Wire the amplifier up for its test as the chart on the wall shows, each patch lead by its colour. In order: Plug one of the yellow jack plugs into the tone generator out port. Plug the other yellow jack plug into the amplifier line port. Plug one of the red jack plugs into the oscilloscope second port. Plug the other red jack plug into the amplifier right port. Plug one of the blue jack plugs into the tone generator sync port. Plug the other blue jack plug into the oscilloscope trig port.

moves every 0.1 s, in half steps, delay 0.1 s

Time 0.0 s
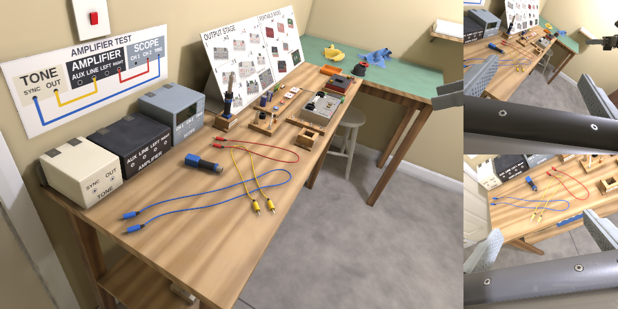C538 R594546359434561543562514577110e699489311 L500541259526513596593471478110e482582156

hold
B504500503
B515500511
B530501523
L491504504 B544501534
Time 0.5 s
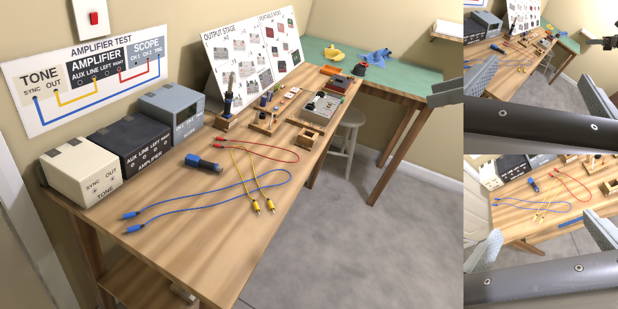C538 R589546360432561542561514578110e696489313 L498540258525513596594472480110e481582155

R485504504 B555502541
B560502544
L500500497 B562503547
B559502545
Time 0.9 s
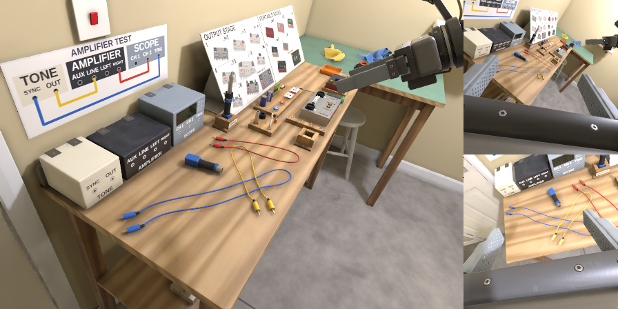C538 R551547366428561533551514585110e666489331 L472541254513513598595471491110e471582150

B554502540
B542501530
B529501522
B513500511
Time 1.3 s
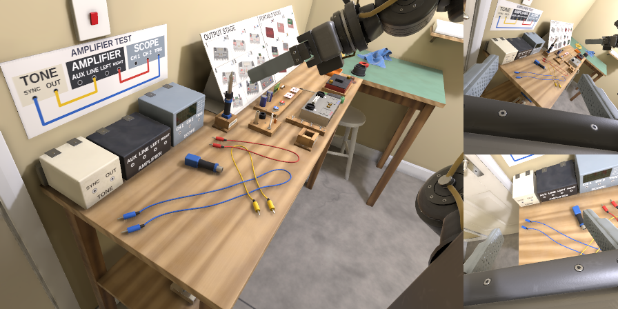C538 R517547368426562525542513590110e634489346 L451542248503513599596471501110e460582144

R513496499 L510494499
hold
hold
hold
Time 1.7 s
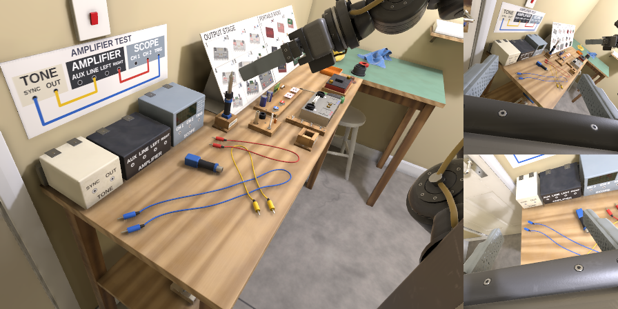C538 R516546367425561525541514590110e629489348 L451541247501513599596471502110e459582143

hold
hold
hold
hold
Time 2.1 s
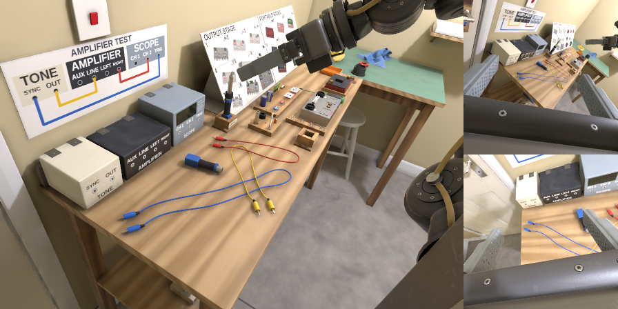C538 R515546368425561525541514590110e629489348 L450541247501513599596471502110e459582143

hold
hold
R500530497503484494486e496502510
R502564496504466490471e491508525
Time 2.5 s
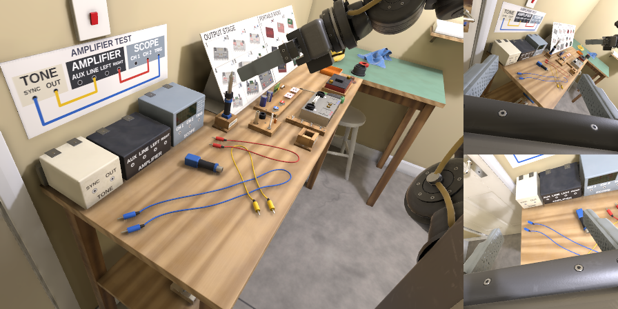C538 R515547368425561524540513591110e629489348 L450541247501513599596471502110e459582143

R503594494506448486500e496556583
R506608494508438482460e502608633
R507612493508430482500e494622633
R510608496509428483474
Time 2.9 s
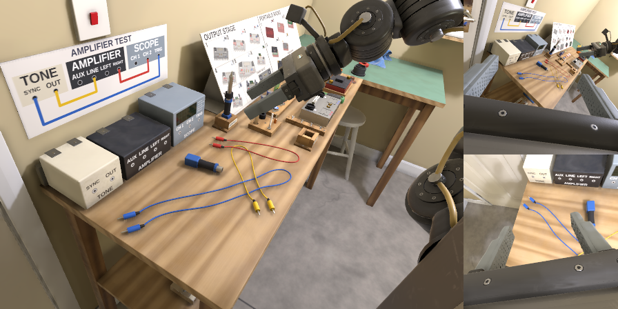C538 R516565366427569500506506600071e629499363 L450541247501513599596471502110e459582142

R512602492510424485500
R513588490510426485485
R519578493509424486500
R521568499509426489489e435512539
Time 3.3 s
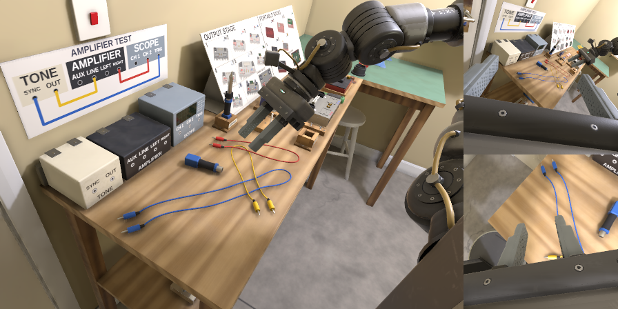C538 R519585365443577470456503590039e623515380 L450541247501513599596471503110e459582143

R524562502509424492500e430502534
R525558501507424493500e420496529
R527558502506422494500e410492525
R527560505506424497500e401484517
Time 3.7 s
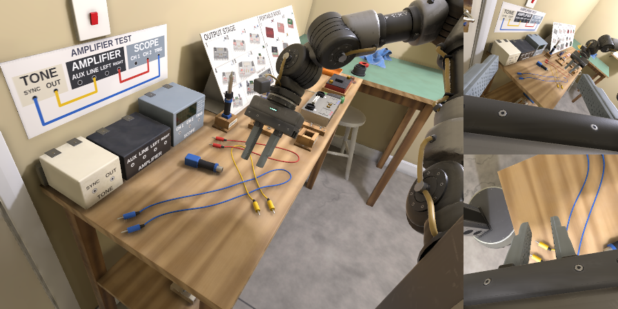C538 R524597365469581450417503555028e609517387 L451541247501513599596471503110e459582143

R527564508503424500500e389480511
R530570508501424501500
R527578508500428503500
R524584508500436503500
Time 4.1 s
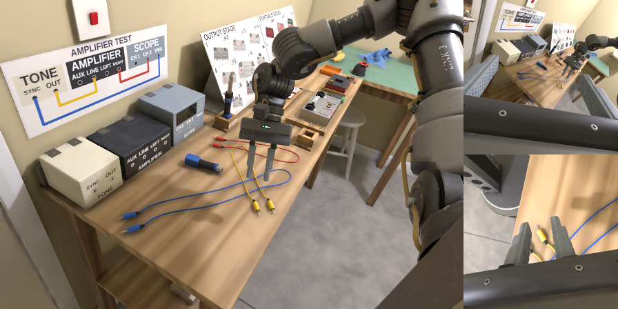C538 R529611367498582443400502506028e588514390 L451541247501513599596471503110e459582143

R518582508500454503500
R511568506500474503500
R506542503
hold
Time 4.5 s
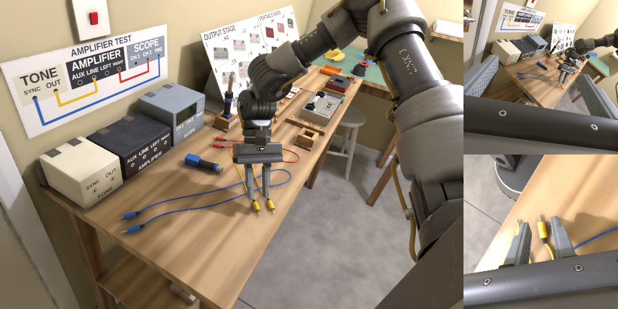C538 R532626368513582444402500478028e569518392 L450541247501513599596471503110e459582143

hold
hold
hold
R500502500
R503508500
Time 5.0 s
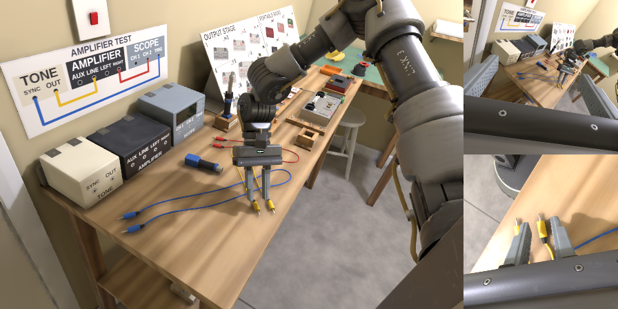C538 R532626368513582444402500478028e568519392 L450541247501513599596471502110e459582143

R503510500
R501512501
R500512503
R501512501
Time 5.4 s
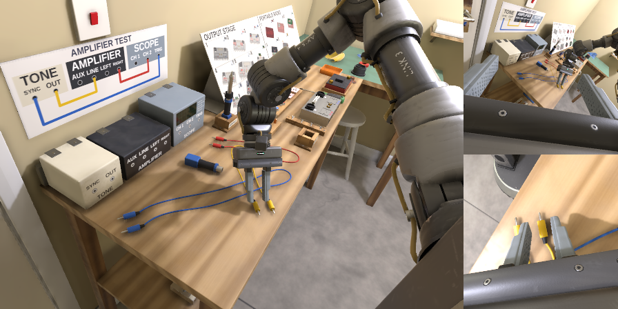C538 R532628368512582444402500478028e567520392 L451541247501513599596471502110e459582143

R501512501
R500512500
R500512500
R500512500
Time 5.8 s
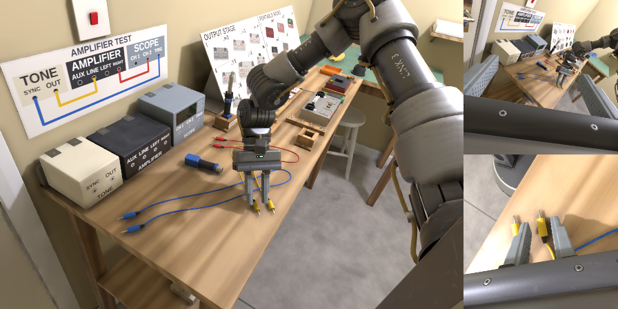C538 R532631368512582444402500478028e566522393 L451541247501513599596471502110e459582143

R500512500
R500512500
R500512500
R500512500
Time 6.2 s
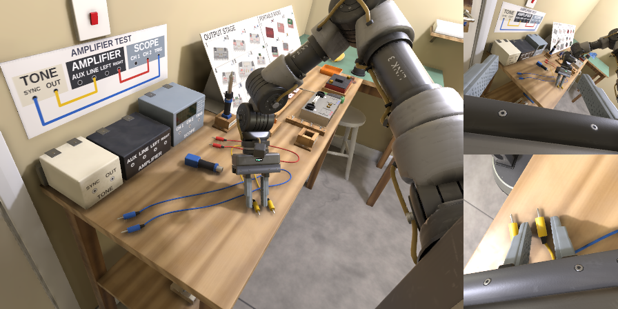C538 R532633368513582444402500478028e565524394 L451541247501513599596471502110e459582143

R500512500
R500500500
hold
hold
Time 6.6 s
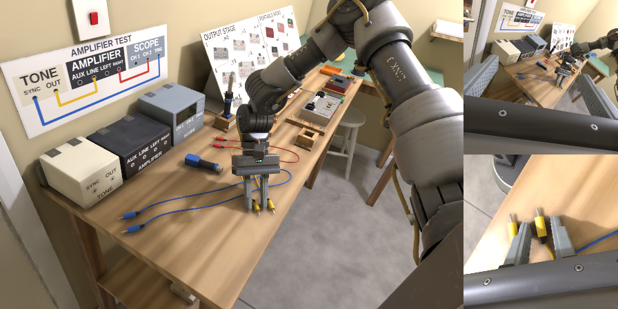C538 R532634368513582444402500478028e565524394 L451541246501513599596471502110e459582143

hold
hold
hold
hold
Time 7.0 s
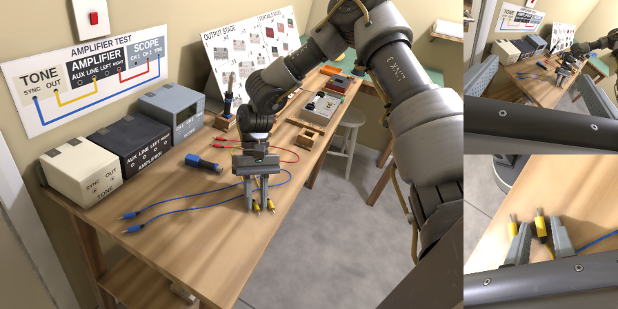C538 R532634368513582444402500478028e565524394 L451541247501513599596471502110e459582143

R500498500500498500472
hold
hold
hold
hold
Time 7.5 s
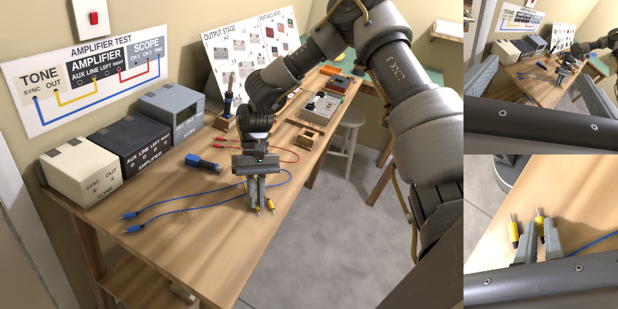C538 R532634368513582444403500477011e565524394 L451541247501513599596471502110e459582143

hold
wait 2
R497480494500504500500
R490458487500510500500
R475442468501524501500
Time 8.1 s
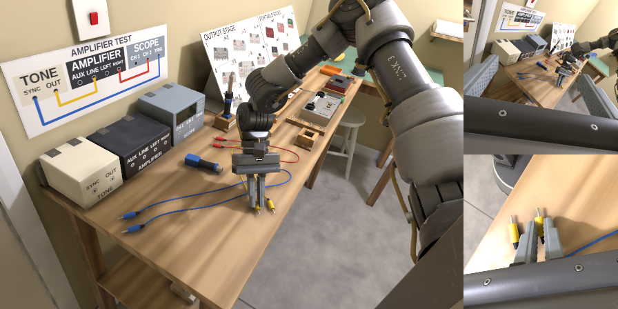C538 R532631368512582444402500479011e566523393 L450541247501513599596471502110e459582143

R462440445500540500500
R444448424500556500500
R433460412499566501500
R425474406499572501500
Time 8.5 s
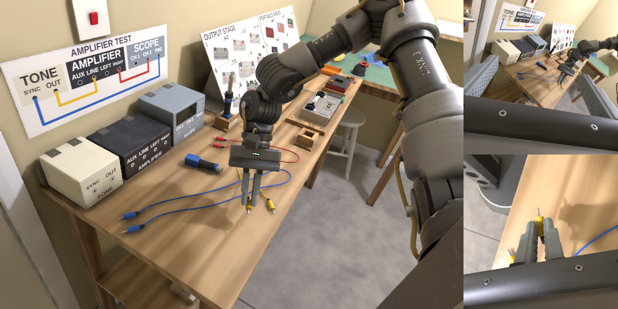C538 R523621356495582444400500509011e577520393 L451541247501513599596471502110e459582143

R425480409499574501500
R423486419499576501500
R424486437499574501500
R422488458499574501500
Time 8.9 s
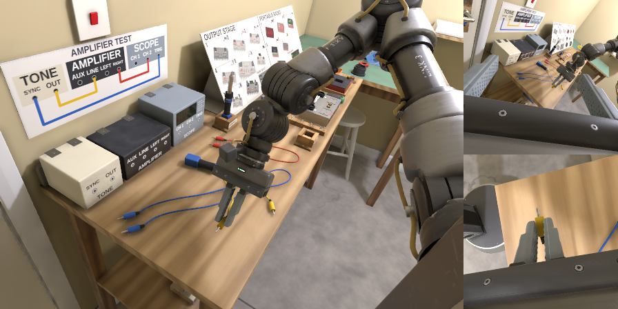C538 R508617339468582453417500556011e579523395 L451541247501513599596471502110e459582143

R421490478500574503500
R421492498500574503500
R420492515500574503500
R418492539501574501500e409464451
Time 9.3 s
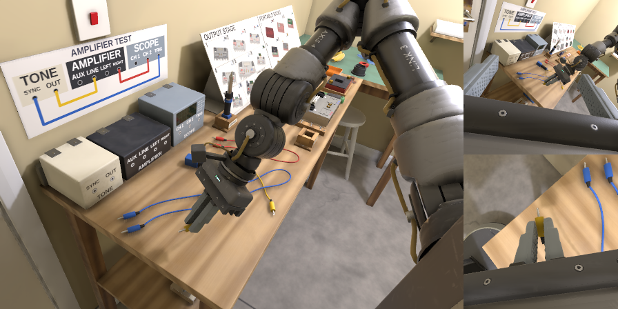C538 R493615336449582474455500589011e562517390 L451541247501513599596471503110e459582143

R416492557501572501500e423482460
R416494574500572503500e434500471
R414500587500574500500e433514476
R411510592500572500500e426532480
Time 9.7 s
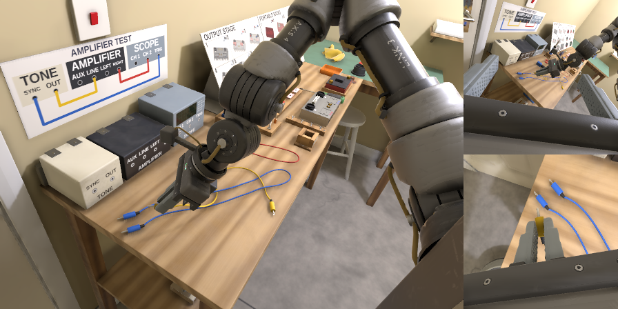C538 R476614347442582502504500600011e547512382 L451541247501513599596471503110e459582143

R410520591501568501500e421544481
R417534579503554500500e423548480
R433544563503540500500
R449546545501524499500
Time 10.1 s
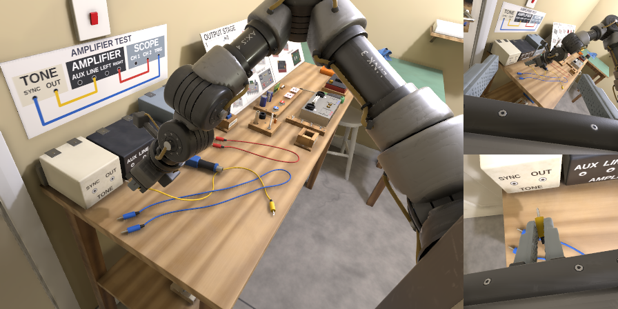C538 R459618364448582526544500590011e533519378 L450541247501513599596471503110e459582143

R467540529500512500500
R484526515
hold
hold
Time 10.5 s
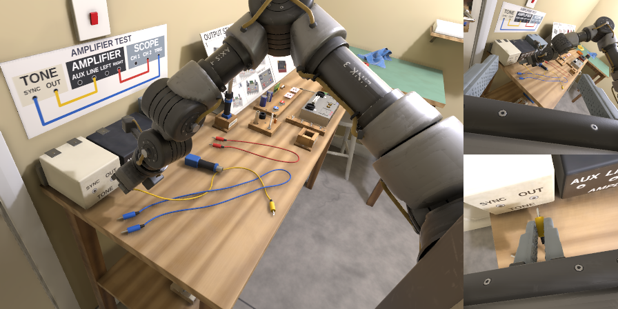C538 R453625369451582530551500586011e525526376 L450541247501513599596471502110e459582143

hold
hold
R497502500
R493502501
R490502501
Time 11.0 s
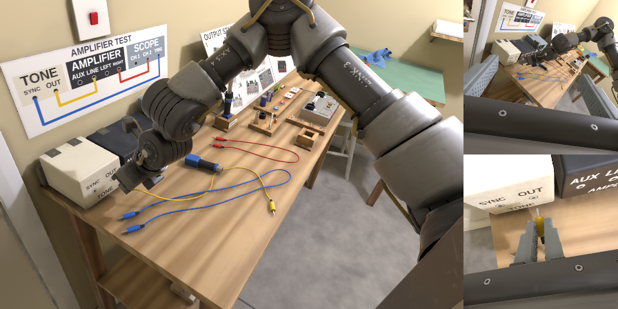C538 R453625369451582530551500586011e525526376 L450541247501513599596471502110e459582143

R489500503
R487498504
R489498505e499508501
R490500507
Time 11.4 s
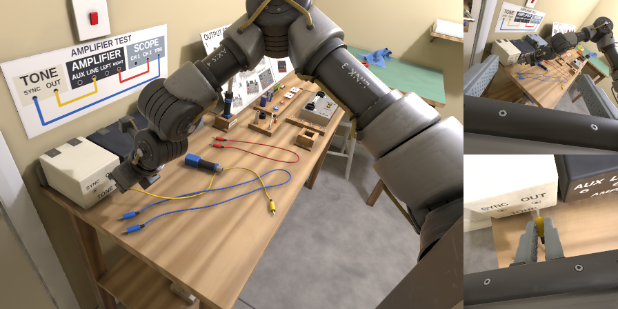C538 R451625369451582530551500586011e524527375 L450541247501513599596471502110e459582143

R491500508
R490500507
R489500505501500501500
R487498507
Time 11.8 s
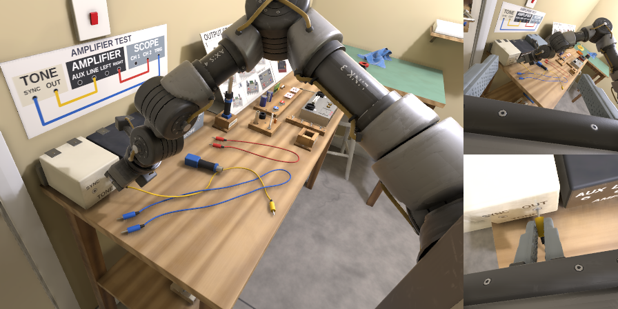C538 R449626371451582529551500586011e524528376 L451541247501513599596471502110e459582143

R486498508e497508503
R484498509e498510504
R484498509e500506503
R483498511e497506500
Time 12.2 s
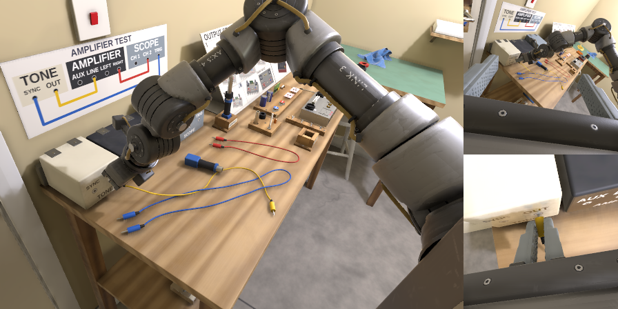C538 R448626371451582530551499586011e523529376 L451541247501513599596471502110e459582143

R480498514e497506500
R500502500501500501500e500500500
R506500497
hold
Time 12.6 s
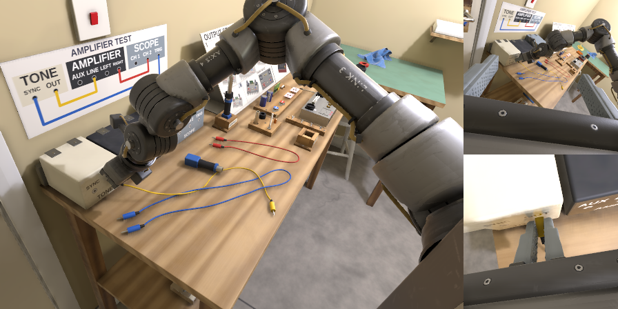C538 R446626372451582529551499586011e523530376 L451541247501513599596471502110e459582143

hold
hold
hold
R503498497500500500500
hold
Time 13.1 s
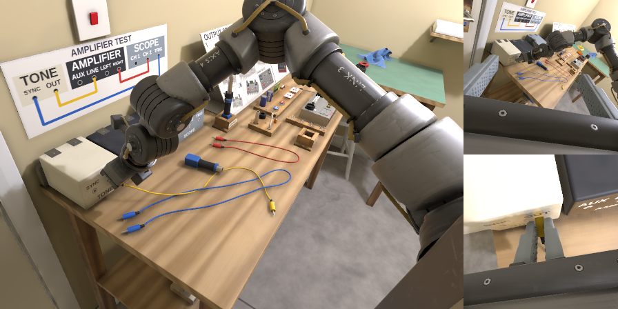C538 R446626372451582530551499586011e523529376 L450541247501513599596471502110e459582143

hold
R501498499
hold
hold
hold
R500500500
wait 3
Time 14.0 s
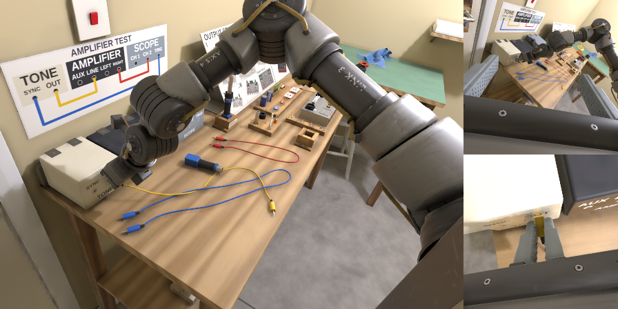C538 R446626372451582530551499586011e523529376 L451541247501513599596471502110e459582143

R500500500500500500517
hold
hold
hold
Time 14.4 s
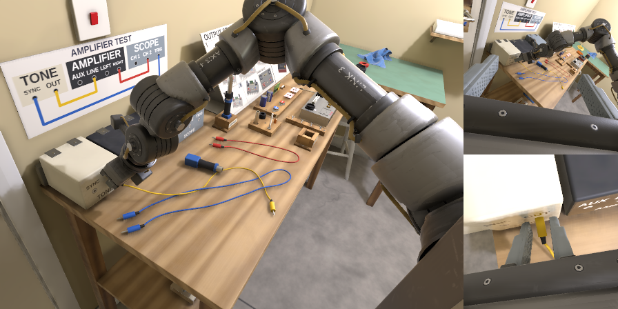C538 R446626372451582530551499586028e523529376 L451541247501513599596471502110e459582143

hold
R513482496500498500500
R529456489500492500500
R556440486502478496500
R585444485502458490500
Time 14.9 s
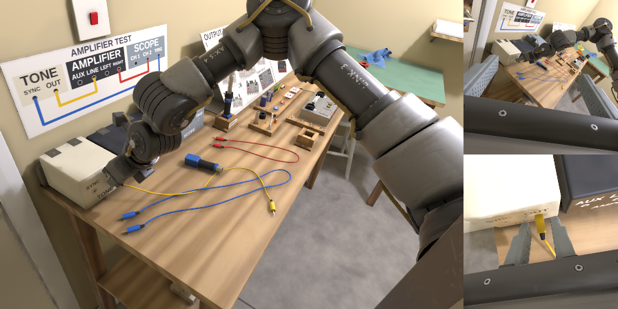C538 R449622371450582529549499587028e526526377 L450541247501513599596471502110e459582143

R606460490500440486500
R615482493499430484500e644508573
R613500497499426484500e640530566
R612508496500424486500e632540554
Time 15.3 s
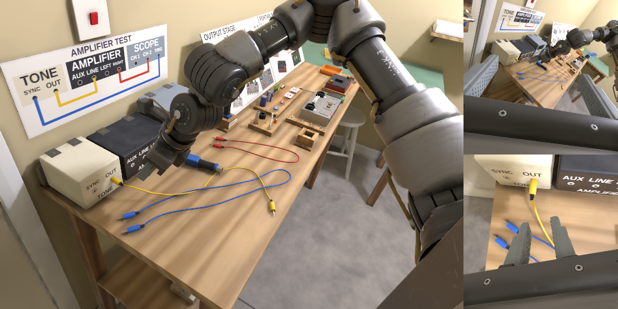C538 R468613369449585511515496599028e549521388 L451541247502513599596471502110e459582143

R612510496500424486500e623544543
R613510494500422489500e615546531
R612510496500422489500e603550524
R613510497499422490500
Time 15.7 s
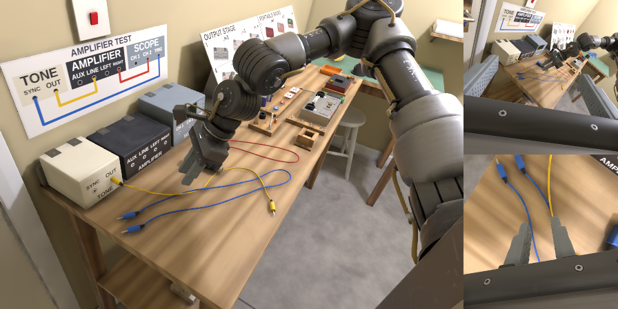C538 R490615368457589487464496593028e574530397 L451541247501513599596471502110e459582143

R613510500499424490500
R616510500499422493500
R616510500500424494500
R617512502499424496500
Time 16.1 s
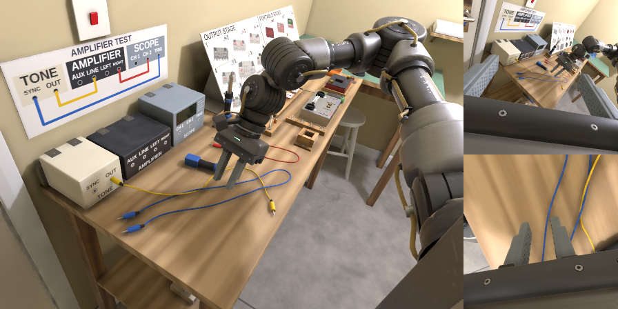C538 R512616368474591469421499562028e591540400 L451541247501513599596471502110e459582143

R614520504497424497500e542550501
R607528506497430497500e534552501
R586538504499444499500e523552498
R559548502499460499500e511524497
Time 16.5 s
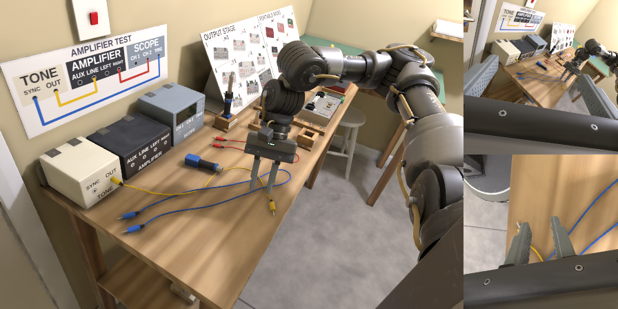C538 R535620369493591459401499516028e601552400 L451541247501513599596471502110e459582143

R535542502499478499500e507486499
Re503478497
R507504502501498499500
hold
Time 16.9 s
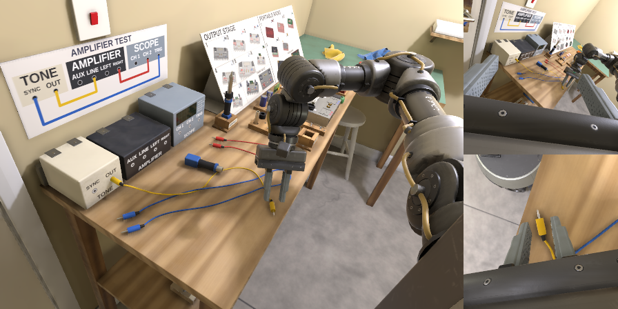C538 R542627369500590457400499498028e603554399 L450541247501513599596471502110e459582143

R500500500
hold
hold
R501512501e500482500
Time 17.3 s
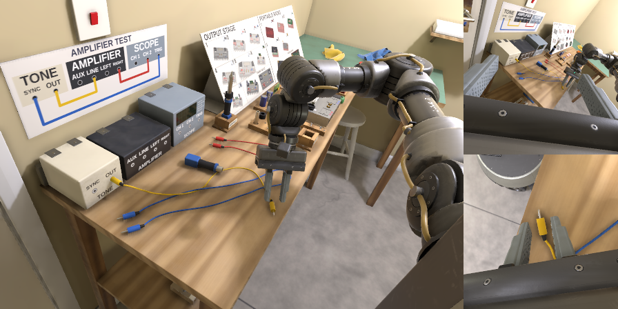C538 R543627369501591458400500497028e602555400 L451541247501513599596471502110e459582143

R501526504500502500500e496478498
R501530504e499486501
R500526503e494498500
R500520500e494498500
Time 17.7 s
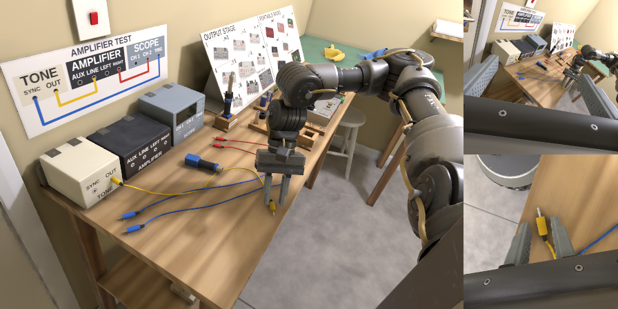C538 R543631370501591458400500498028e602553400 L451541247501513599596471502110e459582143

R500512500e499494501
Re496496498
R500502500
hold
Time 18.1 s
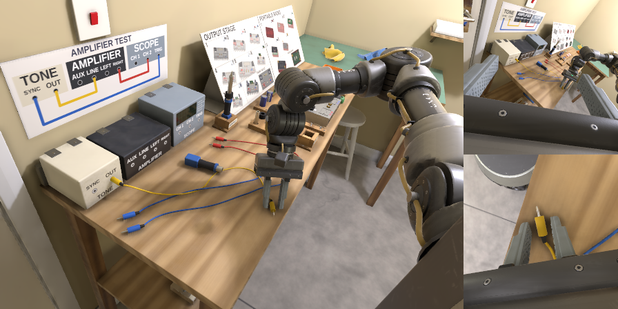C538 R543634370501591458400500498028e601552400 L451541247501513599596471502110e459582143

R500500500500500500472
hold
hold
hold
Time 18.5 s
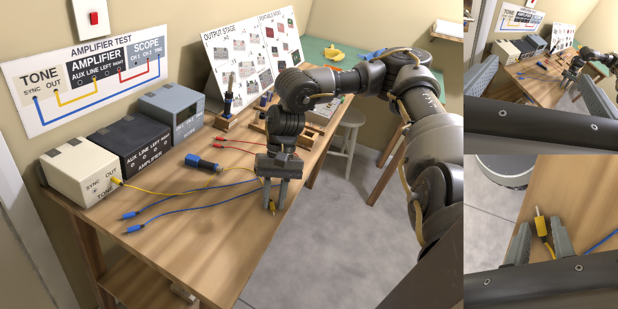C538 R543634370501591458400500498024e601552400 L451541247501513599596471502110e459582143

hold
hold
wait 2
R496478498500504500500e500468497
R489456497500510500500e499442493
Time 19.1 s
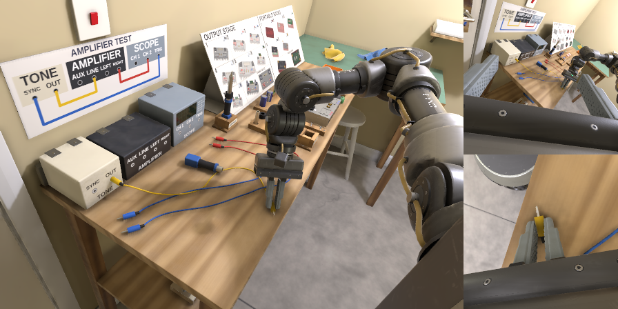C538 R543634370501591458400500498011e601552400 L451541247501513599596471502110e459582143

R468438492500524500500e502446493
R445436483499540501500e500474494
R423446480499558501500
R409460479499568501500
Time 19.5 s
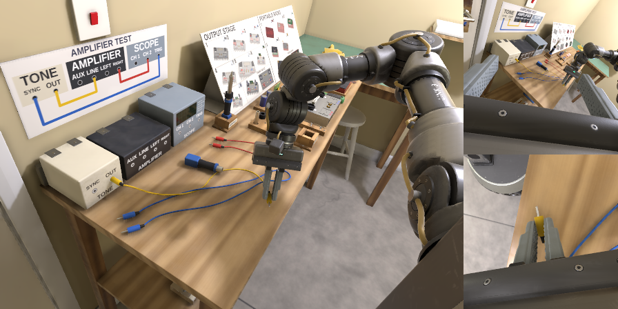C538 R537624368494591458401500514011e601543399 L451541247501513599596471502110e459582143

R404476478499572501500
R403480482500574500500
R404484489501576501500
R405486499500576503500
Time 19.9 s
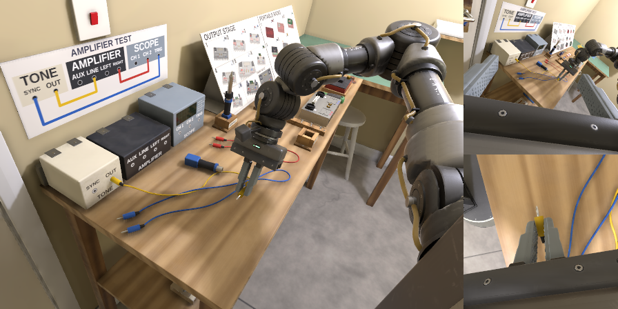C538 R519618364476591466418501558011e595538399 L451541247501513599596471503110e459582143

R411488510500574503500
R415488523500574503500
R417490535500574503500
R418492545500576503500
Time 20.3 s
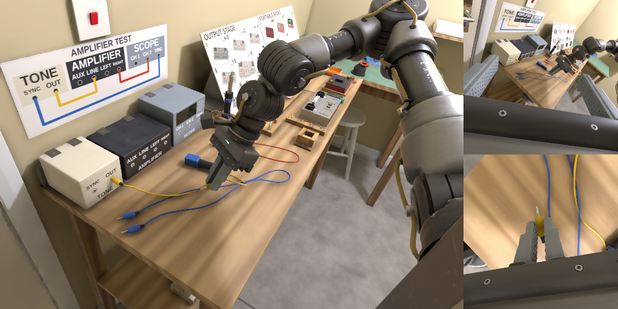C538 R501615365462591482457500590011e582527396 L451541247501513599596471503110e459582143

R422494557501574501500
R423496567501574501500
R419504574501574501500e405484472
R417516576501572501500e397504473
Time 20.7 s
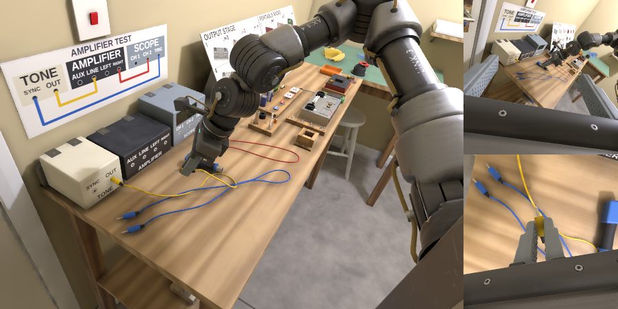C538 R485614375458591503507500600011e565519392 L451541247501513599596471503110e459582143

R422532569501558499500e399518475
R432544559503544500500
R449546543501526501500
R467542529501512501500
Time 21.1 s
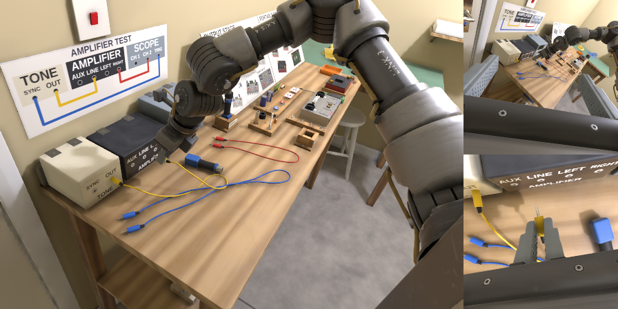C538 R470620388463591519546500589011e546522387 L450541247501513599596471503110e459582143

R485526517
R496510507
hold
hold
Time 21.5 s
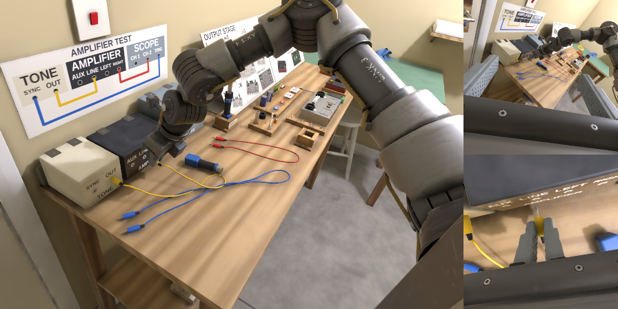C538 R465625392463591521551500586011e540526386 L451541247501513599596471502110e459582143

hold
hold
R497500503
R496500504
R494500506
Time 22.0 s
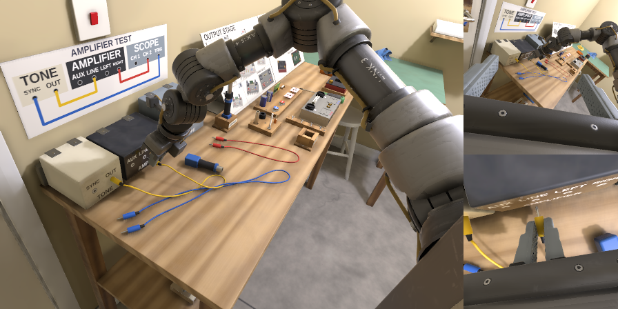C538 R465625392463591522551500586011e540526386 L451541247501513599596471502110e459582143

R491500505
R490500507
R489500505
R490500507
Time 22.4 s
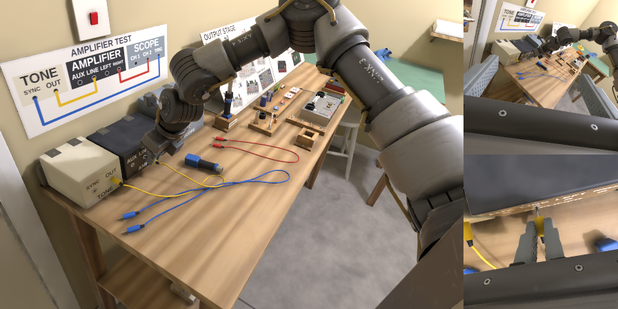C538 R463626393464591521551500586011e539526385 L451541247501513599596471502110e459582143

R486498508
R484496509
R484496509
R484496509
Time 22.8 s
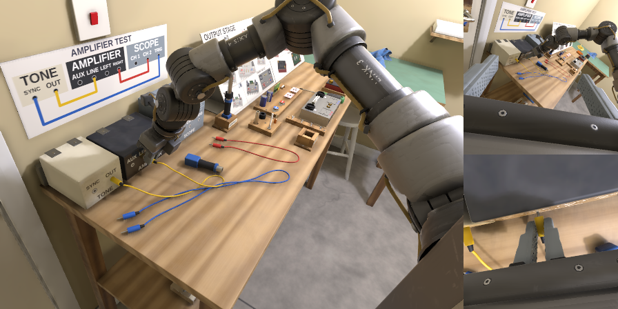C538 R461626394465591521551500586011e537527385 L451541247501513599596471502110e459582143

R483496511
R480496514
R499500501501500501500
hold
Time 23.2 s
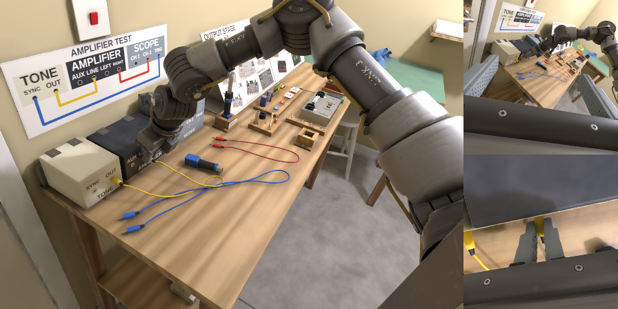C538 R460626395465592520550500586011e536527384 L451541247501513599596471502110e459582143

hold
R504498496500500500500
hold
hold
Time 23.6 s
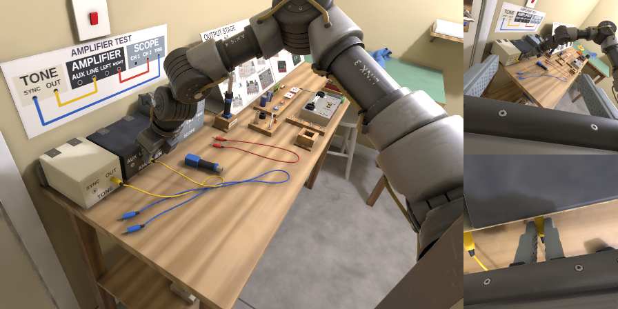C538 R460626395464591521551500586011e536527384 L450541247501513599596471503110e459582142

R503496497500500503500
hold
hold
hold
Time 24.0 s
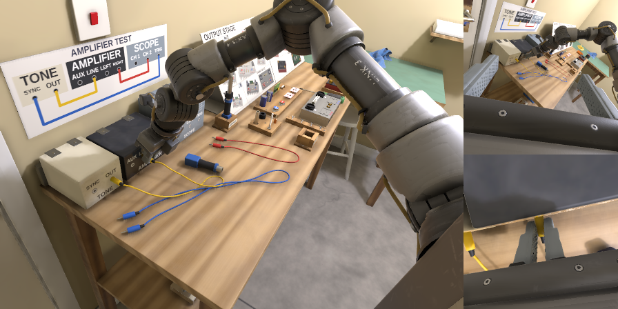C538 R460626395463590521551500586011e537527385 L450541247501513599596471502110e459582143

hold
R501498499
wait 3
R501498499500500500517
hold
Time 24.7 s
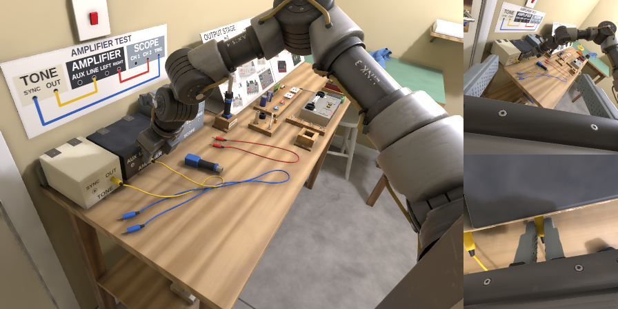C538 R460626395463590521551500586011e537527385 L450541247501513599596471502110e459582143

hold
hold
hold
hold
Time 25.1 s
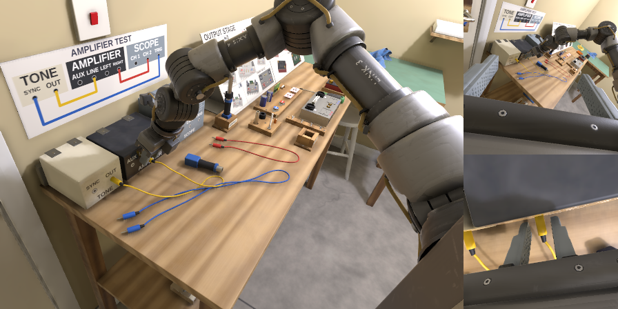C538 R460626395463590521551500586028e537527385 L451541247501513599596471502110e459582143

R506490500
R518466496
R534444501503498503500
R556436516504492507500
R574448537507486513500
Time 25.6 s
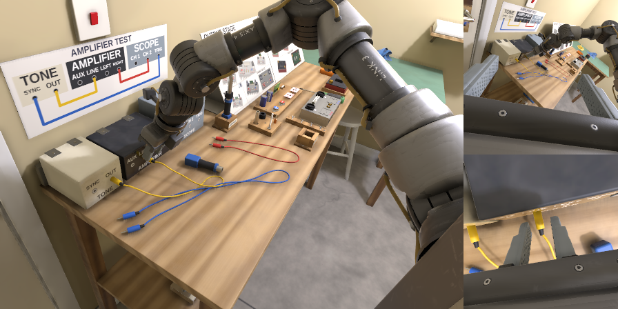C538 R463620395462590522551500586028e542523385 L450541247501513599596471502110e459582143

R585474563508482517500
R589500576509480519500
R588512582508480520500
R582512574508480520500e665612537
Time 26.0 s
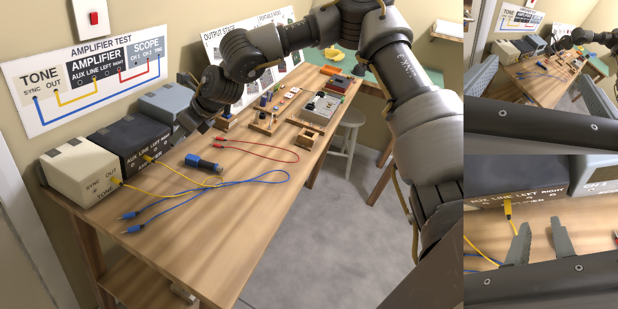C538 R480613406450584522540500591028e569526395 L451541247502513599596471502110e459582143

R571510563507482519500e642628522
R559510554505486514500e619654509
R551512548504486513500e585690494
R552524549504486513500e563706476
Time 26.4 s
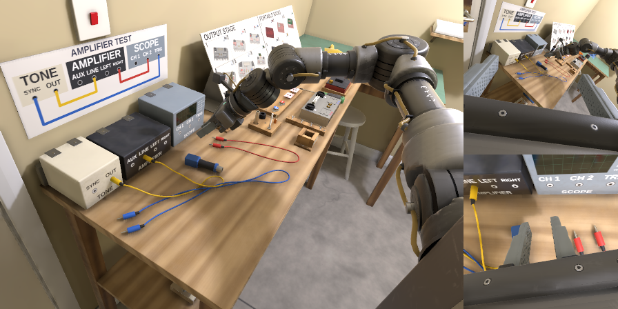C538 R494615419438576519529500596028e598551400 L451541247502513599596471502110e459582143

R555538550504486513500
R547550538504492510500
R529548522503496506500
R511528509
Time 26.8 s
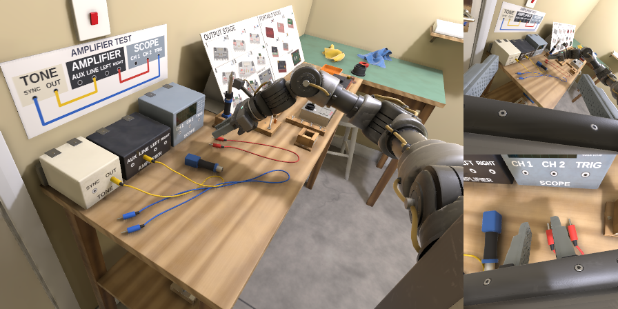C538 R504622428429569514520500598028e609584395 L451541247501513599596471502110e459582143

hold
hold
hold
hold
R500502500
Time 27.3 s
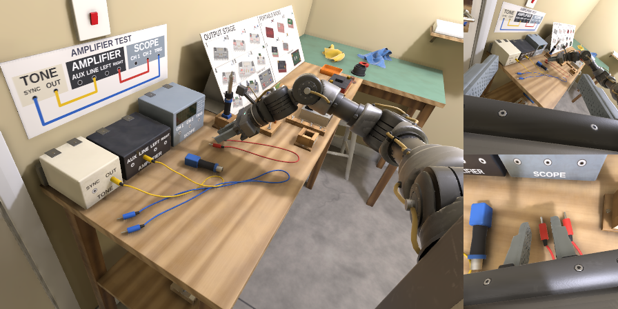C538 R506625429429569514519500598028e610587393 L451541247501513599596471502110e459582143

R497516500
R494532500500502500500
R497536500
R497530500
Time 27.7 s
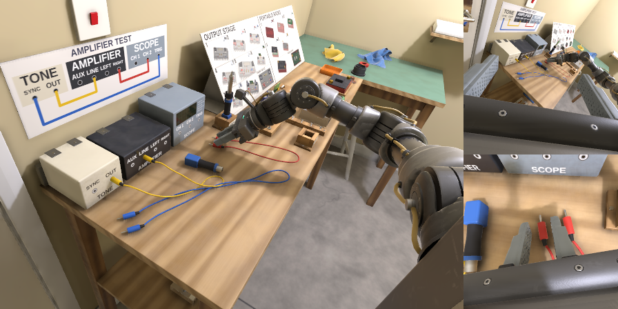C538 R505630429429569515520500598028e610588393 L451541247501513599596471502110e459582143

R500518500
R500512500
hold
hold
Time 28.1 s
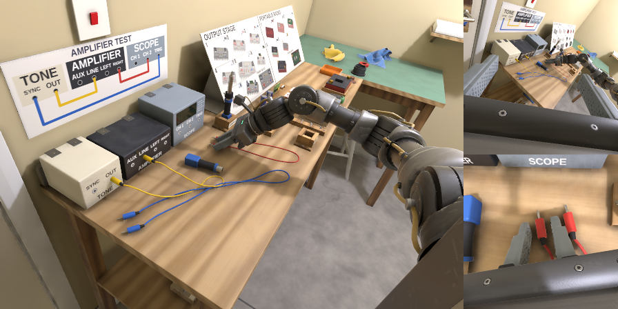C538 R505633429429569515520500598028e610590392 L451541247501513599596471502110e459582143

hold
R500500500500500500472
hold
hold
hold
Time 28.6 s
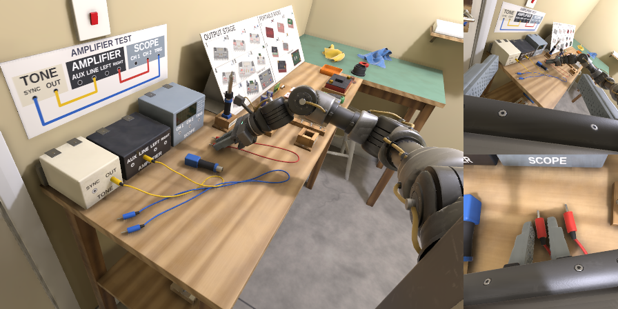C538 R505633429429569515520500598013e610590392 L451541247501513599596471502110e459582143

hold
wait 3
R500480500
R499456501500502500500
R494428503500506500500
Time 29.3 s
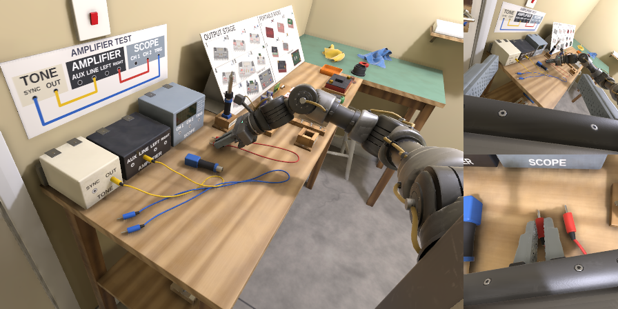C538 R505631430429569515520500598011e610590392 L451541247501513599596471502110e459582143

R487420501500514500500
R472428505500528500500
R457448507501540499500
R454472513501542499500e461352532
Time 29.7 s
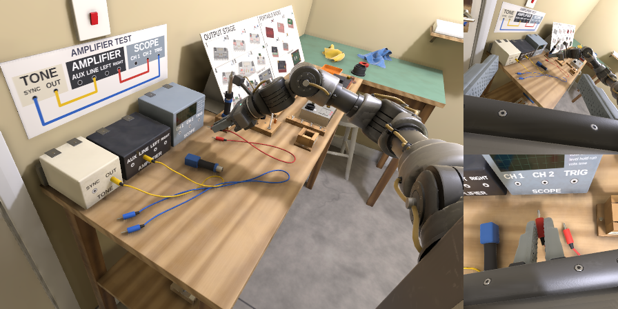C538 R501617430432569524534500594011e608582396 L451541247501513599596471502110e459582143

R464502517500530500500e453310523
R474528519501516501500e443342510
R470546512499506501500e429404504
R470546515e433454503
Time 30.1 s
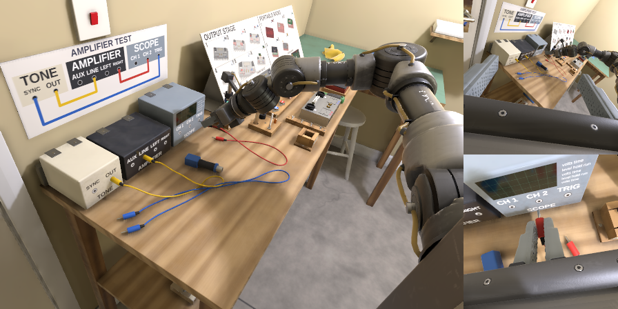C538 R494618433438569537551499586011e598550400 L451541247501513599596471502110e459582143

R476540515
R487526507
R496510501
hold
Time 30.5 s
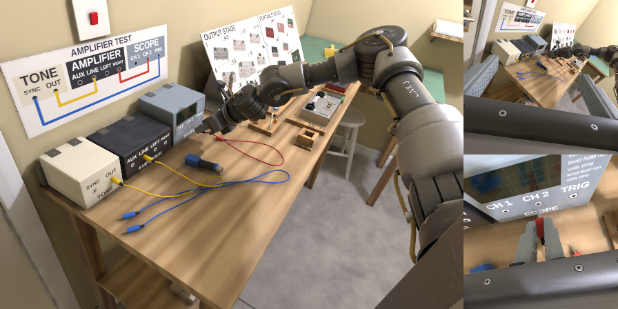C538 R490625435438569537551500586011e587544401 L450541247501513599596471502110e459582143

hold
hold
R500500503
R497500506
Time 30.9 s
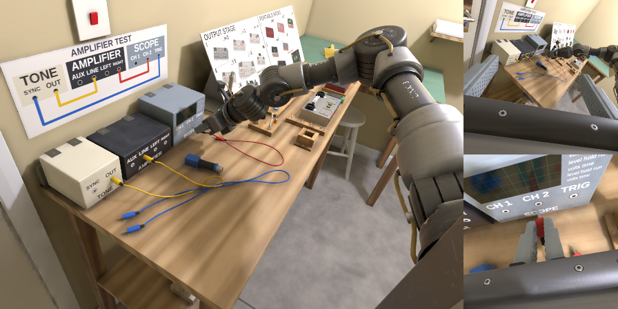C538 R490625435437569537551500586011e587544401 L450541247501513599596471502110e459582143

R494500508
R491500508
R490500507
R489500505
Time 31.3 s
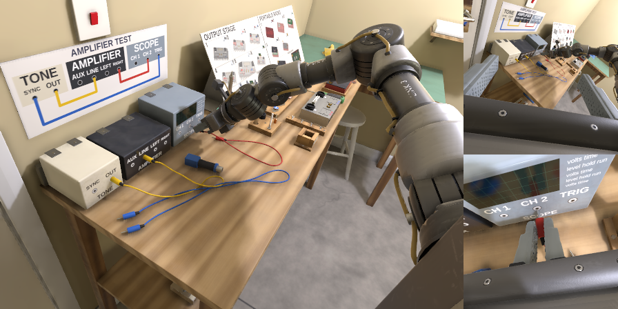C538 R488625437437569537551500586011e585544401 L451541247501513599596471502110e459582143

R489500505
R490500507
R488500508
R487500510
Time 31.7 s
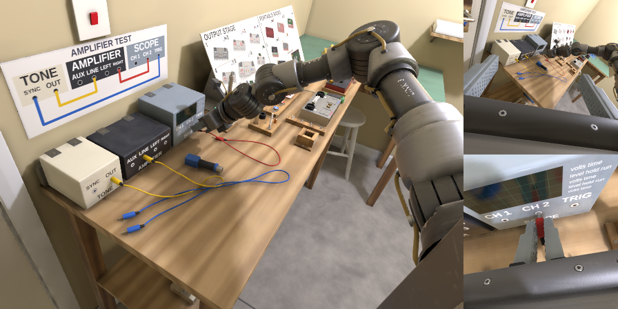C538 R487625438438569537551500586011e582543401 L451541247501513599596471502110e459582143

R486500511
R486500511
R483500514
R480500516
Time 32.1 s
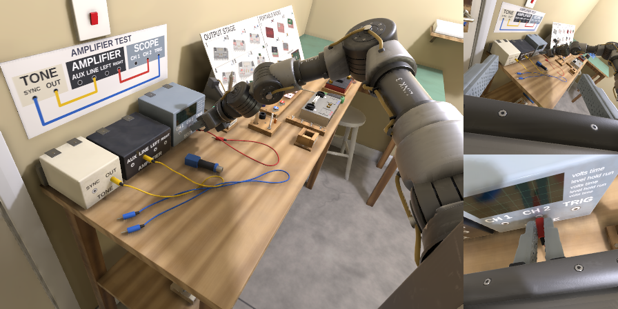C538 R486625438438570536550500586011e580542400 L451541246501513599596471502110e459582143

R501502501
hold
R504502499501500501500
R503500497
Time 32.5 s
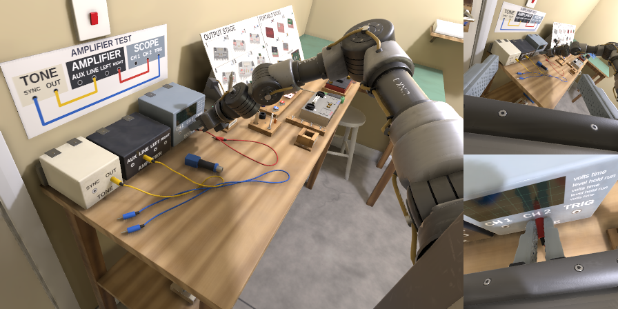C538 R485625439437569537551500586011e580542400 L450541247501513599596471503110e459582143

R504500499 L500500500
hold
R504500499500500500500
hold
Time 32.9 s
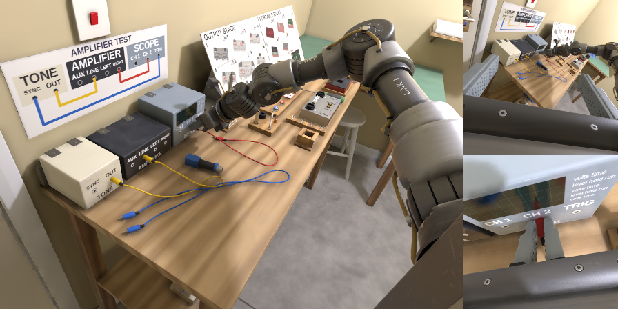C538 R485625439437569537550500586011e580542401 L450541247501513599596471503110e459582143

hold
hold
R501498499500500500500
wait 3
R503498500500500500517
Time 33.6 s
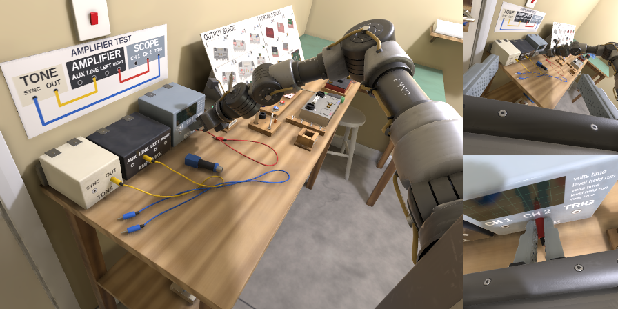C538 R485625439437568537551500586011e580542400 L450541247501513599596471502110e459582143

hold
hold
R499500499
R503490497
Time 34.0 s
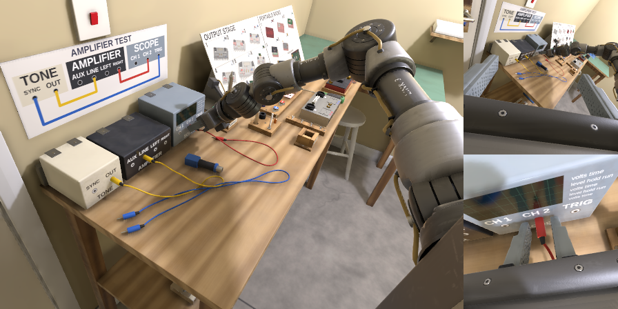C538 R485625439437568537551500586028e580542401 L451541247501513599596471502110e459582143

R514464492
R533444491501494499500e568506499
R551450496501484499500e602554500 L503498497
R561466500499476499500e615622499
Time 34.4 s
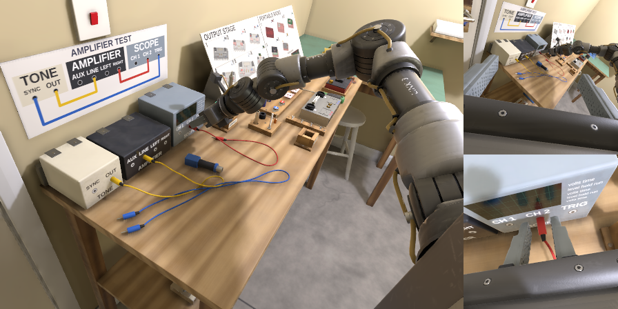C538 R488619438437568537550499587028e587542400 L450541247501513599596471502110e459582143

R566494503497468500500e596686488
R573524505497458500500
R572554506499460499500
R549562506500474497500
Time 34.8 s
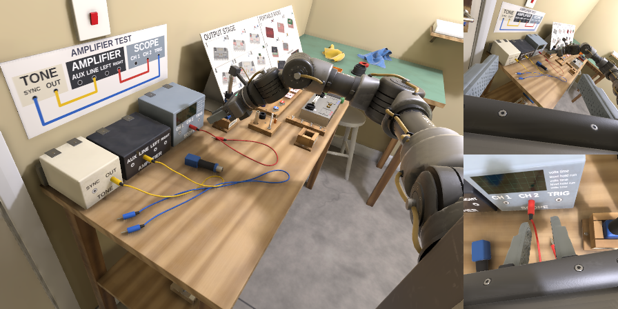C538 R501616438430568522530500595028e606572398 L451541247502513599596471502110e459582143

R521552502501488499500
R507530502500496500500
hold
R501500501 L501500501
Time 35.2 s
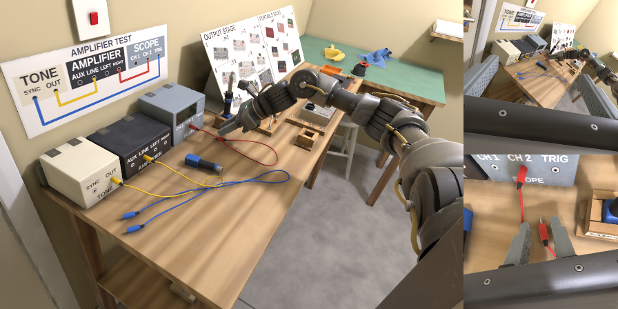C538 R507626439429569513518500598028e608580396 L450541247501513599596471502110e459582143

hold
hold
hold
hold
R499500499
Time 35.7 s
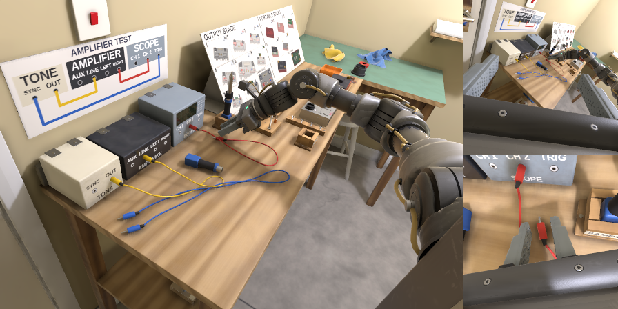C538 R508626439429569513518500598028e609580396 L451541247501513599596471502110e459582143

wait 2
R500498500
hold
R500500500
R499512499500496500500
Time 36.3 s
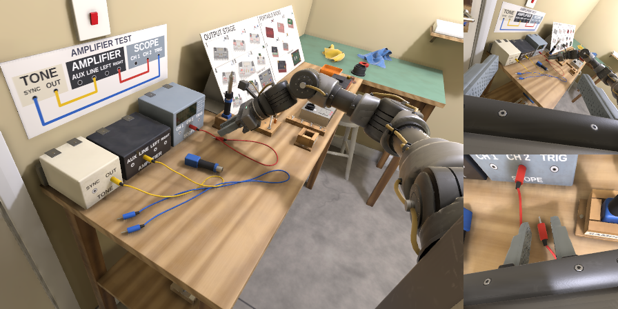C538 R508626439429569513518500598028e608580396 L451541247501513599596471502110e459582143

R496526498500492500500
R496532498
R499528499
R500520497
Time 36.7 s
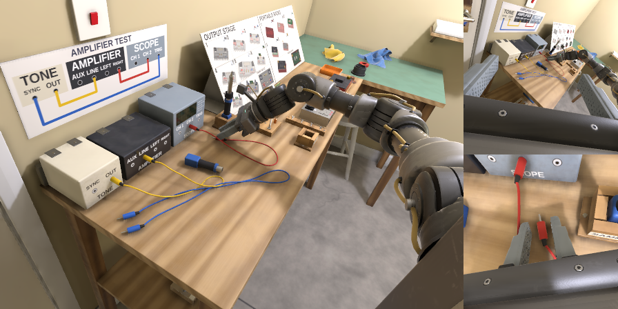C538 R507630439428569511515500599028e608580396 L451541247501513599596471502110e459582143

R501514499
hold
hold
hold
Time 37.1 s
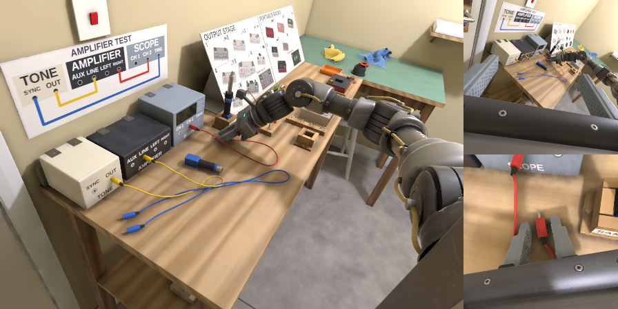C538 R507633439428569511515500599028e608582396 L451541247501513599596471502110e459582143

R500500500500498500472
hold
R500500500500500500500
hold
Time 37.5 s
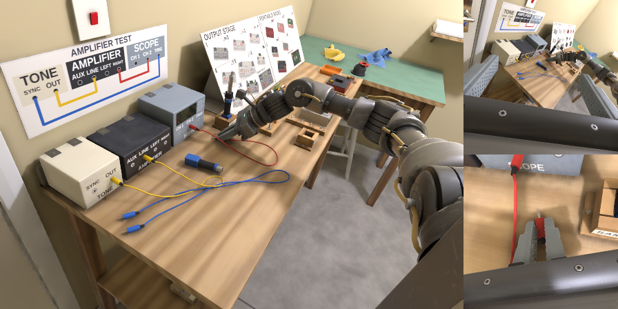C538 R507633439428569510514500599012e607581396 L451541247501513599596471502110e459582143

hold
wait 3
R499480499
R496458496500502500500
R489436486500506500500
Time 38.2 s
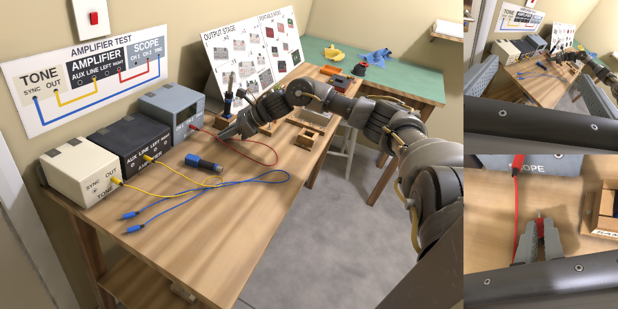C538 R507631439428569511515500599011e608581396 L451541247501513599596471502110e459582143

R478430471500510500500
R460434449500516500500
R445448431500522500500
R440464425500526500500
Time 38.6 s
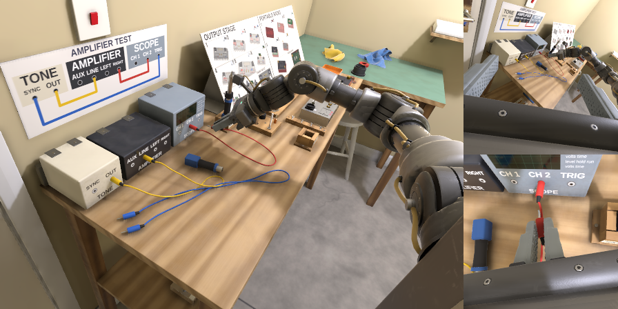C538 R501619432429569517523500597011e607577397 L451541247501513599596471502110e459582143

R444472429500526500500e460352522
R445482433500526500500e427300514
R441496432500524500500e384312500
R431512433499522501500
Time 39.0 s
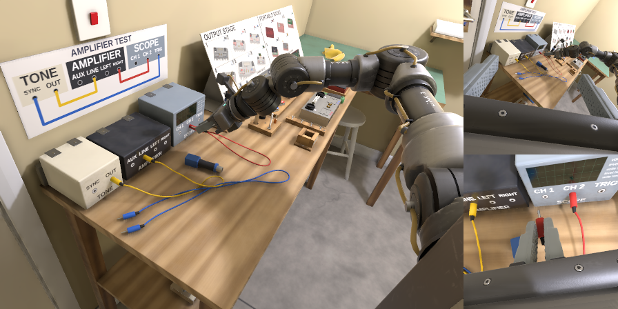C538 R490614418434569530541499591011e599551400 L451541247501513599596471502110e459582143

R432534457499516501500
R441552482499510501500
R459554500 L501498501
R474540508
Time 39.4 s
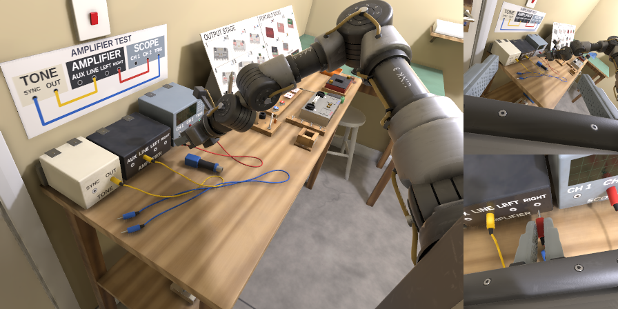C538 R477621410437569536550500586011e573534398 L450541247501513599596471503110e459582143

R490520507
hold
hold
hold
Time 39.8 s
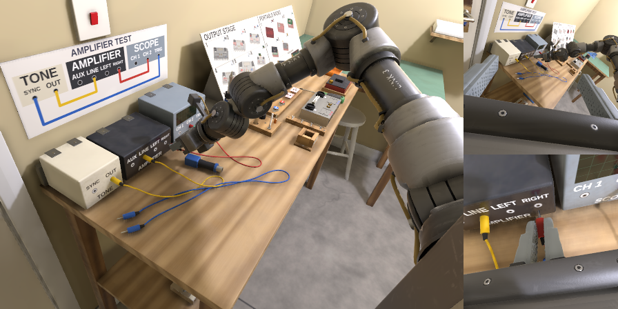C538 R475625411437569536550500587011e567536398 L451541247501513599596471502110e459582143

hold
R498500504
R497498506
R494498506
R491498505
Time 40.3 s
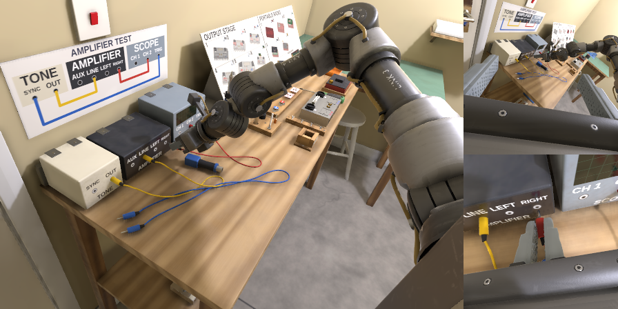C538 R474625412437569536550500587011e567536398 L451541247501513599596471502110e459582143

R490500507
R490500507
R490500507
R487498510
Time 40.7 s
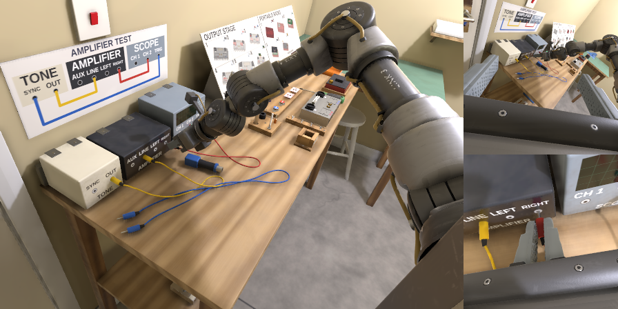C538 R473625412437569535550500587011e565536398 L451541247501513599596471502110e459582143

R486498511
R484498512
R486496511
R484498512
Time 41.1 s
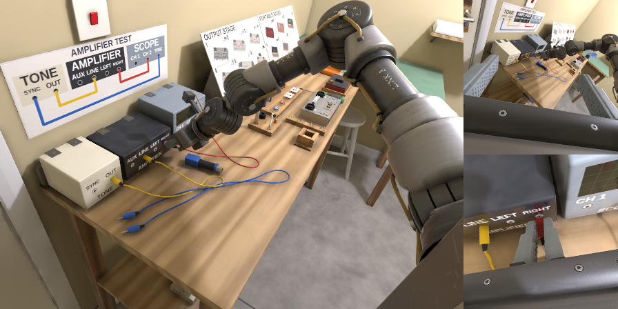C538 R471625413438570535549500587011e563535397 L451541247501513599596471502110e459582143

R478498515
R499502501500500500500
R506498497501502501500
hold
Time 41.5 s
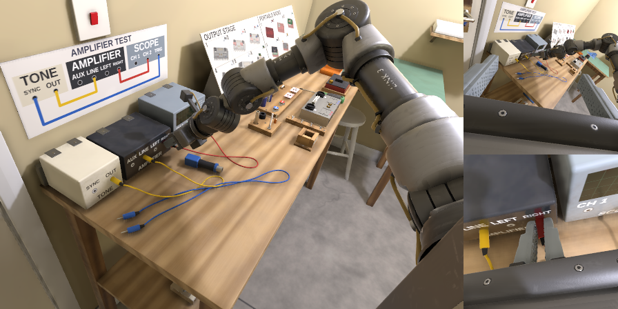C538 R470625414438570535550500587011e562535397 L450541247501513599596471502110e459582143

R504498499500500500500
hold
hold
R504496499501500501500
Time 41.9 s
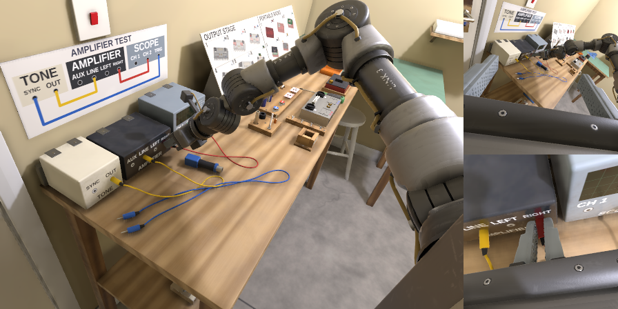C538 R470625414438570536550500587011e562535397 L450541247501513599596471503110e459582143

hold
hold
R501498499
hold
hold
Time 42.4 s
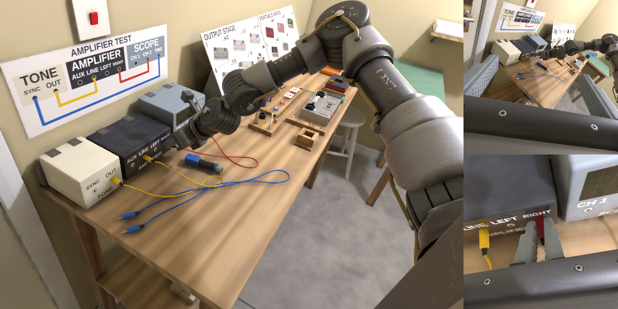C538 R470625414437569536550500587011e562535397 L450541247501513599596471502110e459582143

hold
R500498500
hold
hold
hold
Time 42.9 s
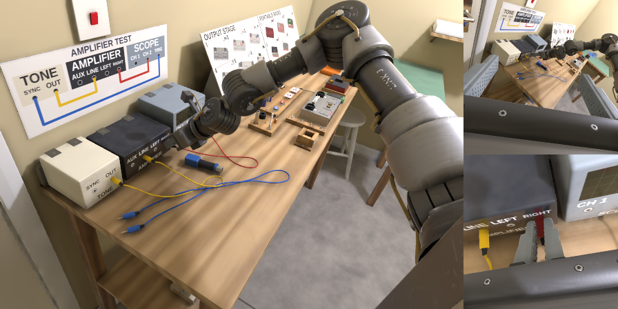C538 R470625414437569536550500587011e562535397 L450541247501513599596471502110e459582143

R500500500500500500517
hold
hold
hold
R501500499
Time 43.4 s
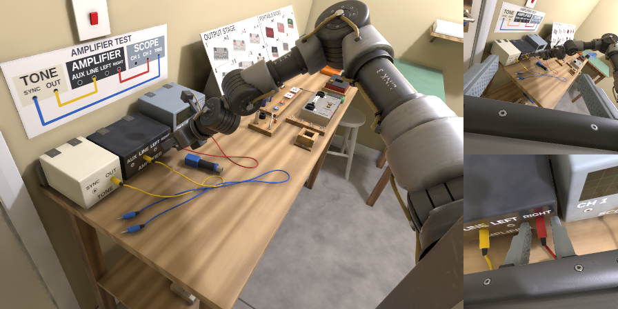C538 R470625414437569536550500587028e562535397 L451541247501513599596471502110e459582143

R507480493
R516452485500498500500
R514428459500486500500
R503422428500470500500
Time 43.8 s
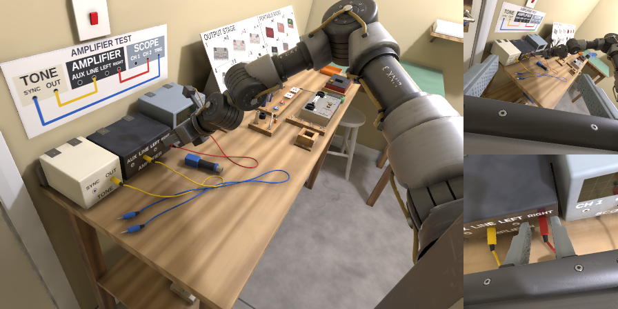C538 R472619412437569535549500587028e565533397 L450541247501513599596471502110e459582143

R486436395501452499500
R468462373500436497500
R458484360500428497500 L499500501
R456490357499424499500
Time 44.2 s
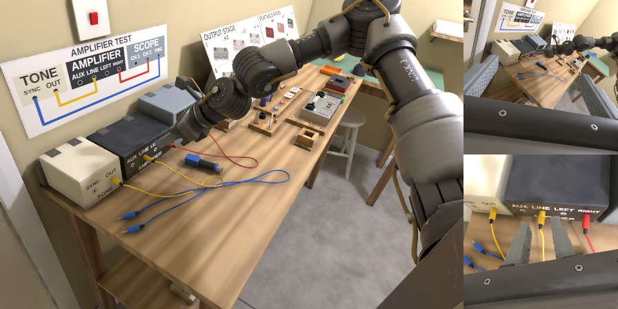C538 R468608391429570512516499599028e571528396 L451541247501513599596471502110e459582143

R458490363499426499500
R462490370499430499500
R468492387500440500500
R476496407500452500500
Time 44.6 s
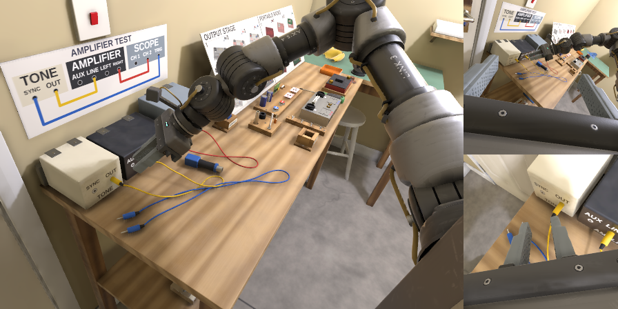C538 R460607364433571478468500595028e562525393 L451541247501513599596471502110e459582143

R485496440500468500500
R494498473
hold
hold
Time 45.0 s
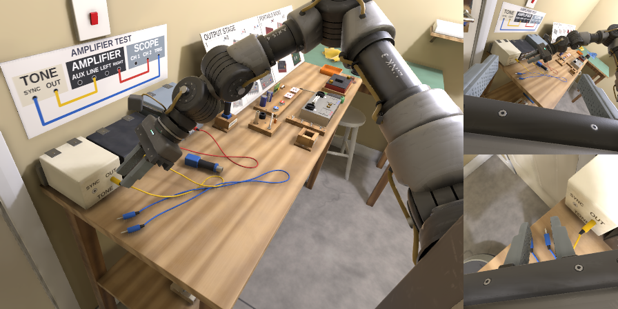C538 R458606354438571466451499587028e554523390 L450541247501513599596471502110e459582143

hold
hold
hold
R501506499e503510503 L500506500
R501518499e503524503 L500518500e500518500
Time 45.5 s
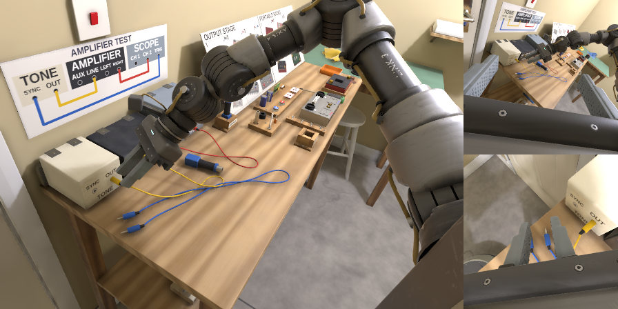C538 R458606354438571466451500587028e554523390 L451541247501513599596471502110e459582143

R501536501e501538501 L500534500e500536500
R499550501e499548501 L500548500e501548499
R500558500e496552501 L500558500e503556497
R500554500e497550500 L500554500e503552497
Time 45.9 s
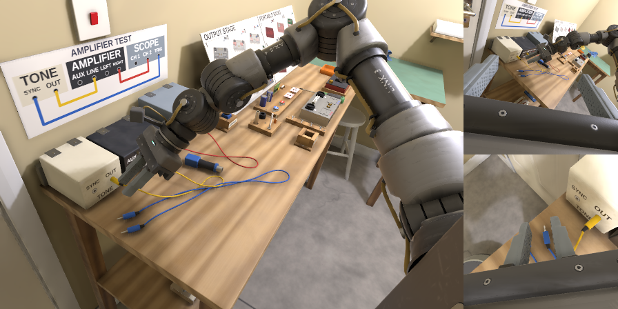C538 R458614354438571466451500587028e554530391 L451549247501513599596471502110e459588143

R500550500e500548500 L500550500e501550499
R500544500e500548500 L501546499e500546500
R500540500e503544500 L500542500e499544501
R500524500e504532499 L500526500e496528504
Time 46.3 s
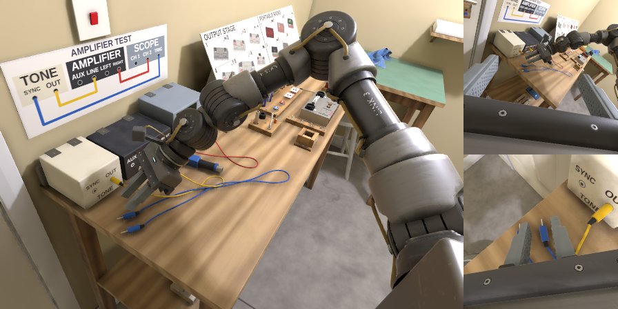C538 R458624354438571466451500587028e553540391 L451559247501513599596471502110e459598142

hold
hold
hold
hold
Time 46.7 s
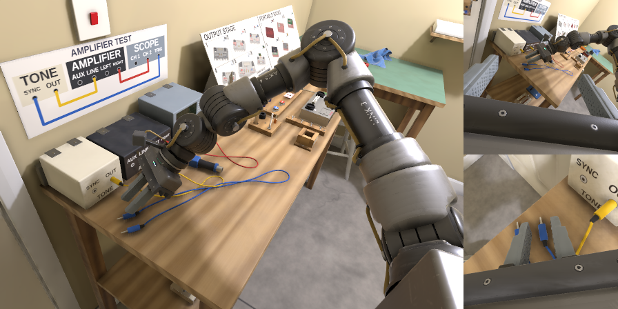C538 R458626354438570466451500587028e554544391 L451561247501513599596471502110e459602143

hold
R501516499
R501530499499498499500
R501534499
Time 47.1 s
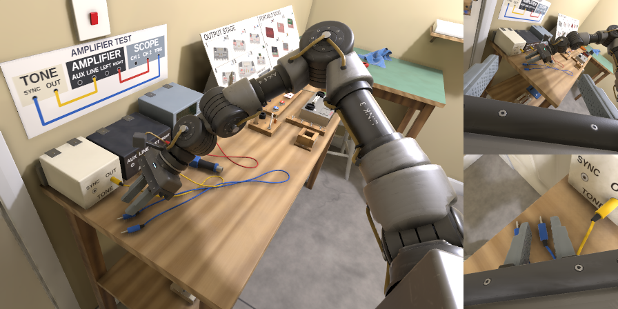C538 R458628354438571466451500587028e554544391 L451561247501513599596471502110e459602143

R500528500
R500518500
R500512500
hold
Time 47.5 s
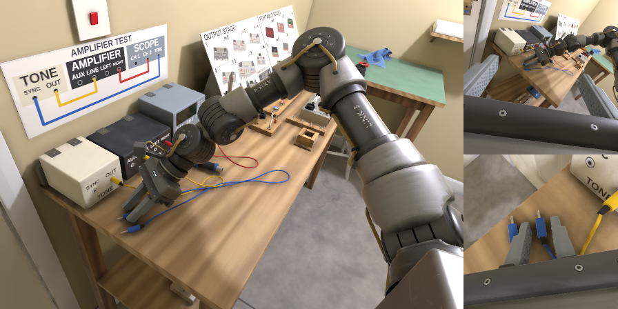C538 R458633354439571465451500587028e552547392 L450561247501513599596471502110e459602143

hold
hold
R501500499500500500472
hold
hold
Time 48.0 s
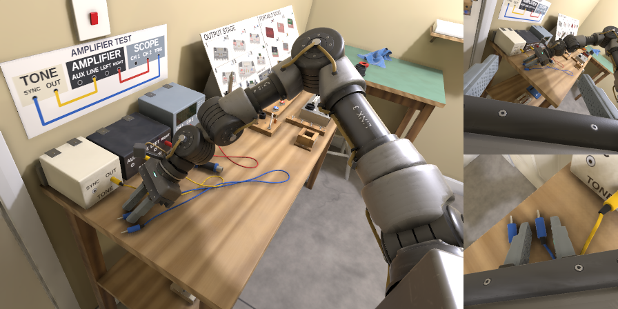C538 R458633354439571465451500587028e551548392 L450561247501513599596471502110e459602143

hold
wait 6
R501500501
hold
hold
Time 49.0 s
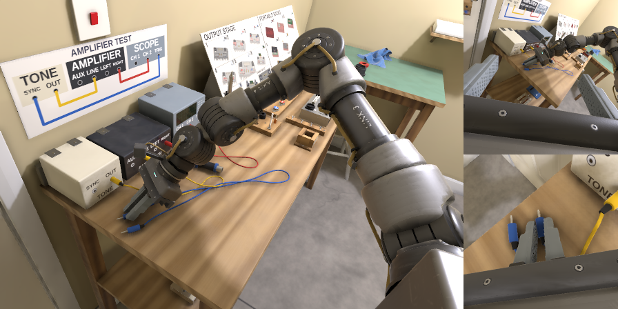C538 R458634354439571465451500587011e551548392 L450561247501513599596471502110e459602143

hold
R500480500
R500456500500506500500
R497432500500520500500
R494424500500534500500
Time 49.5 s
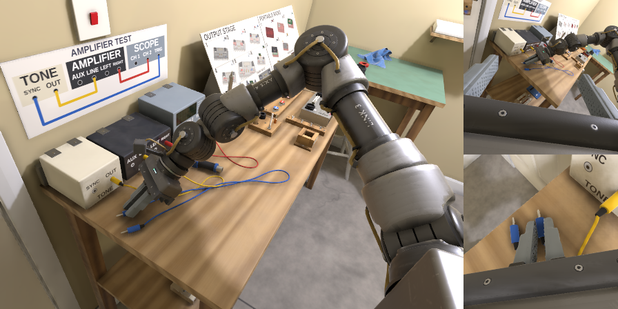C538 R458630354438571466452501588011e553546391 L450561247501513599596471502110e459602143

R489434500500552500500
R484452501500564500500
R484470501500570500500e450446448
R483478502503574500500e431460444
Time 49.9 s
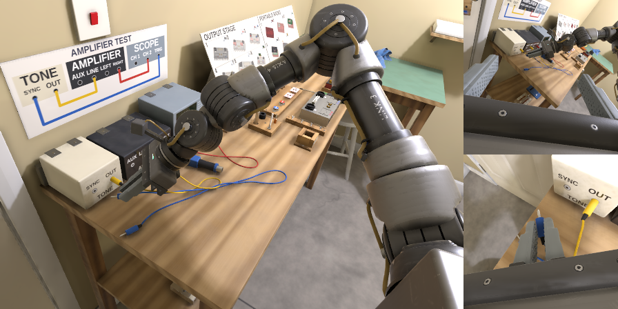C538 R456617354431571487482501598011e553535386 L451561247501513599596471502110e459602143

R482488504503574500500e411474438
R477498505501570501500e396496436
R467524512500558500500e394542460
R460550519500544500500e404590489 L500500500
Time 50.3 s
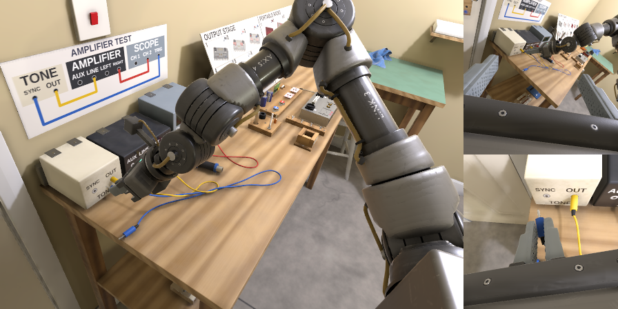C538 R453614355432571521531501595011e538529375 L451561247501513599596471502110e459602143

R463560522500526500500e433592505
R474552519500512500500e462566506
R487526510e483532502
R496510501
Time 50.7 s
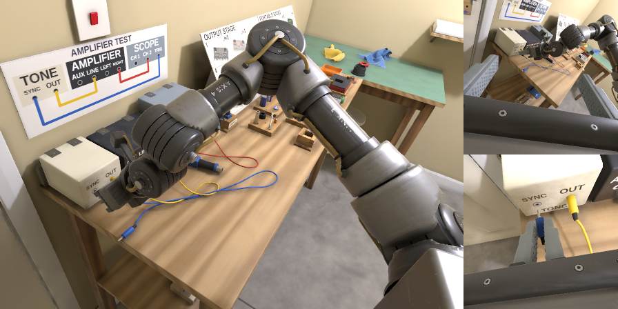C538 R446624359439571535550501586011e524544374 L450561247501513599596471503110e459602143

hold
R500502500500500500500
hold
hold
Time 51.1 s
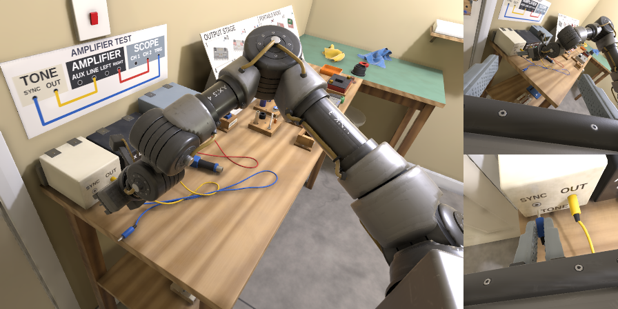C538 R445625359439571535550501586011e523546375 L451561247501513599596471502110e459602143

hold
R497498500
R493498501
R491500503
R491500505
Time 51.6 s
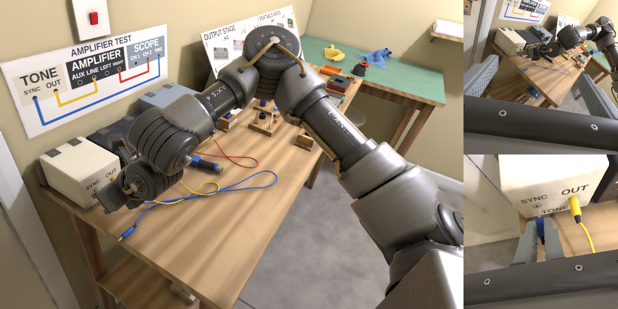C538 R444625359439571535550500586011e523546374 L451561247501513599596471502110e459602143

R490500507
R490500507
R490500507
R487500507
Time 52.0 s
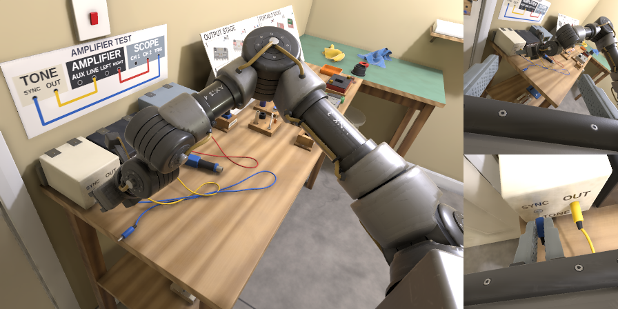C538 R442625360439571535550500586011e523546374 L451561247501513599596471502110e459602143

R486500508
R486500508e497510503
R484500509
R483500511
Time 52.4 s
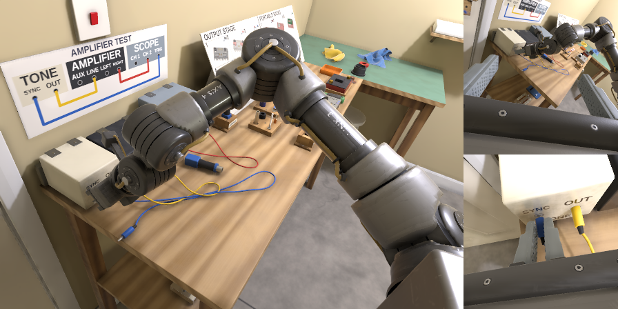C538 R441625361440571535550500586011e523547374 L451561247501513599596471502110e459602143

R499502501500500500500
R503502497501500501500
hold
R503500497
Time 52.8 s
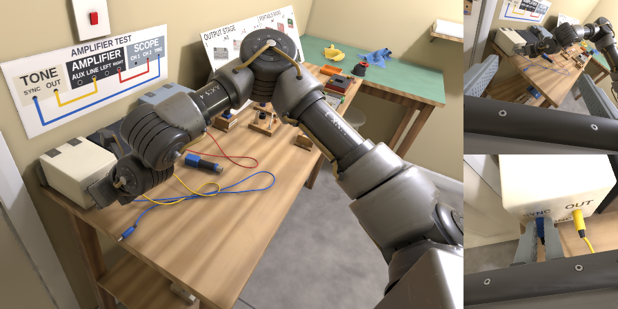C538 R440625361439571536551500586011e522547375 L450561247501513599596471502110e459602143

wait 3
R503500497500500500500
hold
hold
R503500497500500500517
hold
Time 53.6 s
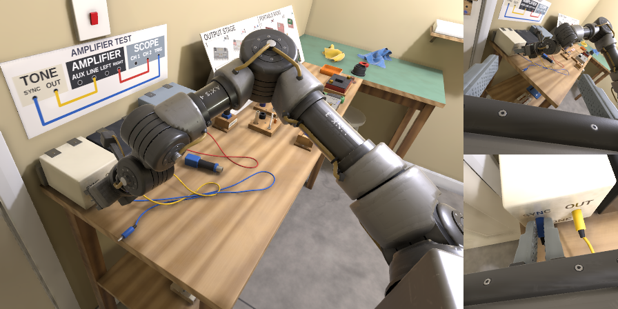C538 R440625361439570536551500586011e522547374 L450561247501513599596471502110e459602143

hold
hold
R503494500
R510472493499496499500
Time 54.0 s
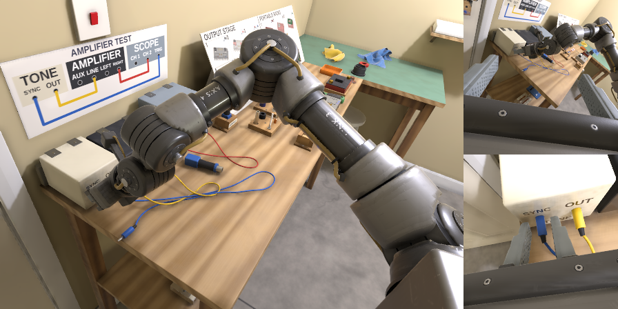C538 R440625361439570536551500586028e522547374 L451561247501513599596471502110e459602143

R520448486499488499500
R529438475497470497500
R535448470497450494500e585494557
R532470470499436493500e592508562
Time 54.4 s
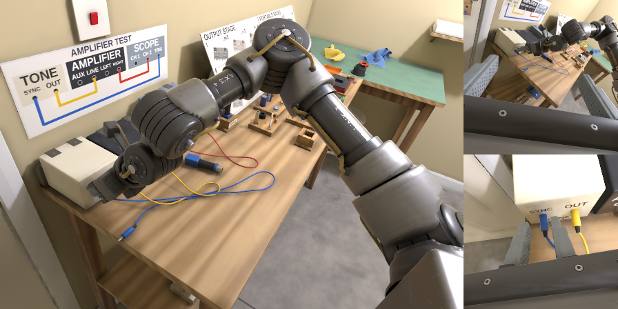C538 R444617358436571529542500591028e529542377 L450561247501513599596471502110e459602143

R526492472499428493500e584512553
R522506471497426491500e568506537
R522510471500424492500e552508528
R525512471500424492500e536500515
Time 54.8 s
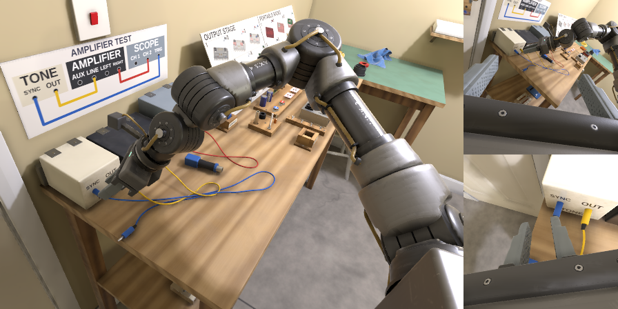C538 R449614352434575498497500600028e545543387 L451561247501513599596471502110e459602143

R528512474502424493500
R529510475503426492500
R529514475504428493500
R529522478504430493500
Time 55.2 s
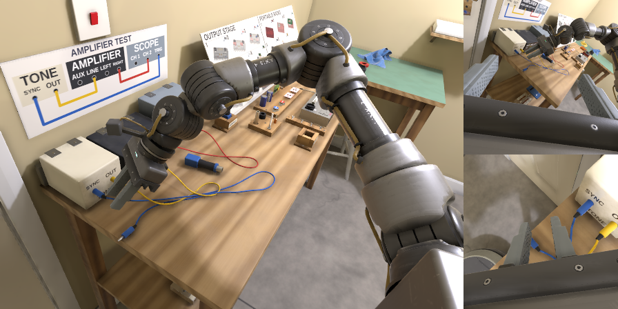C538 R455616347447579468448500586028e549544389 L451561247501513599596471502110e459602143

R525532482503438494500
R519544488504454496500
R512550492503472497500
R507538496501488499500
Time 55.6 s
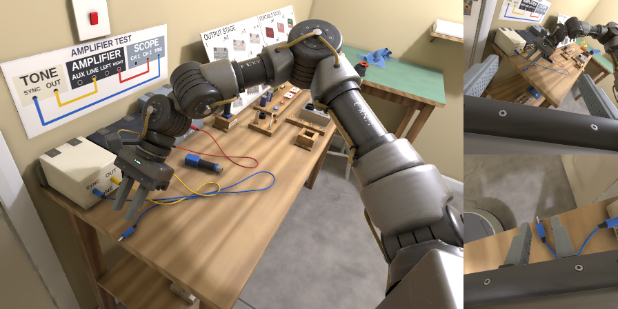C538 R460622343467581452417500557028e544544387 L450561247501513599596471502110e459602143

R504516499500496500500
hold
hold
hold
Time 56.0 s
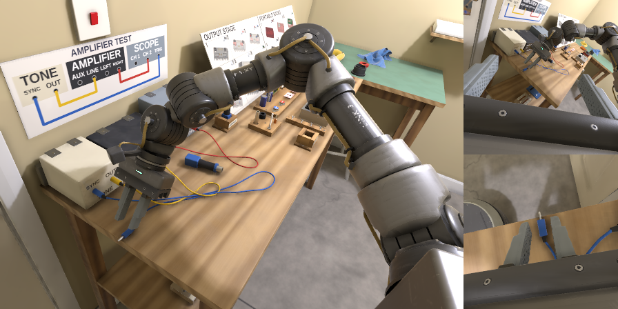C538 R461627343470582451414500552028e542546387 L451561247501513599596471502110e459602143

R499514499
R500526497
R501532499
R500526500
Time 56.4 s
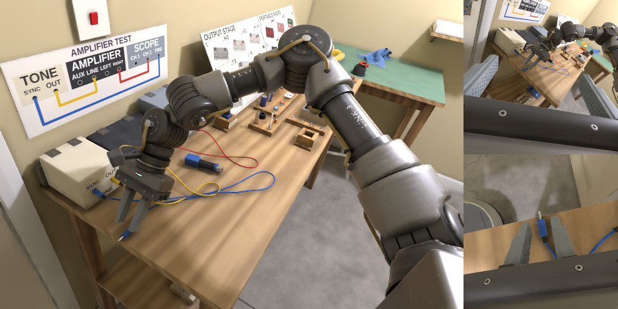C538 R461629342470582451414500552028e541547387 L451561247501513599596471502110e459602143

R500520500
R500512500
hold
hold
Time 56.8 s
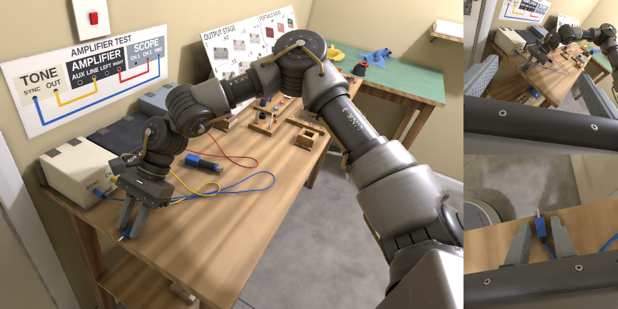C538 R461633342470582451414500552028e540549387 L451561247501513599596471502110e459602143

R500500500500500500472
Re501508504
hold
hold
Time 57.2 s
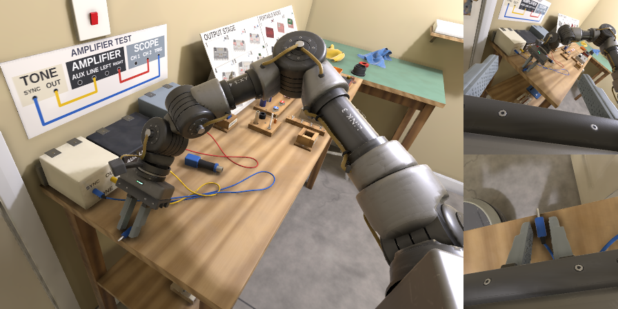C538 R461634342470582451414500552017e540550388 L451561247501513599596471502110e459602143

hold
hold
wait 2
R503476500
R503452500
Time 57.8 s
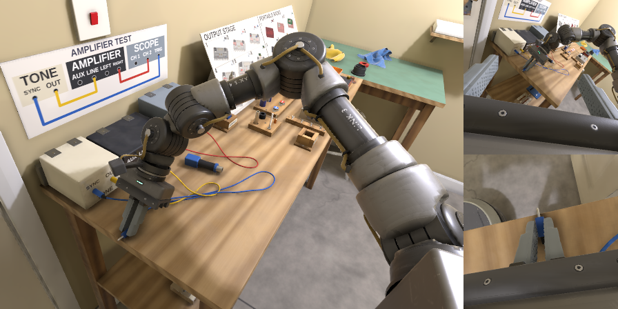C538 R461634343470582451414500552011e540550388 L451561247501513599596471502110e459602143

R507422502500502500500
R513406505500504500500
R524390513500510500500
R536384521500514500500
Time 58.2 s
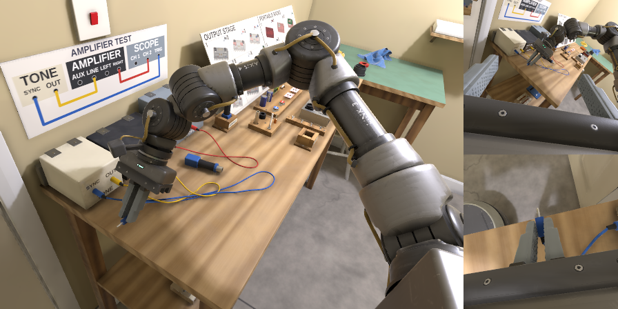C538 R462620343469582451415500553011e545543387 L450561247501513599596471502110e459602143

R556388530500520500500e590464511
R570396539500524500500e604478517
R585416546499530499500
R598432553499536499500
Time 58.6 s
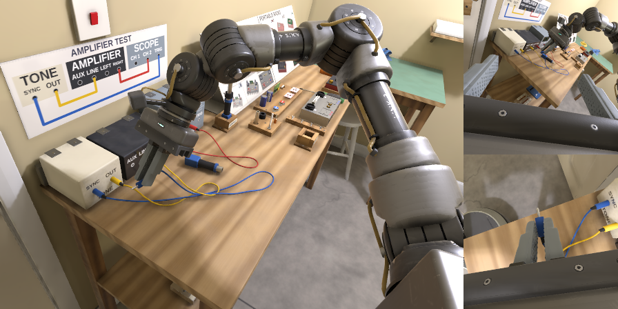C538 R472598349463582456423499564011e563535389 L450561247501513599596471502110e459602143

R606454559500540497500
R610466564500540497500
R608478574500544497500
R601486583500548497500
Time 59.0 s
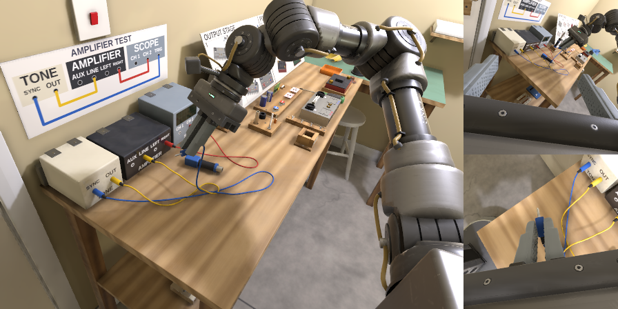C538 R492587360453581466442500582011e588540393 L451561247502513599596471502110e459602143

R588496601501552499500
R572502614500556497500e561554503
R549512627500556497500e548528496
R526518632502556496500e537498490
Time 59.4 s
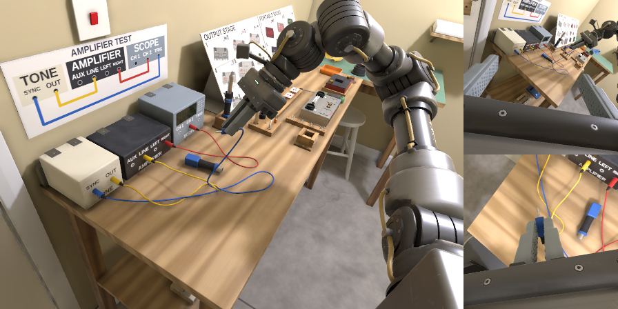C538 R510585379444581484474501596011e604556396 L451561247501513599596471502110e459602143

R505526639503554497500e524474485
R488532638503552497500e509454483
R475538637503548500500e485462493
R467546631503544500500
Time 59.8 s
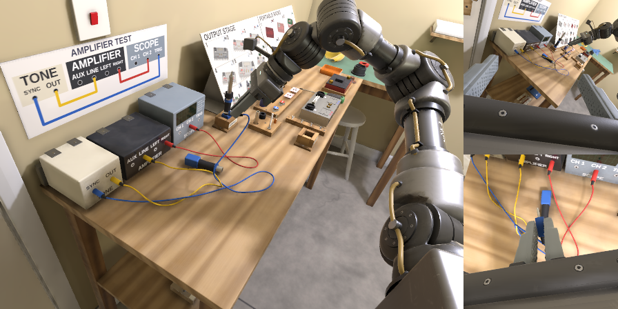C538 R512589405443582504509501600011e609552394 L451561247501513599596471502110e459602143

R464558625503542500500
R463568618503538500500
R462580605501534501500
R462588591501528501500
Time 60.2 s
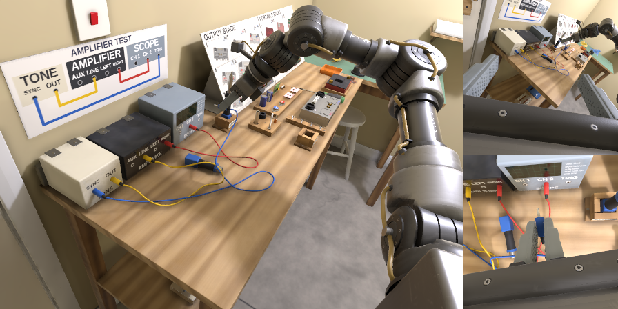C538 R505600430447582520536501593011e600548395 L451561247501513599596471503110e459602143

R466594571503520500500
R470590550503512500500
R478574532
R485558519501504501500
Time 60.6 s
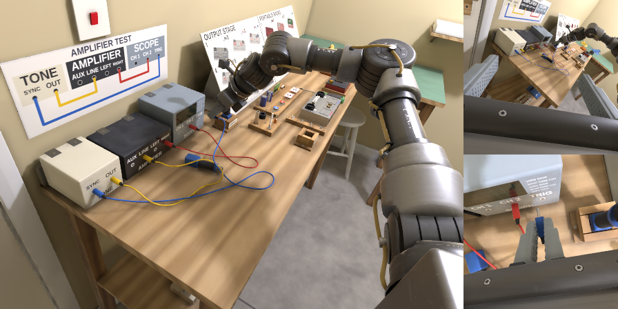C538 R498618444450582528549501587011e588550397 L450561247501513599596471503110e459602143

R491532508
R497512503
hold
hold
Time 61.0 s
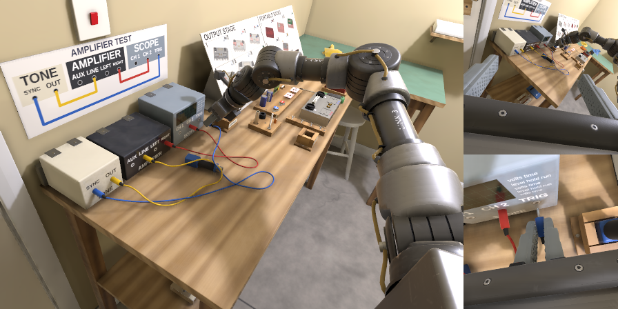C538 R496625447450582529551501586011e584553398 L451561247501513599596471502110e459602143

R499502501
R497502503
R493502504
R491500505
R489500505
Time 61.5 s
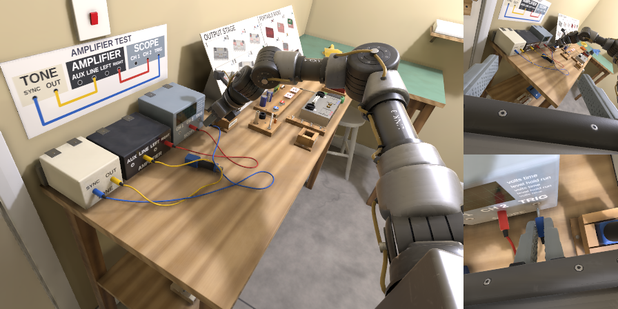C538 R495626447450582529551500586011e583553398 L451561247501513599596471502110e459602143

R489500505
R489498505
R484498510
R486502511
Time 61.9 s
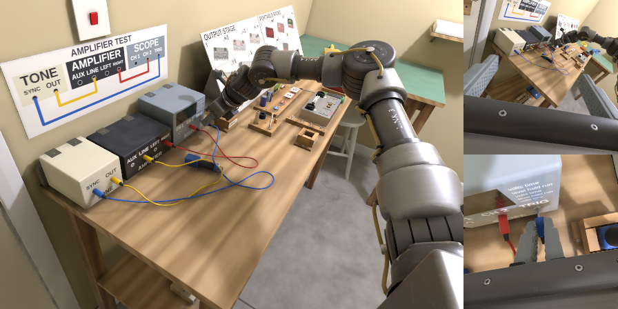C538 R494625448450582529551501586011e581552398 L451561247501513599596471502110e459602143

R486500511
R500500500500500500500
hold
R500502500501500501500
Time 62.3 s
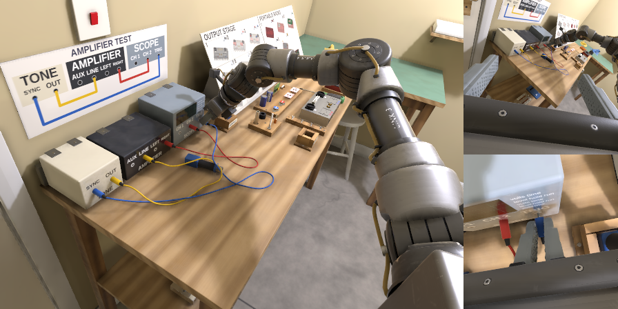C538 R493625448451583528550501586011e579551398 L451561247501513599596471502110e459602143

hold
hold
hold
R499502501501500501500
hold
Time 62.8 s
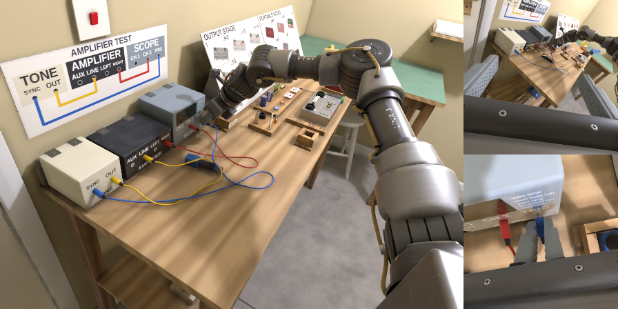C538 R493625448451582529551500586011e579551398 L451561247501513599596471502110e459602143

hold
hold
R494500503
R490500507
R487500510
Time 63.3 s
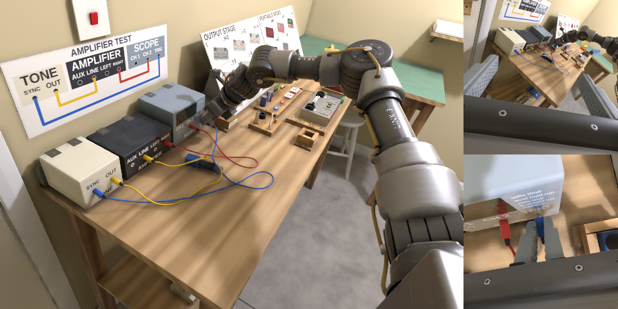C538 R493625448451582529551500586011e580552398 L451561247501513599596471502110e459602143

R483500511
R481502512
R478502515
R497504503500500500500
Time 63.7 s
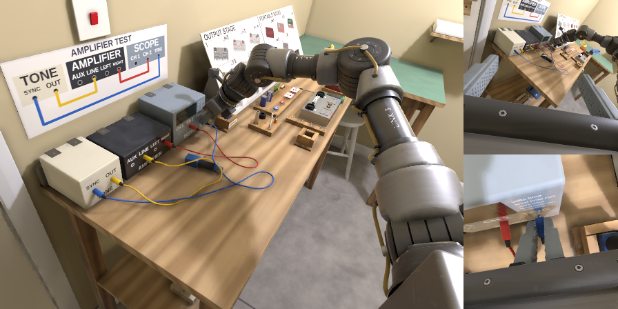C538 R492625449452583528550500586011e577551398 L451561247501513599596471502110e459602143

R499504501501500501500
hold
R501502499
R501502499 L500500500
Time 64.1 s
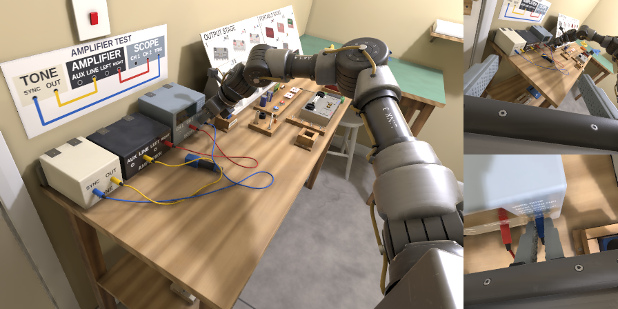C538 R491625449451582529551500586011e577551398 L450561247501513599596471502110e459602143

R503502500500500500500
hold
R504500499
R506500497500500500500
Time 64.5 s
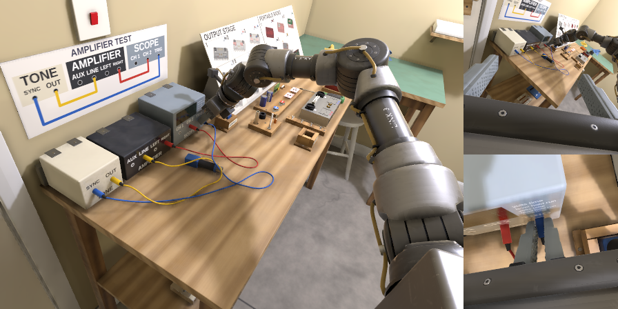C538 R491625449451582529550500586011e578551398 L450561247501513599596471503110e459602143

hold
hold
hold
R503502500
R500502503
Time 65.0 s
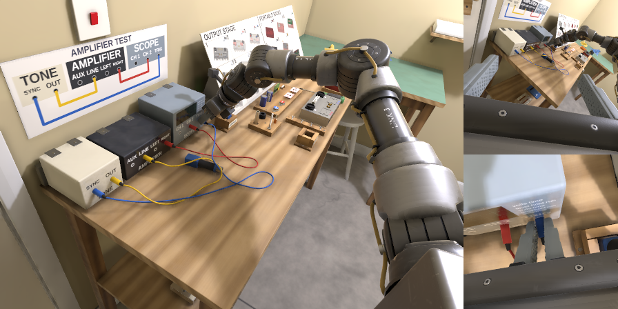C538 R491625449450582529550500586011e579551398 L450561247501513599596471503110e459602143

R496502504
R491502508
R487502510
R483502511
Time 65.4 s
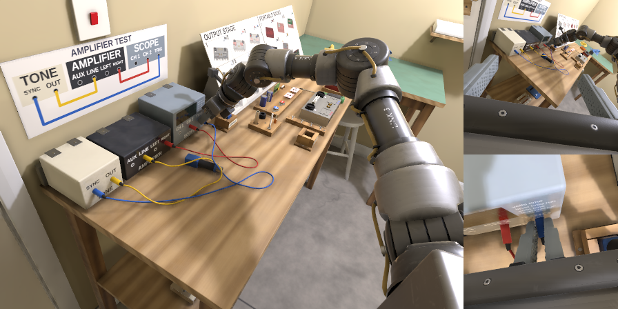C538 R491625449451582528550501587011e577551398 L451561247501513599596471502110e459602143

R497504503500500500500 B500500500
R500502503501500501500
hold
hold
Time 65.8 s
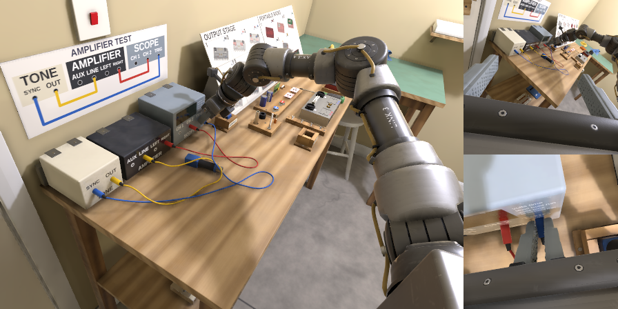C538 R491625449451583528550501587011e577550397 L451561247502513599596471502110e459602143

R497502503
hold
R497502503501500501500
hold
R499502501
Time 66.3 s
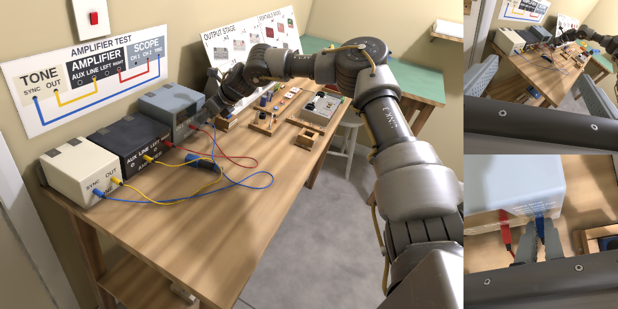C538 R491625449451583528550500586011e577551398 L451561247502513599596471502110e459602143

R501502501501502501500
hold
hold
R499502501500500500517
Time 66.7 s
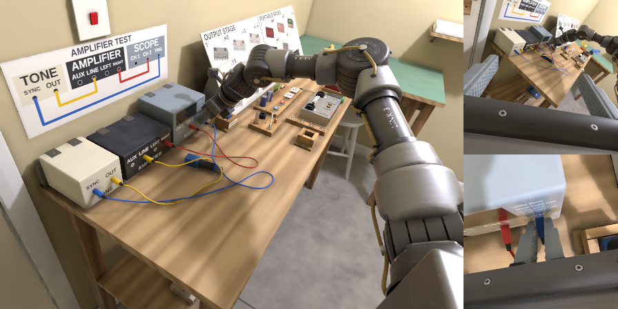C538 R491625449450582529551500586011e578551398 L451561247501513599596471502110e459602143

hold
hold
R500498500
hold
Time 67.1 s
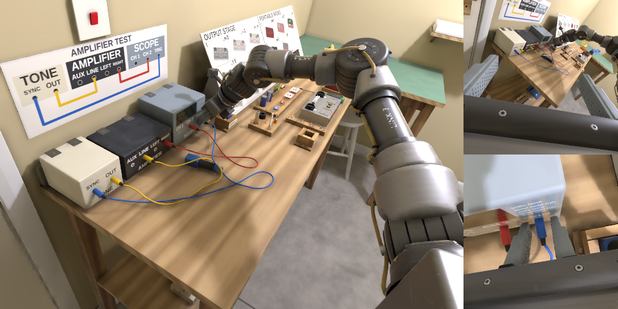C538 R491626450451582529551500586028e577551398 L451561247501513599596471502110e459602143

R507480496
R514456492
R524428482
R533412471
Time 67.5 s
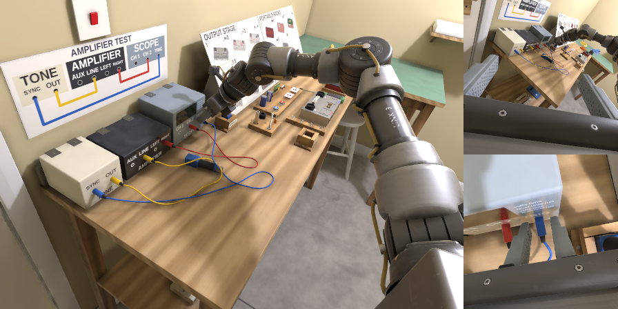C538 R492622449450582529551500586028e580549397 L450561247502513599596471502110e459602143

R548412457
R558416442
R564428434
R562442435e574508490
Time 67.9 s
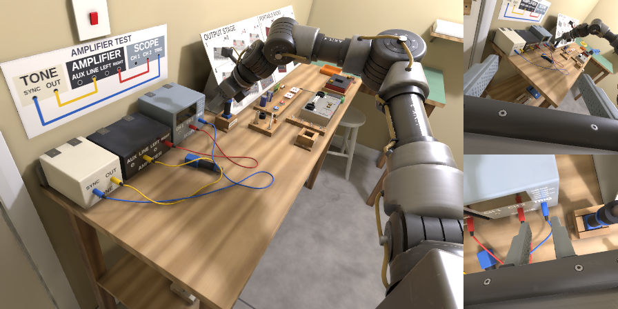C538 R501605441450582529551500586028e592544395 L451561247502513599596471502110e459602143

R555462445
R546480453499498499500
R530494471
R514500486
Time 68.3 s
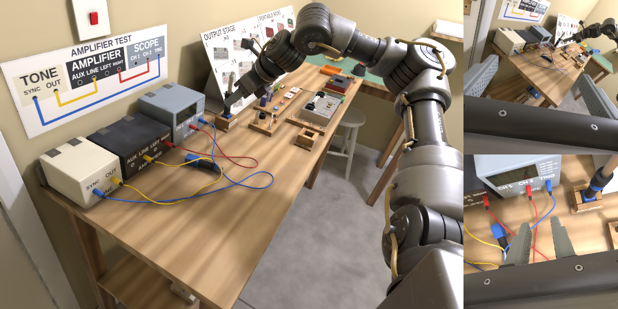C538 R512596430450581529551500586028e606547393 L451561247502513599596471502110e459602143

hold
hold
hold
hold
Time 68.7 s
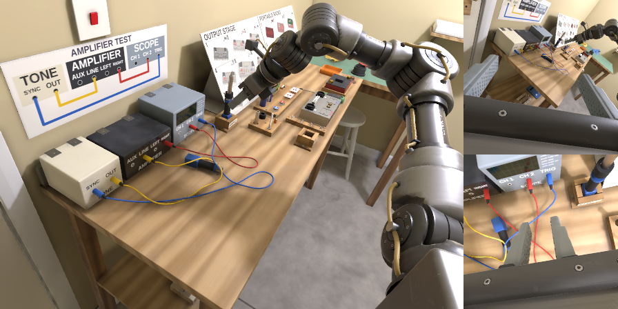C538 R514596428450582529550500586028e607548393 L451561247502513599596471502110e459602143

hold
hold
hold
hold
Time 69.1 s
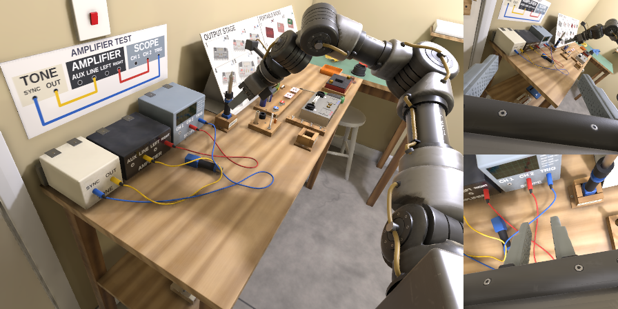C538 R514596428450582529550500586028e607548393 L451561247502513599596471502110e459602143

hold
hold
hold
hold
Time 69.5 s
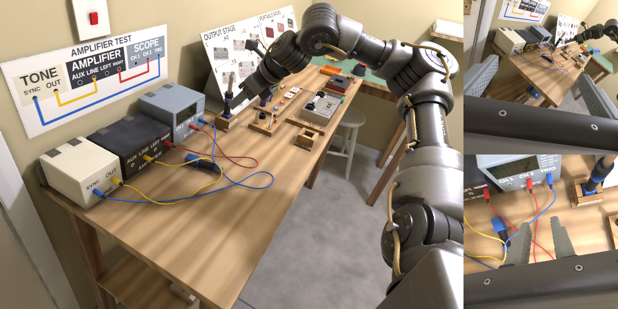C538 R514596428450582529550500586028e607548393 L451561247502513599596471502110e459602143

done
